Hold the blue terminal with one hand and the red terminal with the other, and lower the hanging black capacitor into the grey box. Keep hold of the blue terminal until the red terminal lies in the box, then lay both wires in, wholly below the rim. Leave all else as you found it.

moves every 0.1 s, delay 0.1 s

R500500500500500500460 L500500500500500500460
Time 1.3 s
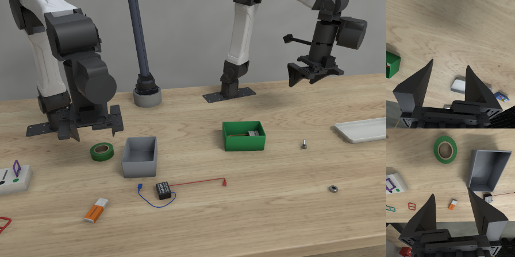C532 R445595398501600500593499536075 L588595473501600500594499535075

R501500499500500500460 L496500496500502500460
R503500498499500500460 L491500489500505499460
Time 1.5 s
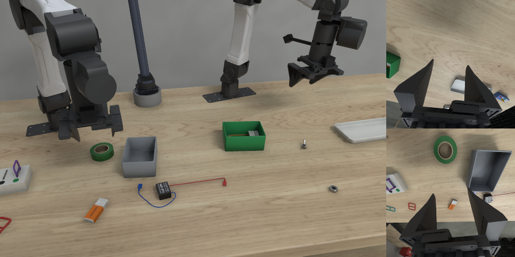C532 R445595398501600500593499536062 L588595473501600500594499535062

R507501496499501500473 L482501477499510499473
R511502494498502500500 L474501464498515498500
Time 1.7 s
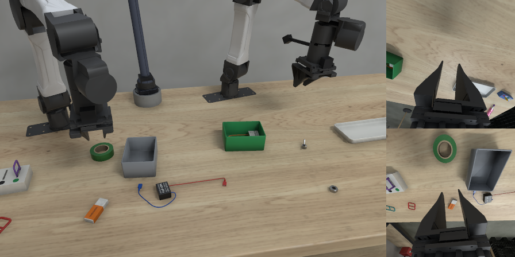C532 R445595398501600499593500536025 L586595470502600500595498531025

R513503493498502500500 L468501457498517498500
R514503492497502500500 L465501454498518498500
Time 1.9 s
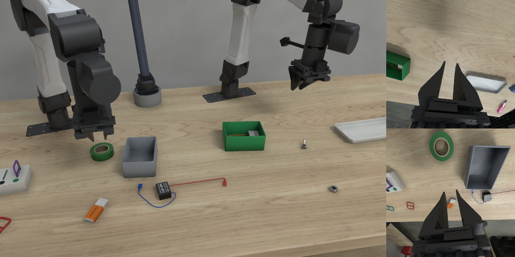C532 R448595397501600498594500535024 L581595463503600498598498521024

R514503492497502500500 L463501453498517498500
R514503492497502500500 L463502453497515498500
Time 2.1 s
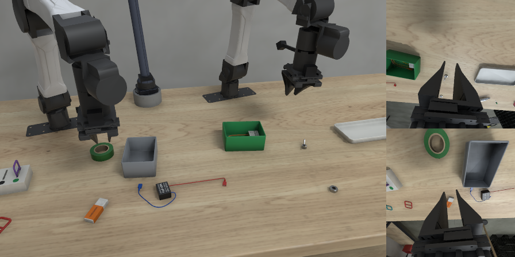C532 R450596395501600497594500534024 L574596454504600496599497510024

R514503492497503500500 L463503453497514498500
R514504492497503500500 L463505452497513498500
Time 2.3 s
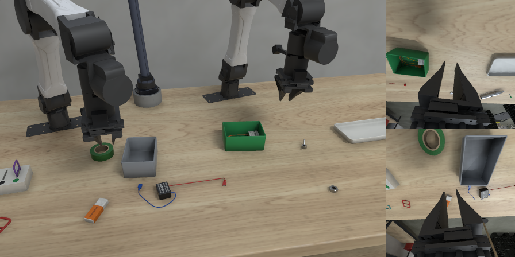C532 R453596394501600495595501533024 L567596445504600494600496500024

R514505492496503500500 L464505453497511499500
R513506493496503499500 L463504453497509499500
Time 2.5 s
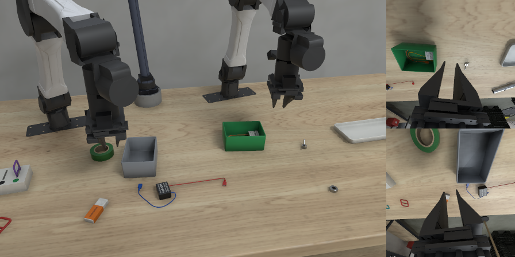C532 R456597392501600493595502531024 L560597436505600491600495492024

R513506492496504499500 L463504454496506499500
R514506491496504499500 L463506455496505500500
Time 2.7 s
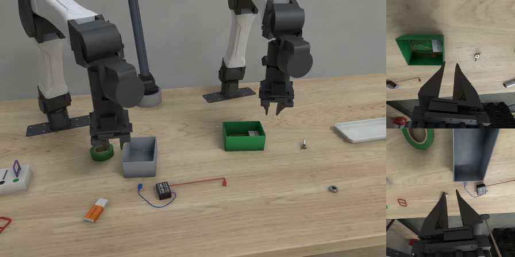C532 R458598391501600490596502529024 L553598427505599489599494487024

R515508491496504499500 L463509455496503500500
R514509492496505499500 L465509456496502500500
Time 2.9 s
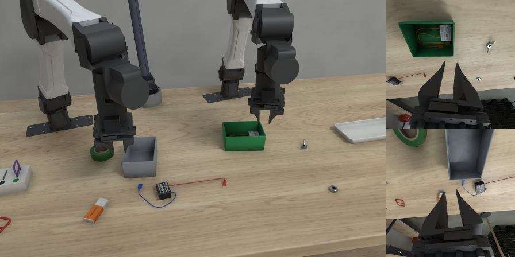C532 R461599390501599488597502526024 L546599418504599486598494484024

R514511492496506499500 L465509454495500501500
R514511491495506499500 L466510453494499502500
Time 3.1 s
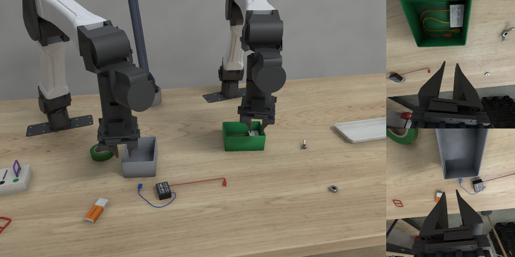C532 R463601388502599485597502523024 L539601410504598483598493483024

R514512492495507498500 L467513453494496502500
R513515493494507497500 L467516455494494502500
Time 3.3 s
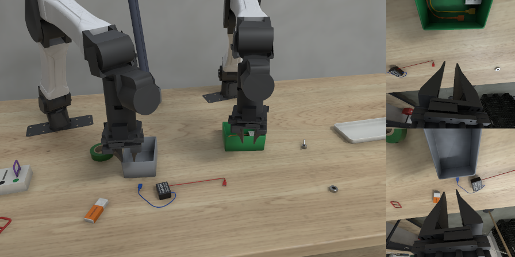C532 R466603387502598482598502519024 L533603401503598478599494484024

R511516494494507497500 L470517461494493503500
R508514495495506498500 L477515471495494502500
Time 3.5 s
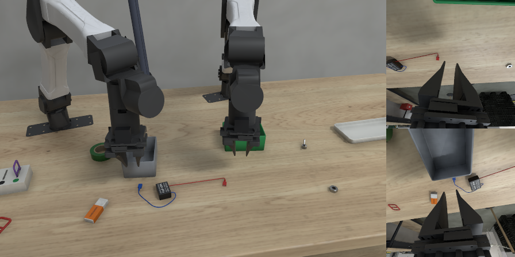C532 R468606385503598478599500514024 L527606392502597474599495489024

R505509496497505499500 L485509483497496501500
L493505492
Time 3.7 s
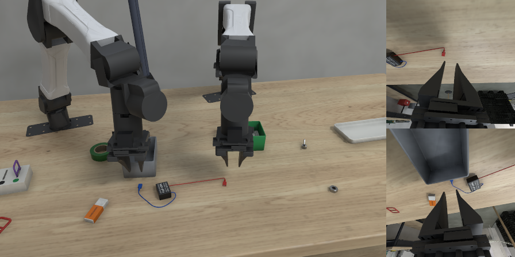C532 R470608385503597475599499510024 L523608387502596471600496493024

hold
hold
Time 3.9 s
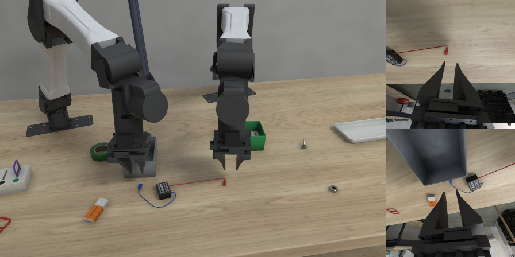C532 R470609384503597475600499509024 L522609386502596471600496494024

R500502500 L500501501
R501506501500502500500 L497505499500501501500
R502510501500504500500 L493511497499502503500
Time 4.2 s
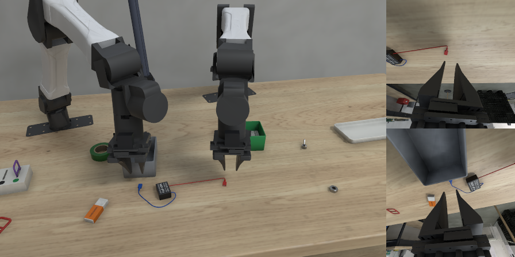C532 R470609384503597475600499509024 L521609386501596470600496494024

R502517500500505499500 L491518495498503503500
R501522500500505499500 L491523495498504503500
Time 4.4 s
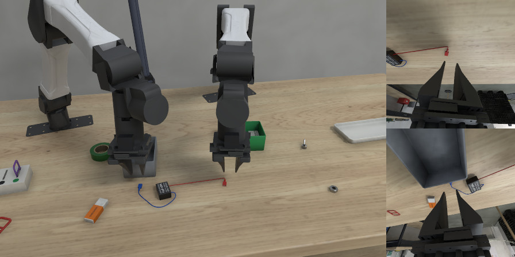C532 R470611385503597475600499507024 L520611386500595470600498492024

R500522500 L494521497
R500518499 L497517498
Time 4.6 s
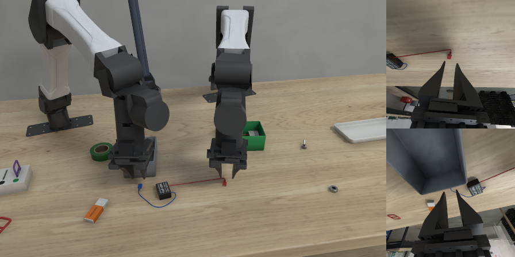C532 R471615385503597475600498504024 L519615385497595469600500490024

R501513499 L499512500
R500508499 L500508500
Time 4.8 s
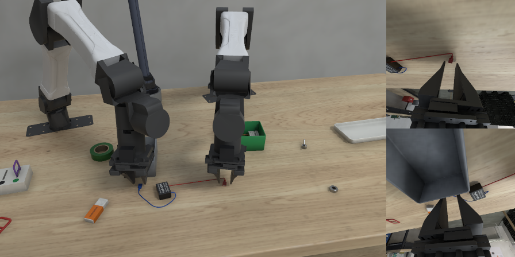C532 R470618384502597475600498503024 L518618384496595469599500489024

R500505499
L499504500
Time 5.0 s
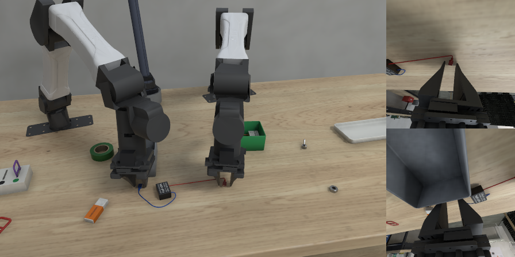C532 R471620384503597475600498503024 L518619384496595468599500489024

R500502500500500500476 L499503500500501500476
hold
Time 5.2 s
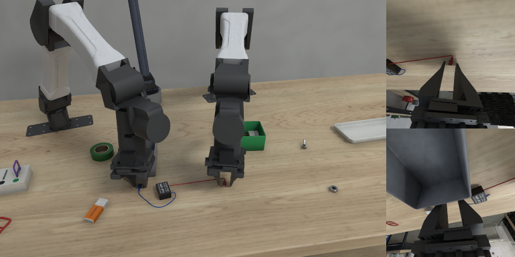C532 R471620384503597475600498503024 L518619384496595468599500489024

R501502499500501500500
hold
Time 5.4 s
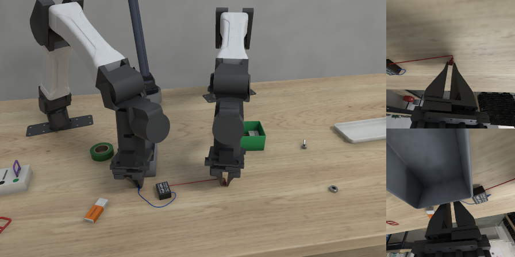C532 R470620384502597475600499503008 L518619384496595468599500489008

hold
hold
R502495496500500499500 L500498500500500500500
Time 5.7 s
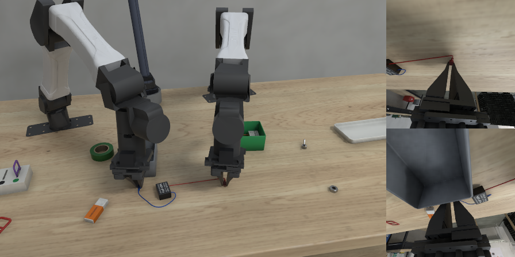C532 R470620384502597475600499503008 L518619384496595468599500489008

R503487493500500498500 L499491500500499501500
R503477491501498498500 L497482500500498502500
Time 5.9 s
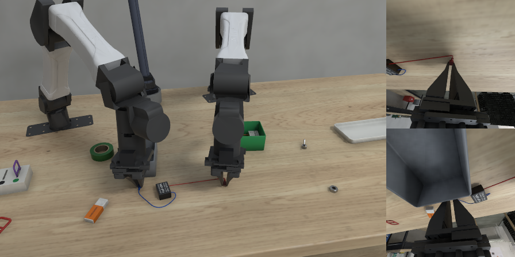C532 R471618383503597475600498503008 L518618384496595468599501489008

R501470490502497497500 L494473501499498502500
R500458488502495496500 L491465502498498503500
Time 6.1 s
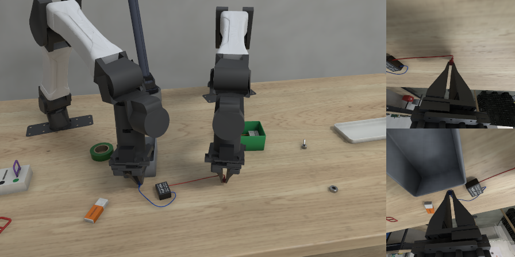C532 R471614382504597476600497504008 L517615384495595468600502490008

R498449487502494495500 L486459503497498504500
R496444489502491493500 L481456506497499505500
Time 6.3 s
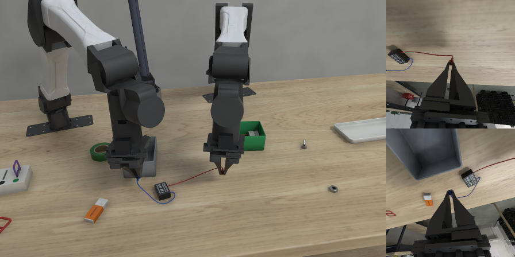C532 R471606379508597477600494507008 L516608385494594466600503492008

R493445494502489492500 L477454509497499505500
R491447500502486491500 L475452513497499506500
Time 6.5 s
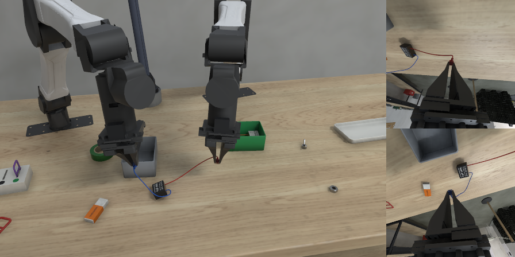C532 R470595377514597479598489513008 L512600386491593464599506492008

R490449504501485490500 L475452516497499507500
R489453508500483490500 L473456520497500507500
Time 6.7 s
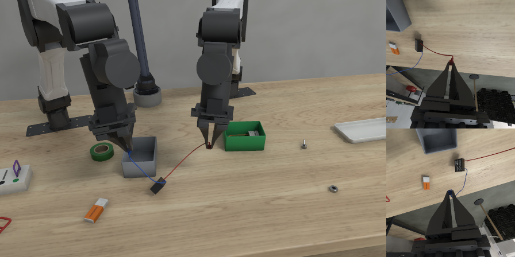C532 R469585377522596481596483522008 L507591388488592462599510493008

R488457513498482489500 L471460522497500507500
R488464517497482489500 L470464525498501507500
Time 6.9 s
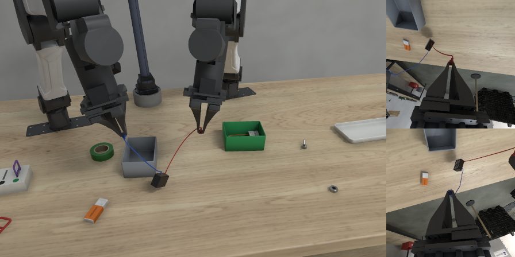C532 R467577379530594484592477532008 L502583392484590460599514492008

R488469521496482489500 L470468528498501507500
R487478523495482489500 L469473532498502507500
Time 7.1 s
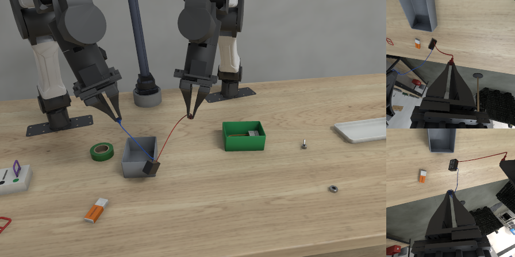C532 R464569383540591486584470546008 L495575398478589459598520491008

R488485524494482489500 L469478534498503507500
R490492523494484490500 L470483534499504507500
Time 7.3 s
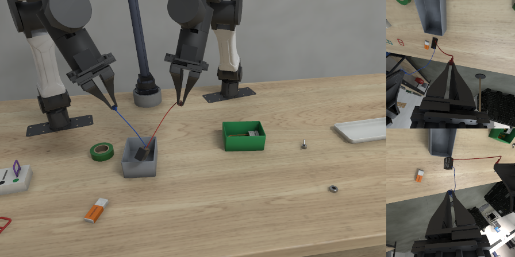C532 R461566388548587488575466556008 L489571404474587458597524489008

R492496520494485491500 L472488532499505507500
R494500516495488492500 L477491527499504505500
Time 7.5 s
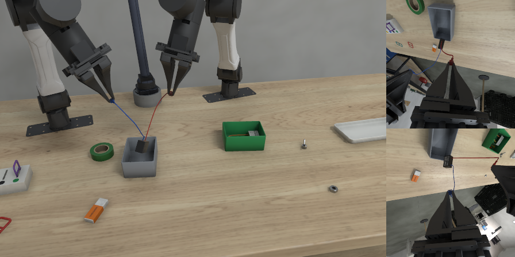C532 R460565391552585490569465563008 L485569409470586459595527487008

R497501513496490494500 L482494523499503504500
R499501509497493496500 L488496516
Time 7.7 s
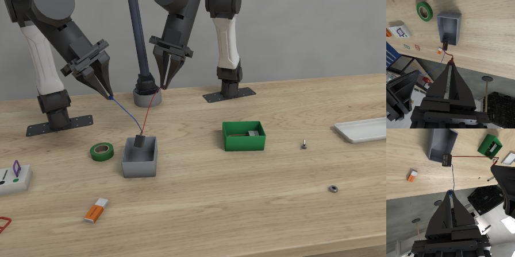C532 R459565394557582491563463569008 L481567414467585459594530485008

R500500505498496497500 L493498510500501502500
L496499505
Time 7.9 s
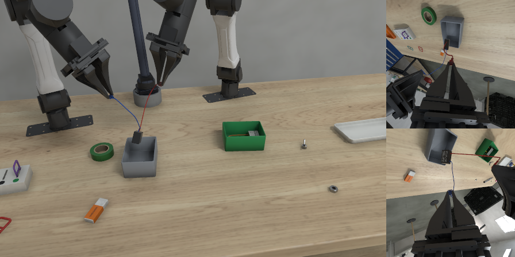C532 R459566395559580492559463572008 L479567416465584459594531484008

hold
hold
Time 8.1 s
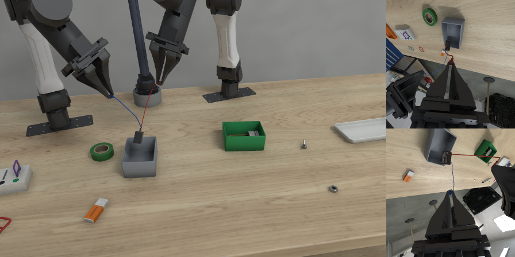C532 R459566396560580493558463572008 L479567417465584459594531484008

hold
hold
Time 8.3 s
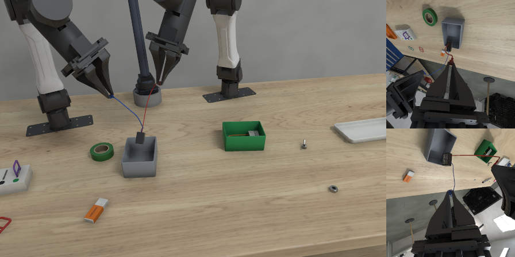C532 R459566396560580493558463572008 L479567417465584459594531484008

hold
hold
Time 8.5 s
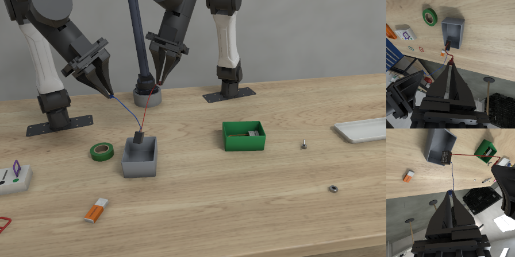C532 R459566396560580493558463572008 L479567417465584459594531483008

hold
hold
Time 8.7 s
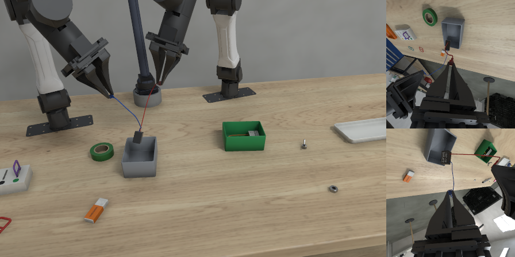C532 R459566396560580493558463572008 L479567417465584459594531483008

hold
hold
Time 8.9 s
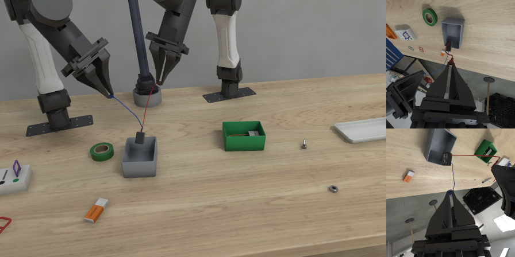C532 R459566396560580493558463572008 L479567417465584459594531483008

hold
hold
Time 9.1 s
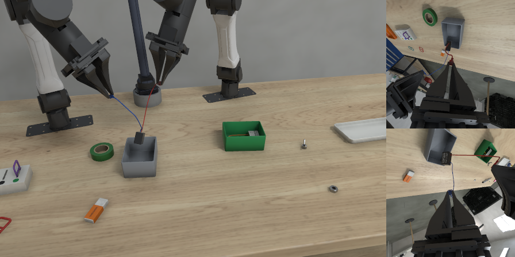C532 R459566396560580493558463572008 L479567417465584459594531483008

hold
hold
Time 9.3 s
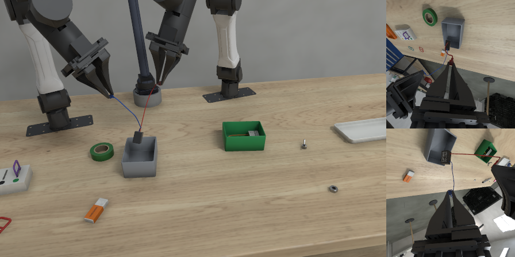C532 R459566396560580493558463572008 L479567417465584459594531483008

hold
hold
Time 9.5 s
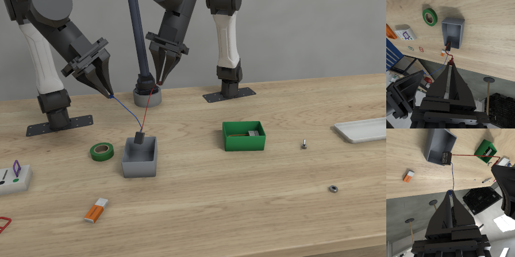C532 R459566396560580493558463572008 L479567417465584459594531483008

hold
hold
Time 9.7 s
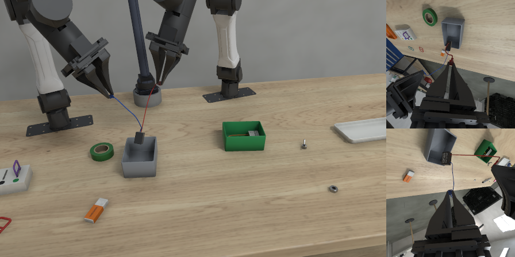C532 R459566396560580493558463572008 L479567417465584459594531483008

hold
hold
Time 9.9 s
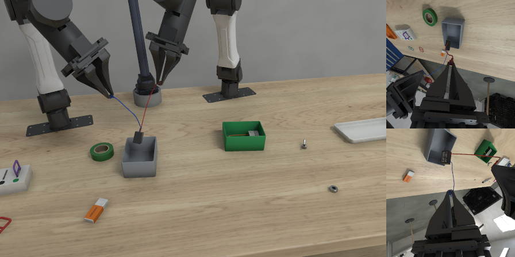C532 R459566396560580493558463572008 L479567417465584459594531483008

hold
hold
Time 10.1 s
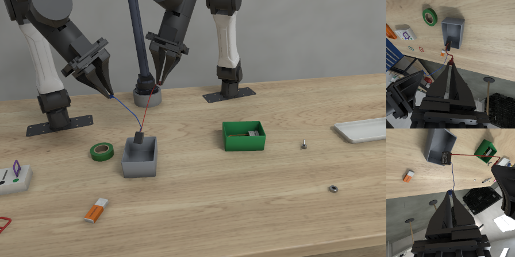C532 R459566396560580493558463572008 L479567417465584459594531483008

hold
hold
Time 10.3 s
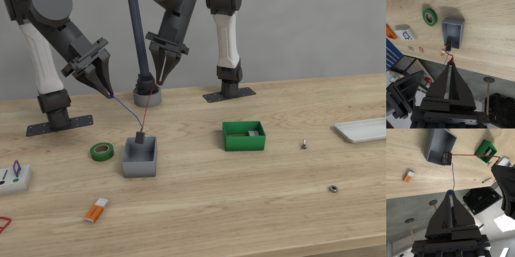C532 R459566396560580493558463572008 L479567417465584459594531483008

hold
hold
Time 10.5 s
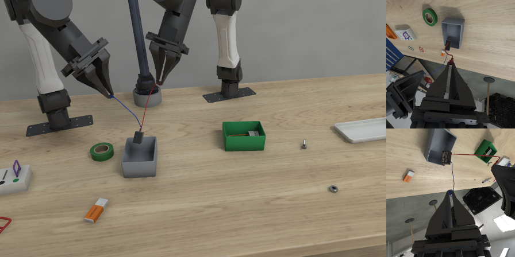C532 R459566396560580493558463572008 L479567417465584459594531483008

hold
hold
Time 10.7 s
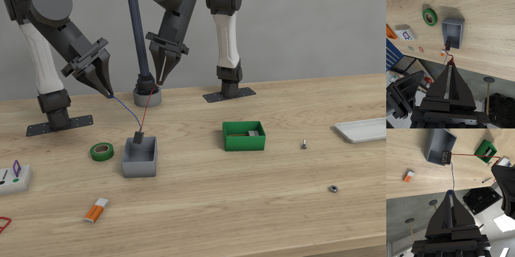C532 R459566396560580493558463572008 L479567417465584459594531483008

hold
hold
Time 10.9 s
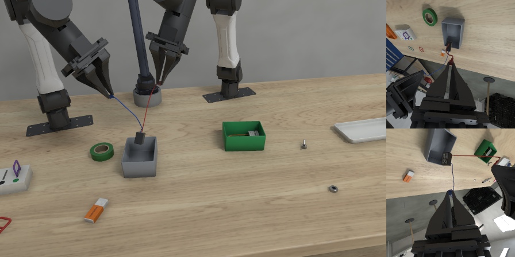C532 R459566396560580493558463572008 L479567417465584459594531483008

hold
hold
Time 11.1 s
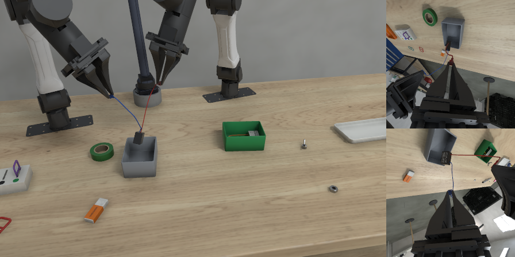C532 R459566396560580493558463572008 L479567417465584459594531483008

hold
hold
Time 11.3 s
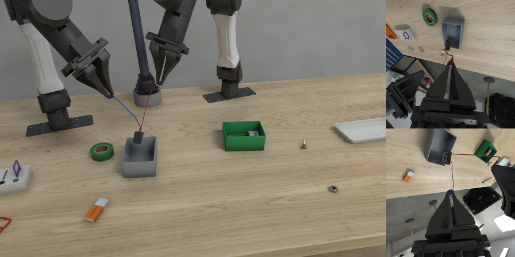C532 R459566396560580493558463572008 L479567417465584459594531483008

hold
hold
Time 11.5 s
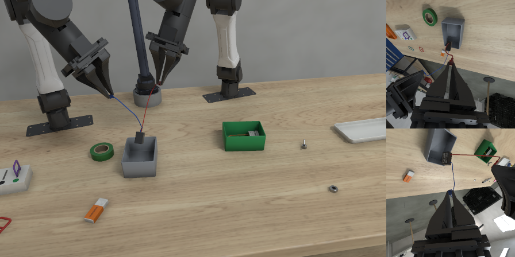C532 R459566396560580493558463572008 L479567417465584459594531483008

hold
hold
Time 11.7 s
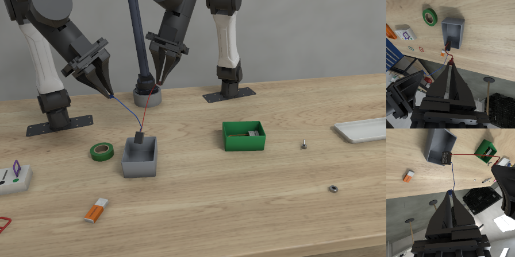C532 R459566396560580493558463572008 L479567417465584459594531483008

hold
hold
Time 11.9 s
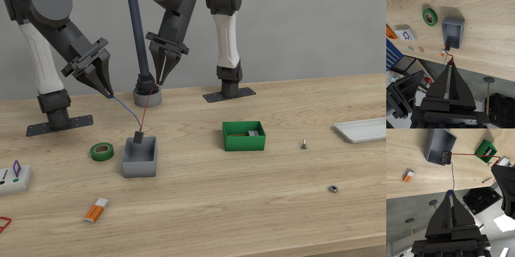C532 R459566396560580493558463572008 L479567417465584459594531483008

hold
hold
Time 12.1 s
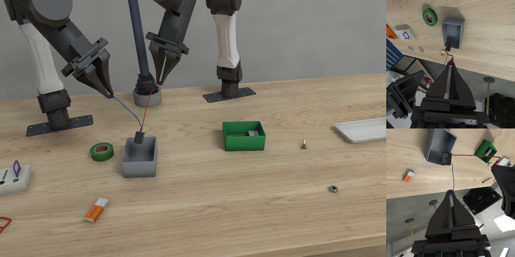C532 R459566396560580493558463572008 L479567417465584459594531483008

hold
hold
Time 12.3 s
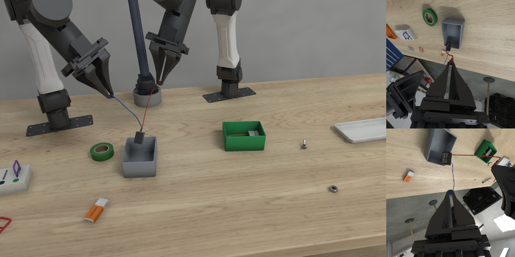C532 R459566396560580493558463572008 L479567417465584459594531483008

hold
hold
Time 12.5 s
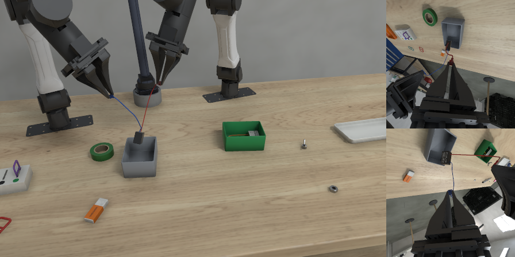C532 R459566396560580493558463572008 L479567417465584459594531483008

hold
hold
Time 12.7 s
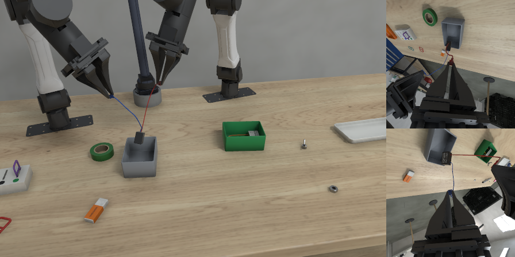C532 R459566396560580493558463572008 L479567417465584459594531483008

hold
hold
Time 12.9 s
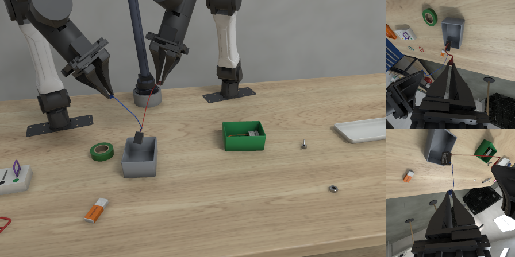C532 R459566396560580493558463572008 L479567417465584459594531483008

hold
hold
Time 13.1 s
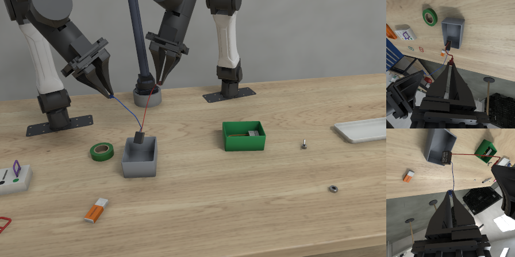C532 R459566396560580493558463572008 L479567417465584459594531483008

hold
hold
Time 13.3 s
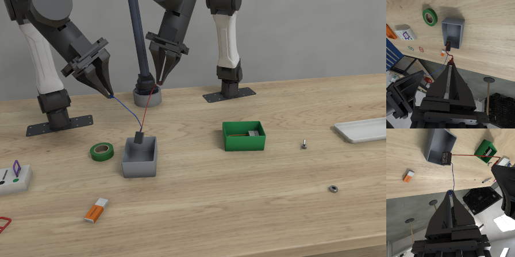C532 R459566396560580493558463572008 L479567417465584459594531483008

hold
hold
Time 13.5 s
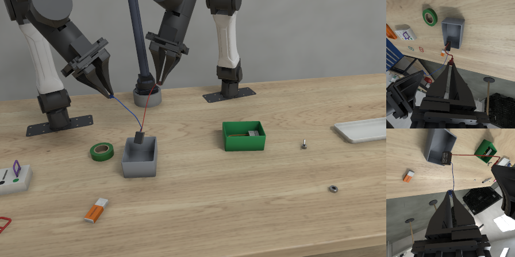C532 R459566396560580493558463572008 L479567417465584459594531483008

hold
hold
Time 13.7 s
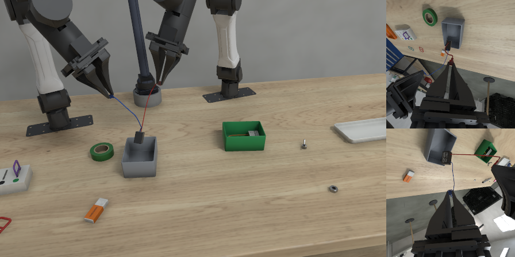C532 R459566396560580493558463572008 L479567417465584459594531483008

hold
hold
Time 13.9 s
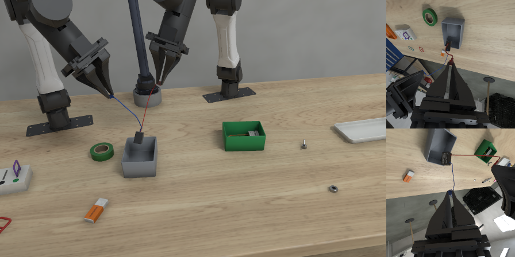C532 R459566396560580493558463572008 L479567417465584459594531483008

hold
hold
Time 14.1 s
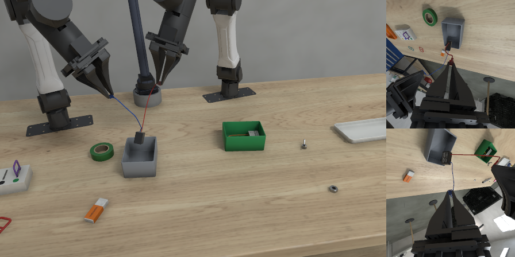C532 R459566396560580493558463572008 L479567417465584459594531483008

hold
hold
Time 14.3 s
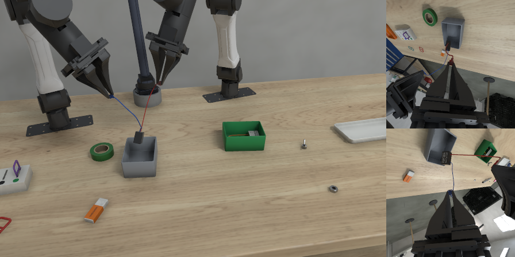C532 R459566396560580493558463572008 L479567417465584459594531483008

hold
hold
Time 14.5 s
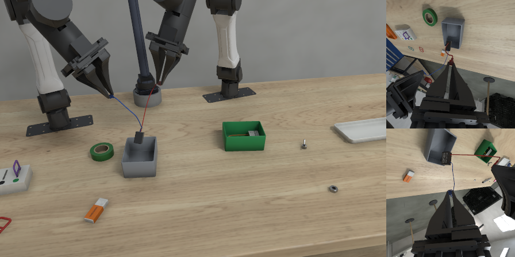C532 R459566396560580493558463572008 L479567417465584459594531483008

hold
hold
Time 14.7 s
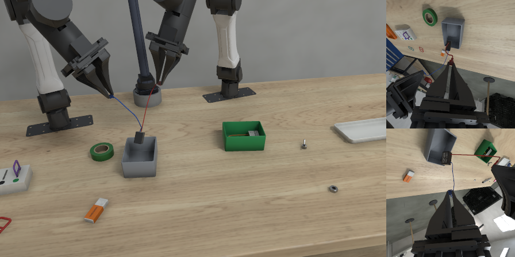C532 R459566396560580493558463572008 L479567417465584459594531483008

hold
hold
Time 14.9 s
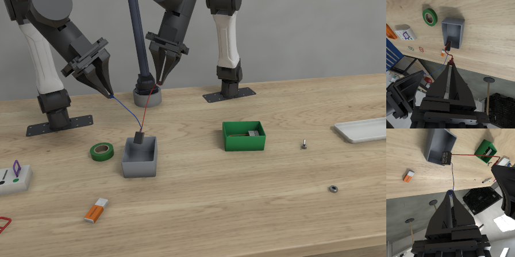C532 R459566396560580493558463572008 L479567417465584459594531483008

hold
hold
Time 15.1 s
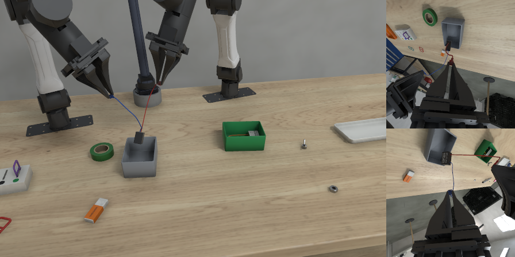C532 R459566396560580493558463572008 L479567417465584459594531483008

hold
hold
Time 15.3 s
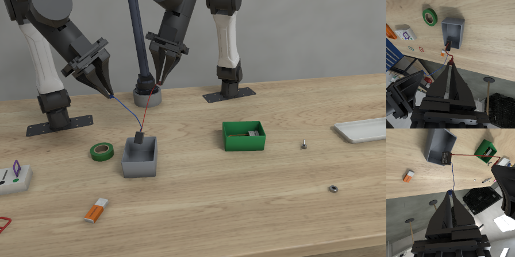C532 R459566396560580493558463572008 L479567417465584459594531483008

hold
hold
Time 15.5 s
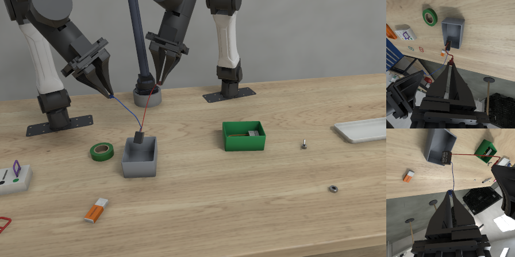C532 R459566396560580493558463572008 L479567417465584459594531483008

hold
hold
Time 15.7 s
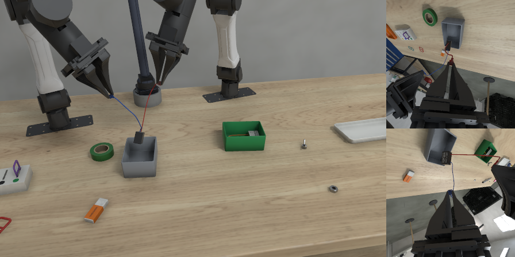C532 R459566396560580493558463572008 L479567417465584459594531483008

hold
hold
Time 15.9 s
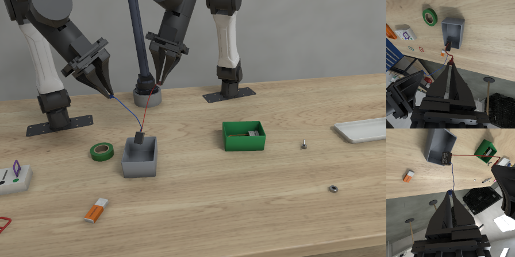C532 R459566396560580493558463572008 L479567417465584459594531483008

hold
hold
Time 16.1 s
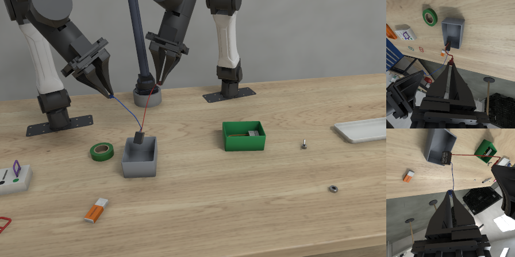C532 R459566396560580493558463572008 L479567417465584459594531483008

hold
hold
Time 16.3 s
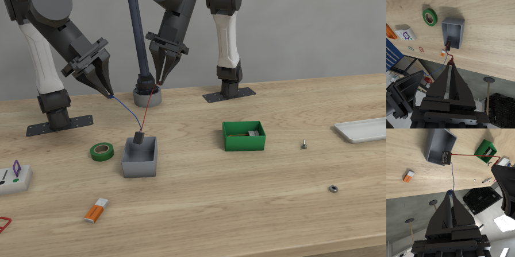C532 R459566396560580493558463572008 L479567417465584459594531483008

hold
hold
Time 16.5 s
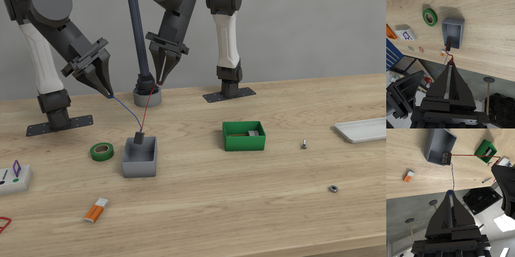C532 R459566396560580493558463572008 L479567417465584459594531483008

hold
hold
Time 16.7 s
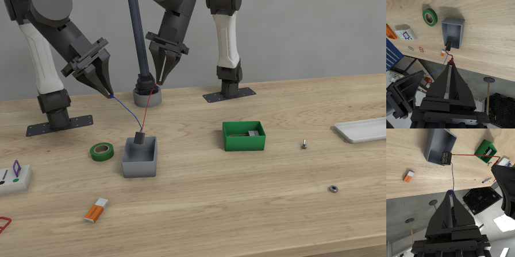C532 R459566396560580493558463572008 L479567417465584459594531483008

hold
hold
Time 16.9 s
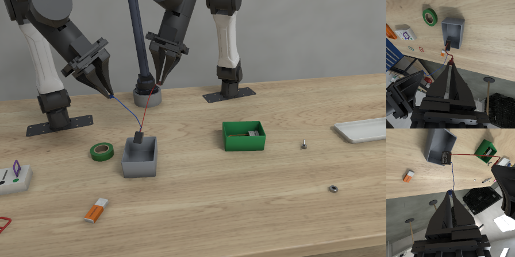C532 R459566396560580493558463572008 L479567417465584459594531483008

hold
hold
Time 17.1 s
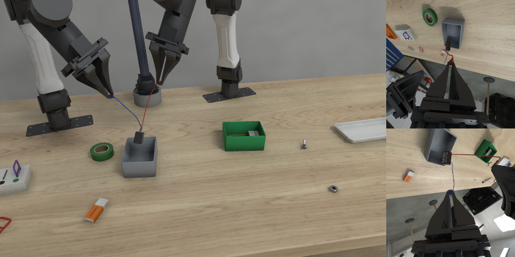C532 R459566396560580493558463572008 L479567417465584459594531483008

hold
hold
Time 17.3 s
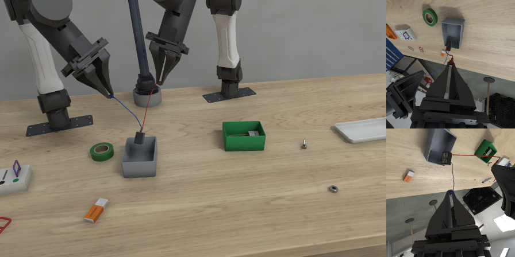C532 R459566396560580493558463572008 L479567417465584459594531483008

hold
hold
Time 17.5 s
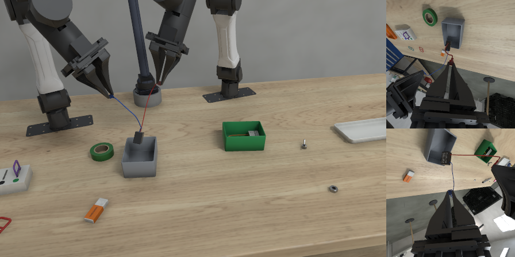C532 R459566396560580493558463572008 L479567417465584459594531483008

hold
hold
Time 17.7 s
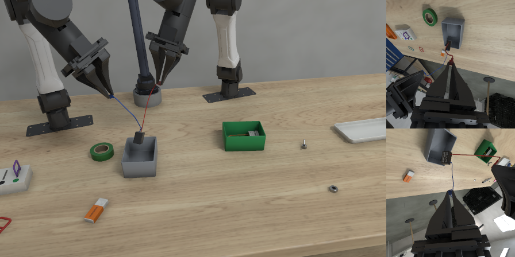C532 R459566396560580493558463572008 L479567417465584459594531483008

hold
hold
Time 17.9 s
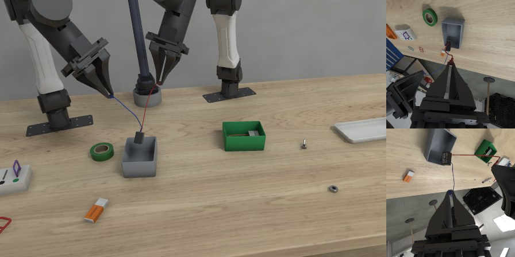C532 R459566396560580493558463572008 L479567417465584459594531483008

hold
hold
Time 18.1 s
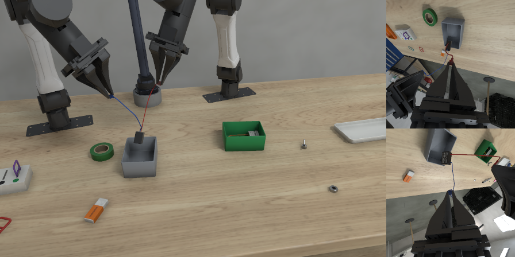C532 R459566396560580493558463572008 L479567417465584459594531483008

hold
hold
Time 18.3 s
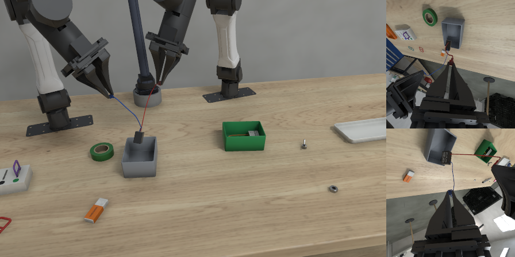C532 R459566396560580493558463572008 L479567417465584459594531483008

hold
hold
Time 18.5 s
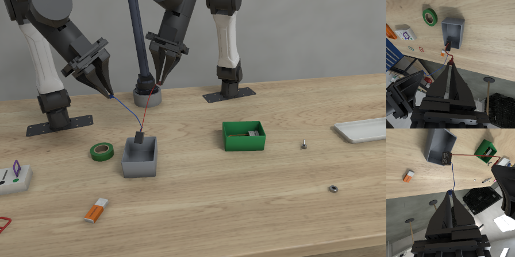C532 R459566396560580493558463572008 L479567417465584459594531483008

hold
hold
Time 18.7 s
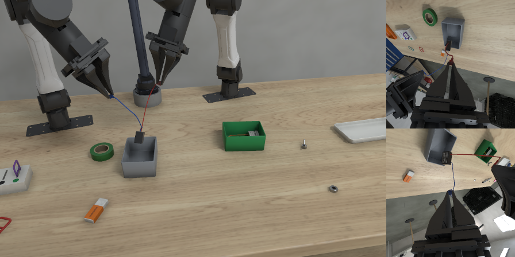C532 R459566396560580493558463572008 L479567417465584459594531483008

hold
hold
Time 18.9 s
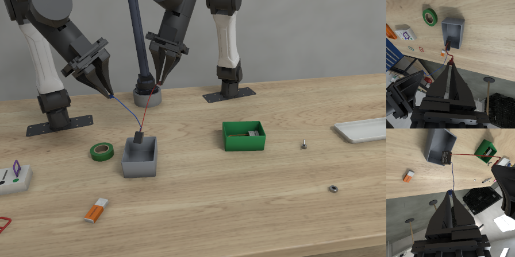C532 R459566396560580493558463572008 L479567417465584459594531483008

hold
hold
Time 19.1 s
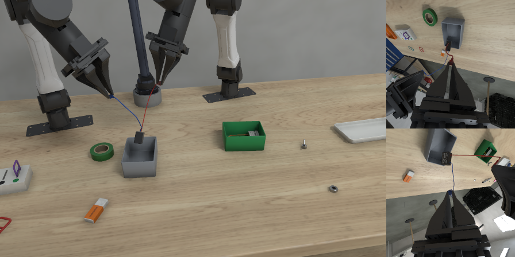C532 R459566396560580493558463572008 L479567417465584459594531483008

hold
hold
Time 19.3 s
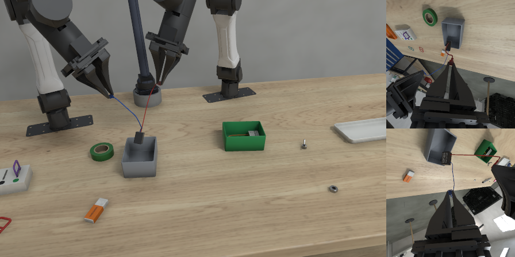C532 R459566396560580493558463572008 L479567417465584459594531483008

hold
hold
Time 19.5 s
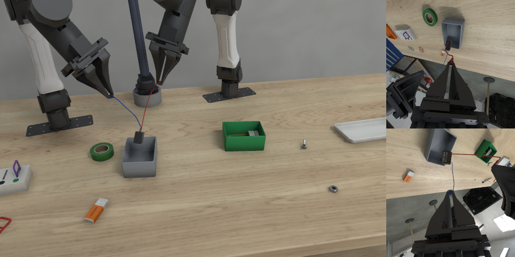C532 R459566396560580493558463572008 L479567417465584459594531483008

hold
hold
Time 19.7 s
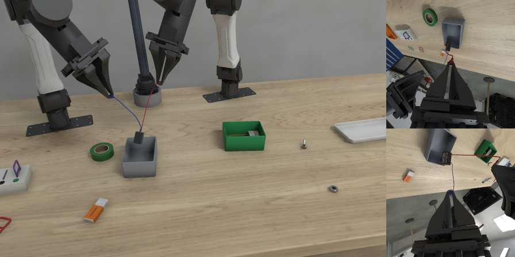C532 R459566396560580493558463572008 L479567417465584459594531483008

hold
hold
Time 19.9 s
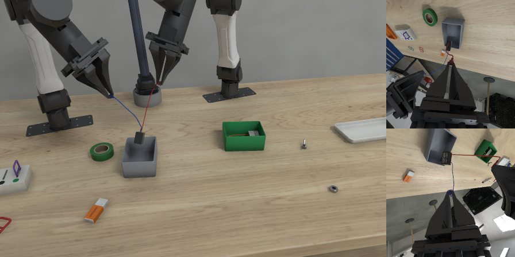C532 R459566396560580493558463572008 L479567417465584459594531483008

hold
hold
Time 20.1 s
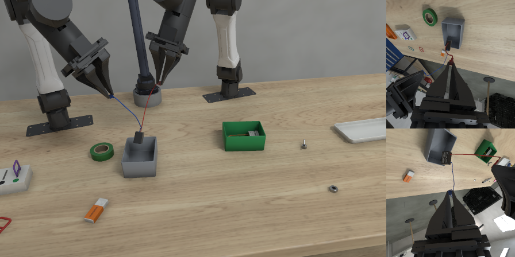C532 R459566396560580493558463572008 L479567417465584459594531483008

hold
hold
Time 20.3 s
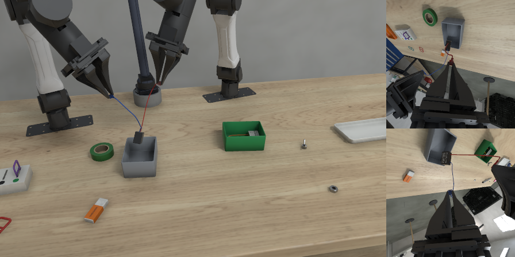C532 R459566396560580493558463572008 L479567417465584459594531483008

hold
hold
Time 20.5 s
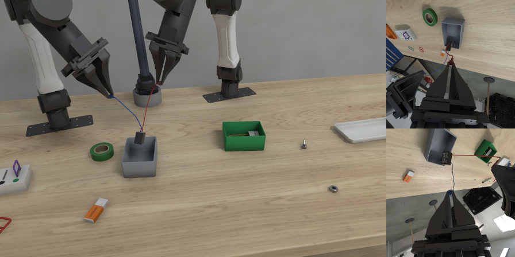C532 R459566396560580493558463572008 L479567417465584459594531483008

hold
hold
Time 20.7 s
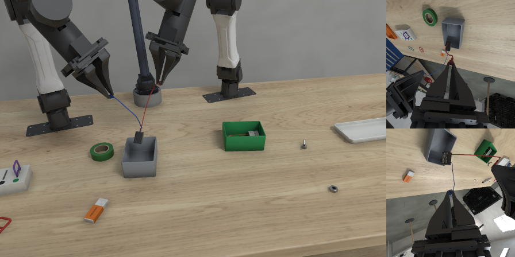C532 R459566396560580493558463572008 L479567417465584459594531483008

hold
hold
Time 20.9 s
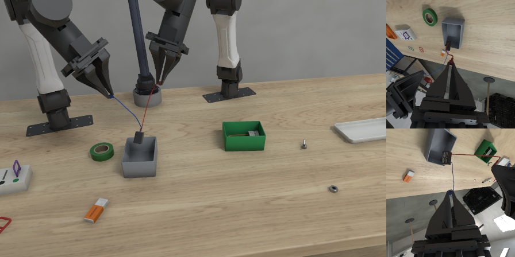C532 R459566396560580493558463572008 L479567417465584459594531483008

hold
hold
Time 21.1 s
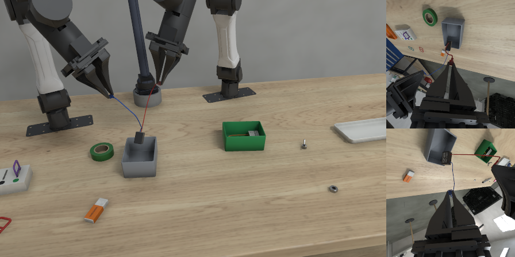C532 R459566396560580493558463572008 L479567417465584459594531483008

hold
hold
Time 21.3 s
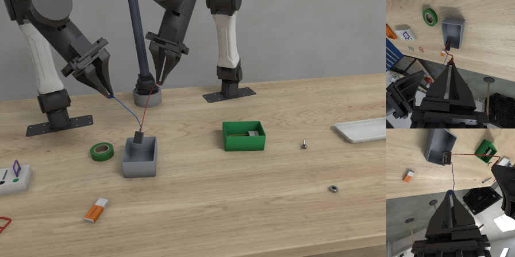C532 R459566396560580493558463572008 L479567417465584459594531483008

hold
hold
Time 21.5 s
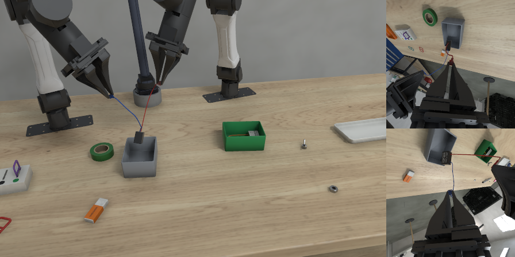C532 R459566396560580493558463572008 L479567417465584459594531483008

R498503499499496498500 L497502499499503500500
R496508498498493496500 L495507499498506499500
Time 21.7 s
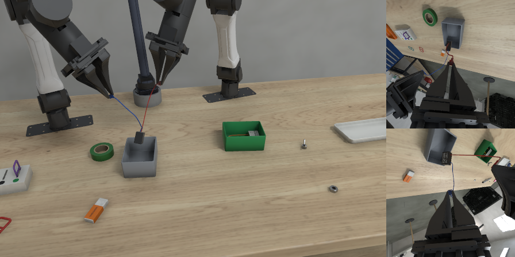C532 R459566396560580493558463573008 L479567417465584459594531483008

R493516497497488492500 L493516498497510497500
R492523497496485489500 L491524498496513495500
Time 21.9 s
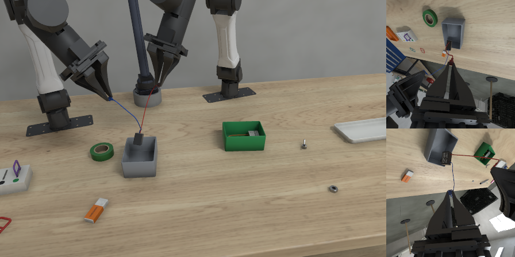C532 R457568395562578495553462576008 L478568417464584460593530479008

R491529497495484487500 L490529498495515494500
R491532497494484487500 L490531499495516493500
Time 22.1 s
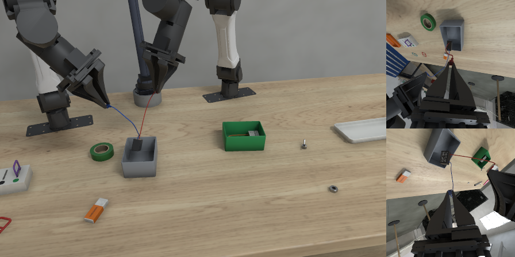C532 R456573395568573500542461582008 L476573417463584461592526470008

R487530498493488487500 L486530499495517493500
R482528500493492488500 L479528500495518494500
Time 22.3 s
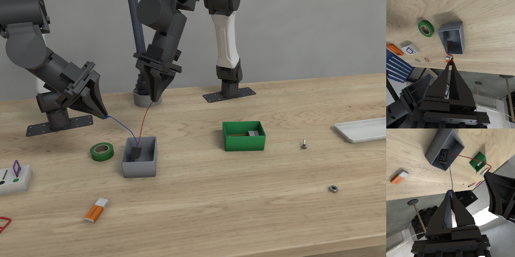C532 R453580394575566504529462588008 L473580416463585462588519457008

R479526502493496489500 L475525501495519494500
R479525503493497489500 L476522502495520494500
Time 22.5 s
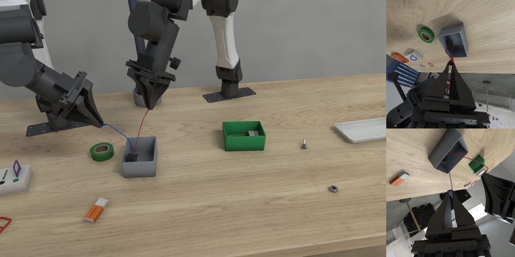C532 R450584394578562504524463590008 L470584416462585463584516449008

R489526507493494488500 L483520503495520493500
R502527510492489488500 L492520503494519493500
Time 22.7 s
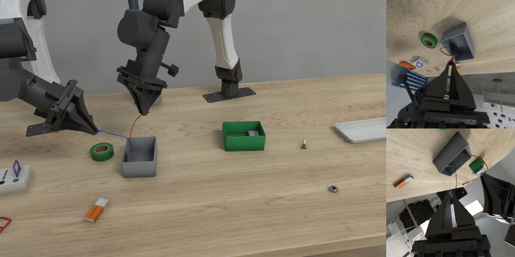C532 R446589395582557503520466592008 L465588417460585466577511438008

R511526512491486488500 L499524501493518492500
R515523512492486489500 L504530497493519492500
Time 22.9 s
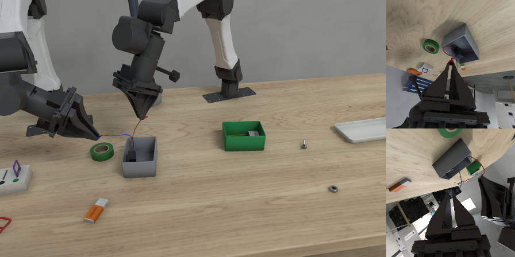C532 R447594397586550507510470595008 L464592417460586467570505428008

R514518511493487490500 L505532492493518492500
R513514510494489491500 L504534489493518492500
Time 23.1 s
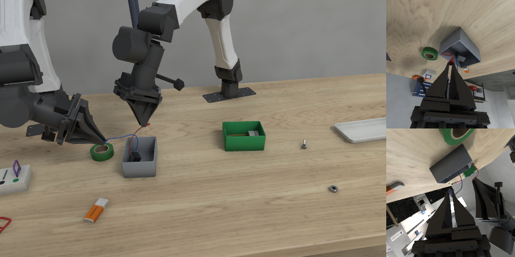C532 R450598399589545512500474597008 L465597417461586468561498421008

R510510508495491493500 L503533487493517492500
R508506507496493494500 L502531486493517493500
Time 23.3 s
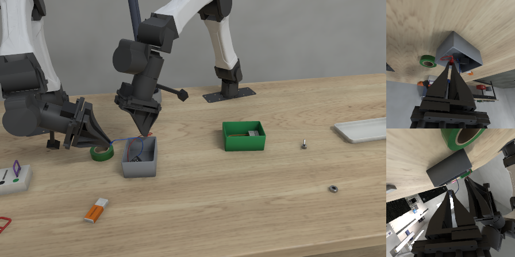C532 R452601401590540517492478597008 L466604415462587468551491414008

R506503505497494495500 L501528485493518492500
R504502504498496497500 L500523485493518492500
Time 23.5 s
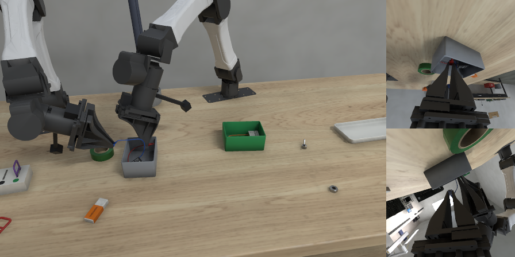C532 R454602402590538520487481597008 L466609412463587469541485410008

R503501502499497498500 L499516487494515493500
L498508490496511496500
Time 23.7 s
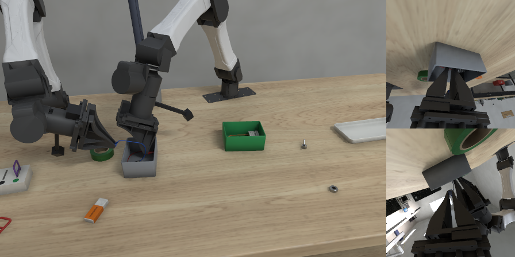C532 R454602402591537521484483597008 L466613409464588469529479407008

hold
L499501497499503499500
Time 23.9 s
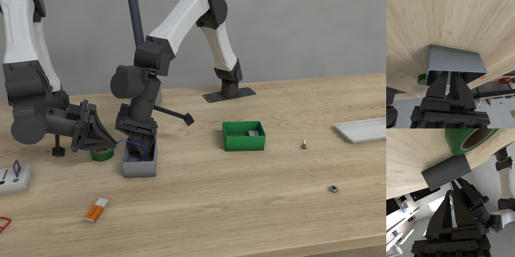C532 R455602402591536522483483597008 L466615408464588470523477405008

hold
hold
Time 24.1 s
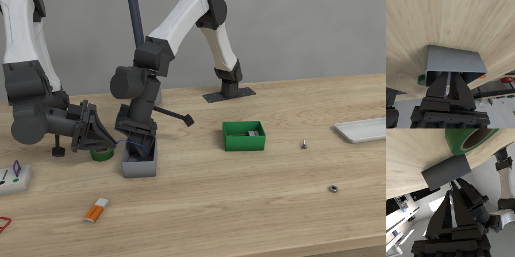C532 R455602402591536522483483597008 L466615408464588470521476405008

hold
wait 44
L500500499499500500510
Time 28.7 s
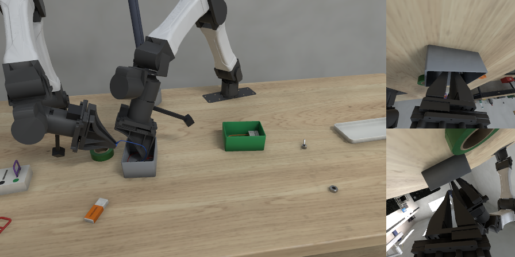C532 R455602402591536522483483597008 L466615408464588470521476405008

L500500499499500500509
hold
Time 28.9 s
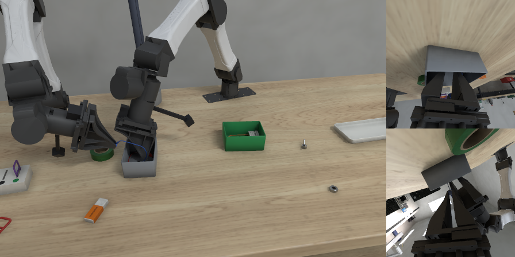C532 R455602402591536522483483597008 L466615408464588470521476405017

hold
L500498499
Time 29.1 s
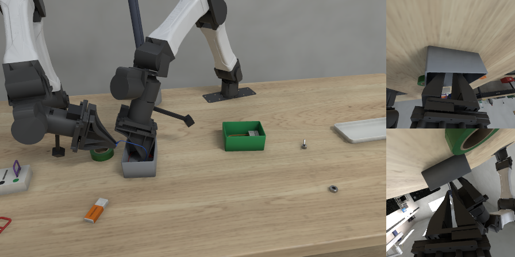C532 R455602402591536522483483597008 L466615408464588470521476405017

L501494500
L503487502498501500500
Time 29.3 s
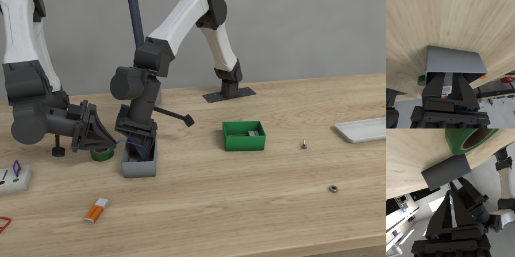C532 R455602402591536522483483597008 L466615408464588470521476405017

L506476506497502499500
L511467510495503498500
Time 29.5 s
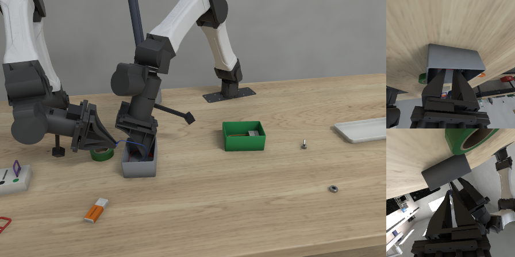C532 R455602402591536522483483597008 L466612408464588469521475405017

L516460517492506497500
L518458524490508497500
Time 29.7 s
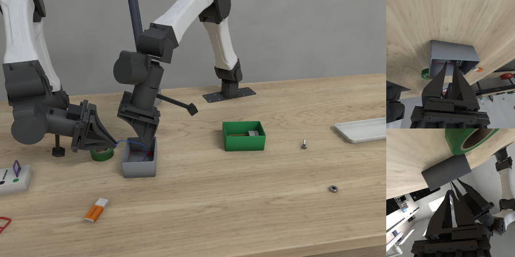C532 R455602402591536522483483597008 L469605410464587466518471406017

L520458529488511496500
L520462532486512495500
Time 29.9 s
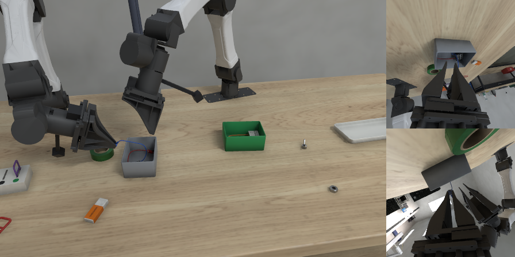C532 R455602402591536522483483597008 L473595417464585461510462408017

L521468533485512494500
L520474532486512495500
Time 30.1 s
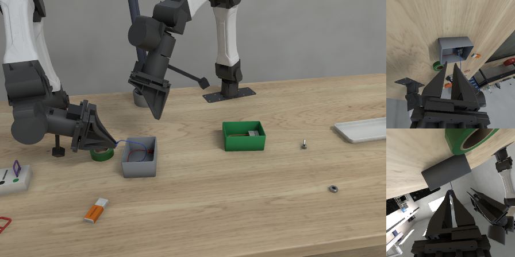C532 R455602402591536522483483597008 L476590421464583458504456410017

L517481526489510496500
L511488517492507497500
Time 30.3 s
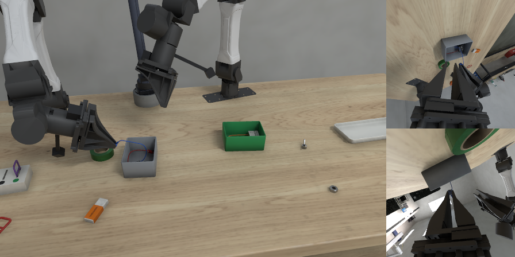C532 R455602402591536522483483597008 L480585427463580453495448415017

L505494508
hold
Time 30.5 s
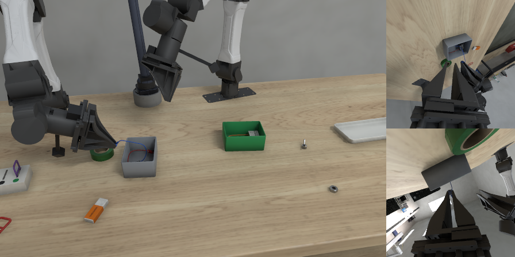C532 R455602402591536522483483597008 L481583430463579451491445417017

hold
L500499500
R500499501501500500500
R501499500503501502500
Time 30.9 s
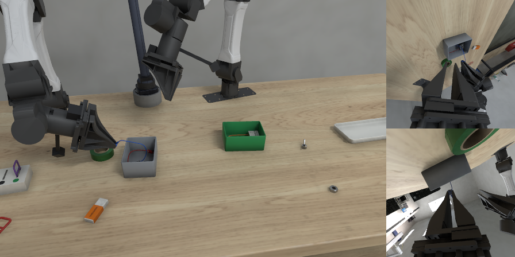C532 R455602402591536522483483597008 L482583431462579451491444417017

R501499499507503504500
R501499498511505507500
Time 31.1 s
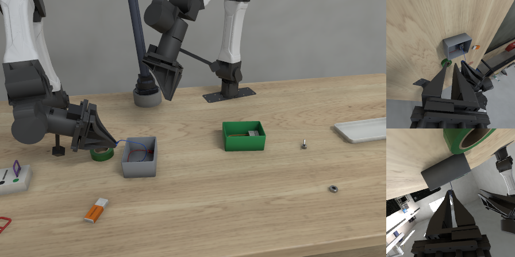C532 R455602402590537522484481597008 L482583431462579451491444417017

R501500498515506510500
R501500498517506511500
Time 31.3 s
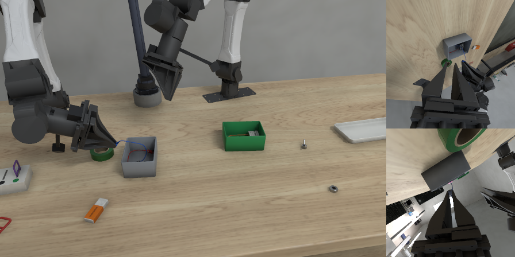C532 R455602402589540522489473595008 L482583431462579451491444417017

R501500498517507512500
R502500498517508512500
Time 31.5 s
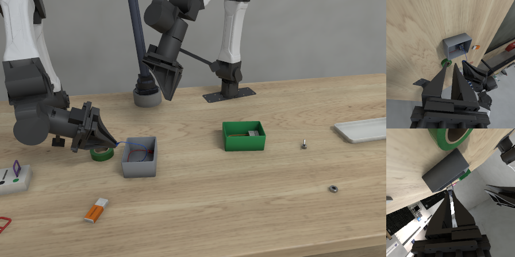C532 R455602401587543523495461592008 L482583431462579451491444417017

R502500498516508512500
R502500498516508512500
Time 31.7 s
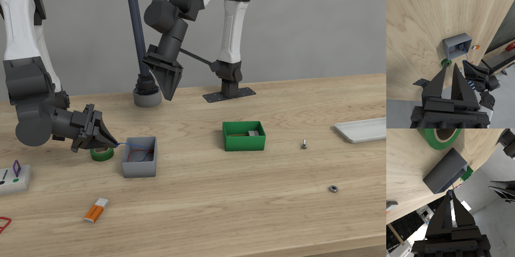C532 R456602401585548523503452587008 L482583431462579451491444417017

R502499498516508512500
R502499498516509512500
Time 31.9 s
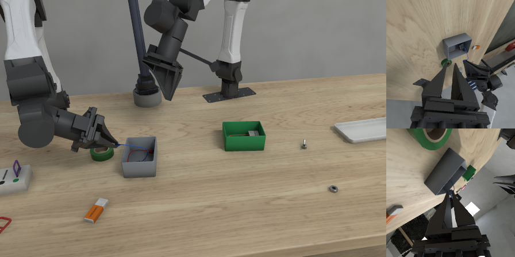C532 R456602401582552524511444582008 L482583431462579451491444417017

R502499498515509513500
R502500498515509513500
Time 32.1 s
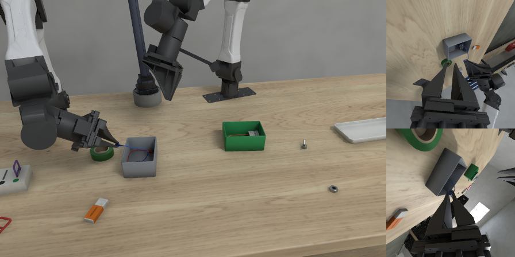C532 R456601400579555525520437575008 L482583431462579451491444417017

R502500498515509513500
R503500499515510513500
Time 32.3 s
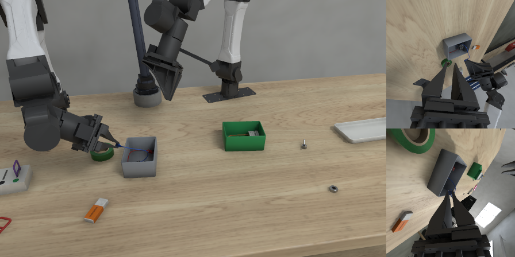C532 R457601400576559526530432567008 L482583431462579451491444417017

R503499499514510513500
R503499499514511513500
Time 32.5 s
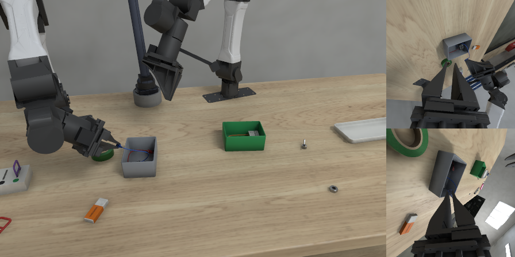C532 R457601400573563527540429558008 L482583431462579451491444417017

R503500499513511514500
R503500499513511514500
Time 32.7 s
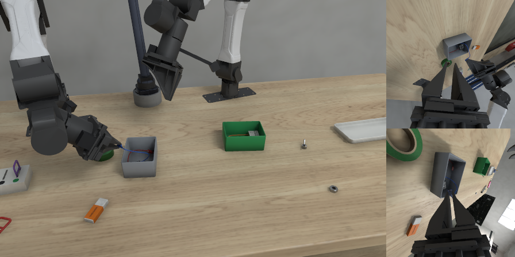C532 R458601399569566528550428548008 L482583431462579451491444417017

R503500499512511514500
R504501499512511514500
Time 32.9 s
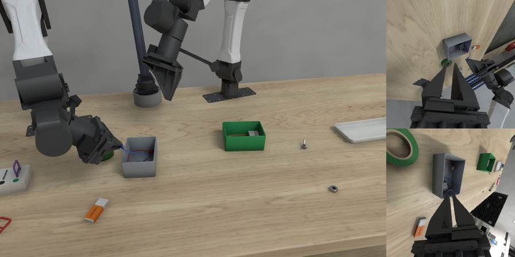C532 R459601399565570529559429539008 L482583431462579451491444417017

R504501500512511514500
R504501500511512514500
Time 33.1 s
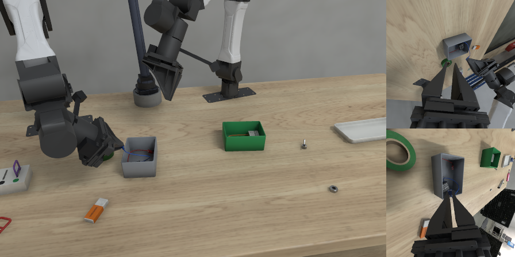C532 R459601399561574530568432529008 L482583431462579451491444417017

R504500500511512514500
R505500500511512515500
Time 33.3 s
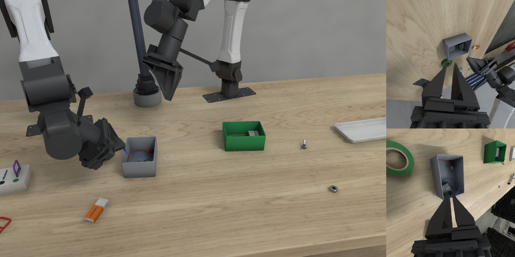C532 R460601399556577531575437519008 L482583431462579451491444417017

R505501501510512515500
R505501501509512515500
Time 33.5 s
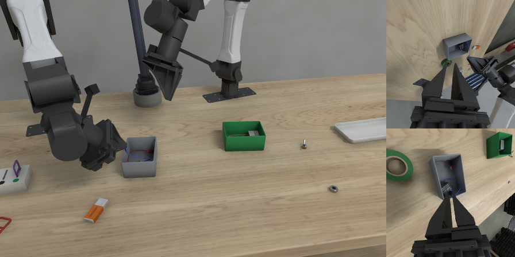C532 R461601399551579532582444508008 L482583431462579451491444417017

R505501501509512516500
R506501501509513516500
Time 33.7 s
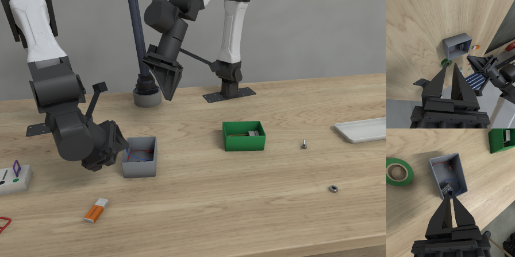C532 R462601399546582533588452499008 L482583431462579451491444417017

R506501502508513516500
R506501502507513516500
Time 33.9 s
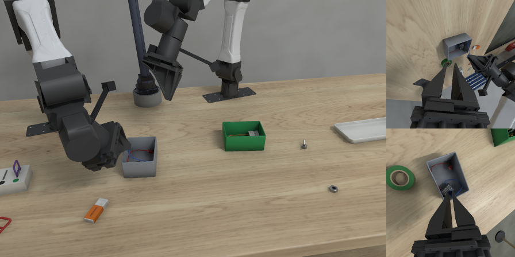C532 R463601399540585534592461488008 L482583431462579451491444417017

R506501502506512516500
R507502503506512517500
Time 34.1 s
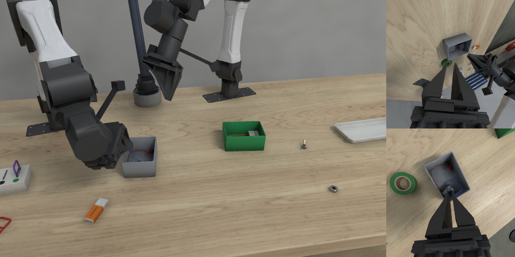C532 R464601400534587535594472479008 L482583431462579451491444417017

R507503504505512517500
R507504504504513517500
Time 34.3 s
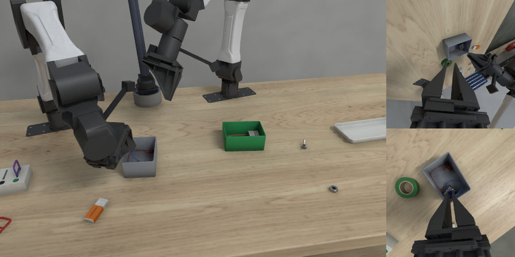C532 R466602400527589536594483471008 L482583431462579451491444417017

R506504504503513518500
R506504505502513518500
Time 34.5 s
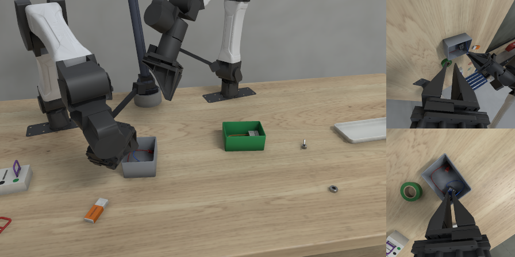C532 R467602401521591536593494463008 L482583431462579451491444417017

R507505507501512517500
R508507509499513517500
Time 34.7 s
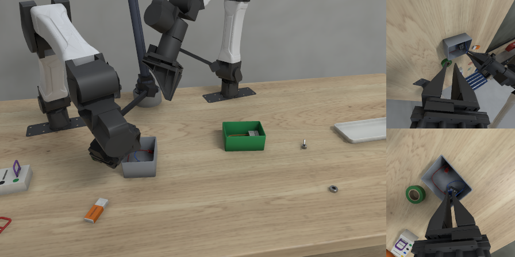C532 R468603402513592536589505456008 L482583431462579451491444417017

R508509511497513517500
R507511512496513517500
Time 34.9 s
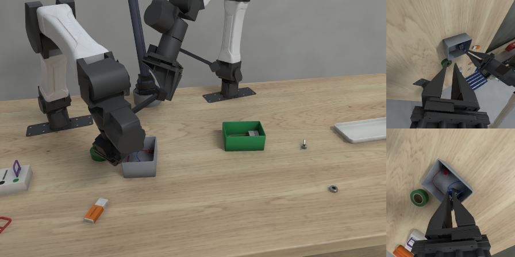C532 R470604404506594534584514448008 L482583431462579451491444417017

R505513515496512517500
R502517517496511517500
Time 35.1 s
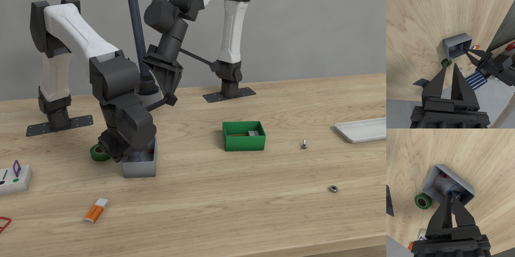C532 R471607406498595532578521441008 L482583431462579451491444417017

R498520519497509517500
R495521518498507514500
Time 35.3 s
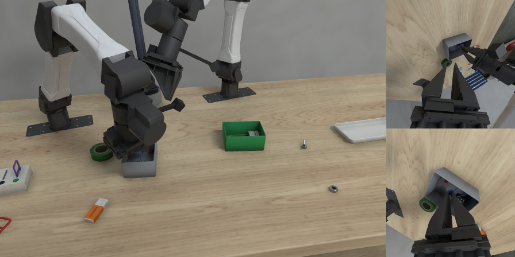C532 R471610410490595530571528435008 L482583431462579451491444417017

R494520516499504511500
R494516512
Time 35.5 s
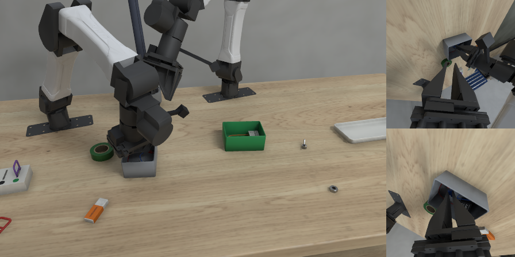C532 R471614413483594529566533432008 L482583431462579451491444417017

R494511507499501504500
R496506504
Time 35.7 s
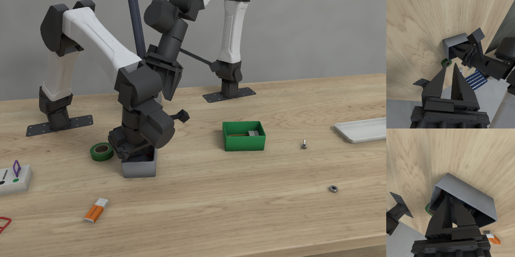C532 R469616415479593529564536432008 L482583431462579451491444417017

hold
R499501500500500500500
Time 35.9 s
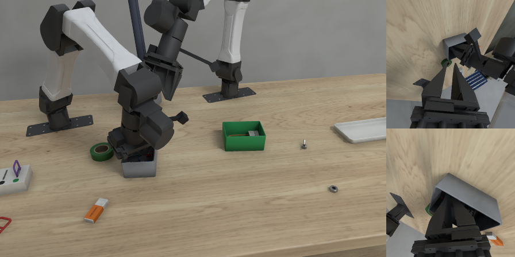C532 R469617416479593529563536431008 L482583431462579451491444417017

R499501500
R500501500500500500510
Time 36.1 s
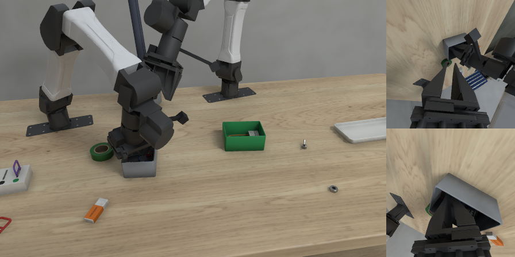C532 R469617416479593529563536431008 L482583431462579451491444417017

R499501500500500501509
hold
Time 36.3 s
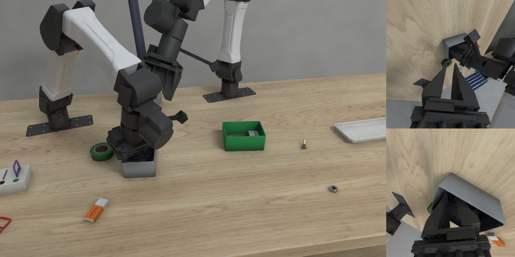C532 R468617417478593531563537432018 L482583431462579451491444417017

hold
R502501497
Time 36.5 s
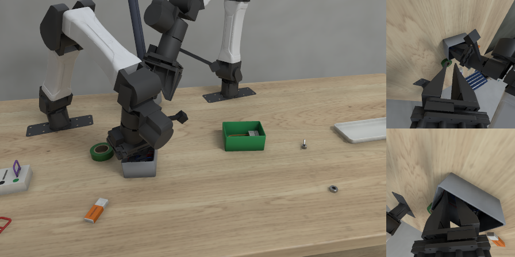C532 R468617417478593530563537432017 L482583431462579451491444417017

R501497495498501499500
R499491493498502499500
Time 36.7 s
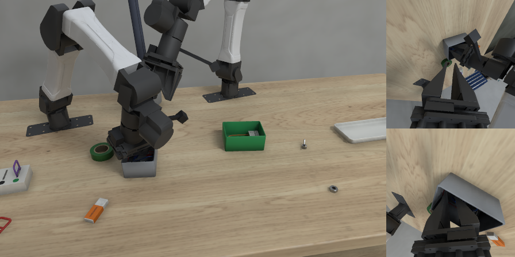C532 R468617416478593530563537431017 L482583431462579451491444417017

R496480491496503497500
R493470487494504494500
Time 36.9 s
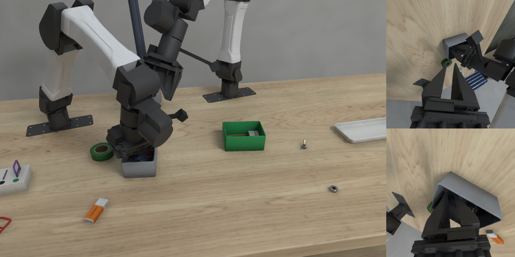C532 R468614415480593530562536430017 L482583431462579451491444417017

R492460485492504491500
R492454484490504489500
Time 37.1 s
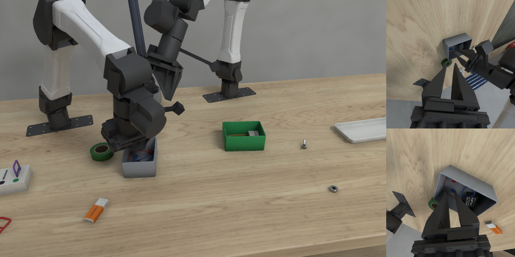C532 R467608413485595526562530427017 L482583431462579451491444417017

R493450485488503488500
R495451487487502488500
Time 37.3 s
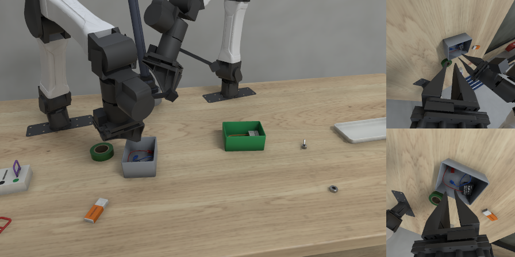C532 R466599409493598520562520424017 L482583431462579451491444417017

R498462490489501490500
R500474494493500493500
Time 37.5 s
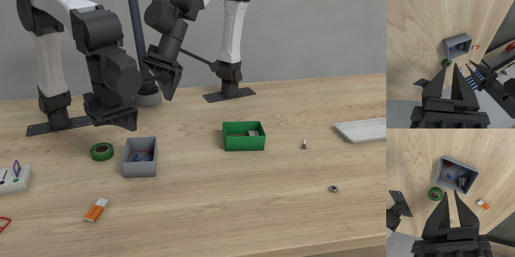C532 R465590407501599511562508422017 L482583431462579451491444417017

R500487497
R500494499498499499500 L500499499499500500500
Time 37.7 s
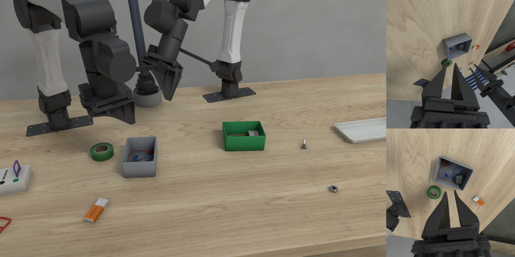C532 R465586406505600507562503422017 L482583431462579451491444417017

R500498500
hold
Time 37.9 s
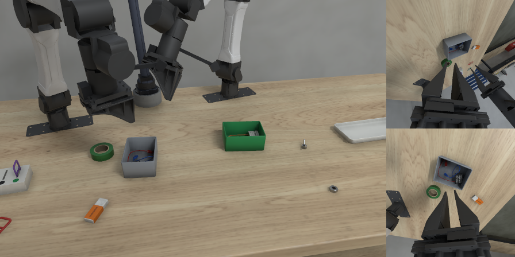C532 R465586406505600506562502422017 L482583431462579451491444418017

R500500500500500500500
hold
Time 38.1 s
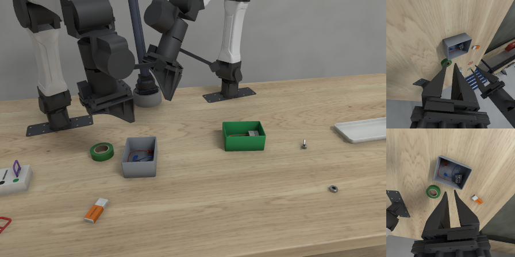C532 R465586406505600506562502422017 L482583431462579451491444418017

hold
hold
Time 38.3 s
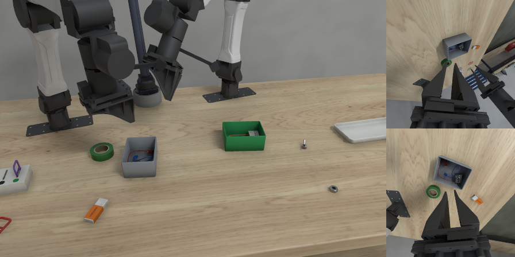C532 R465586406505600506562502422017 L482583431462579451491444418017

hold
hold
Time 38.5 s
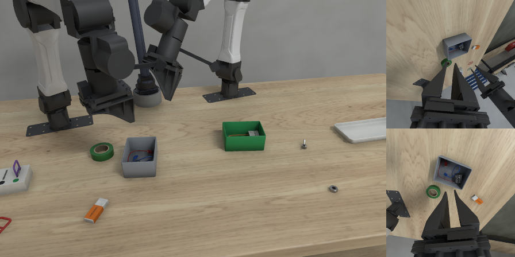C532 R465586406505600506562502422017 L482583431462579451491444418017

hold
hold
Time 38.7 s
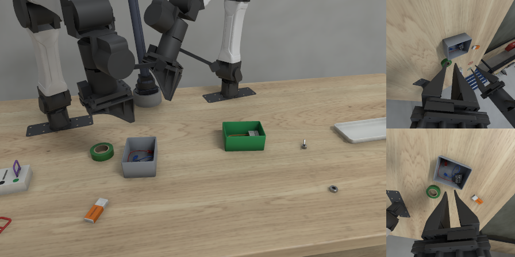C532 R465586406505600506562502422017 L482583431462579451491444418017

hold
hold
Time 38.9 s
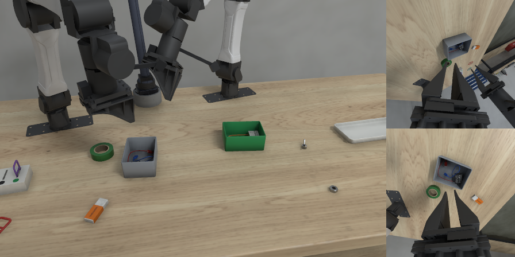C532 R465586406505600506562502422017 L482583431462579451491444418017

done
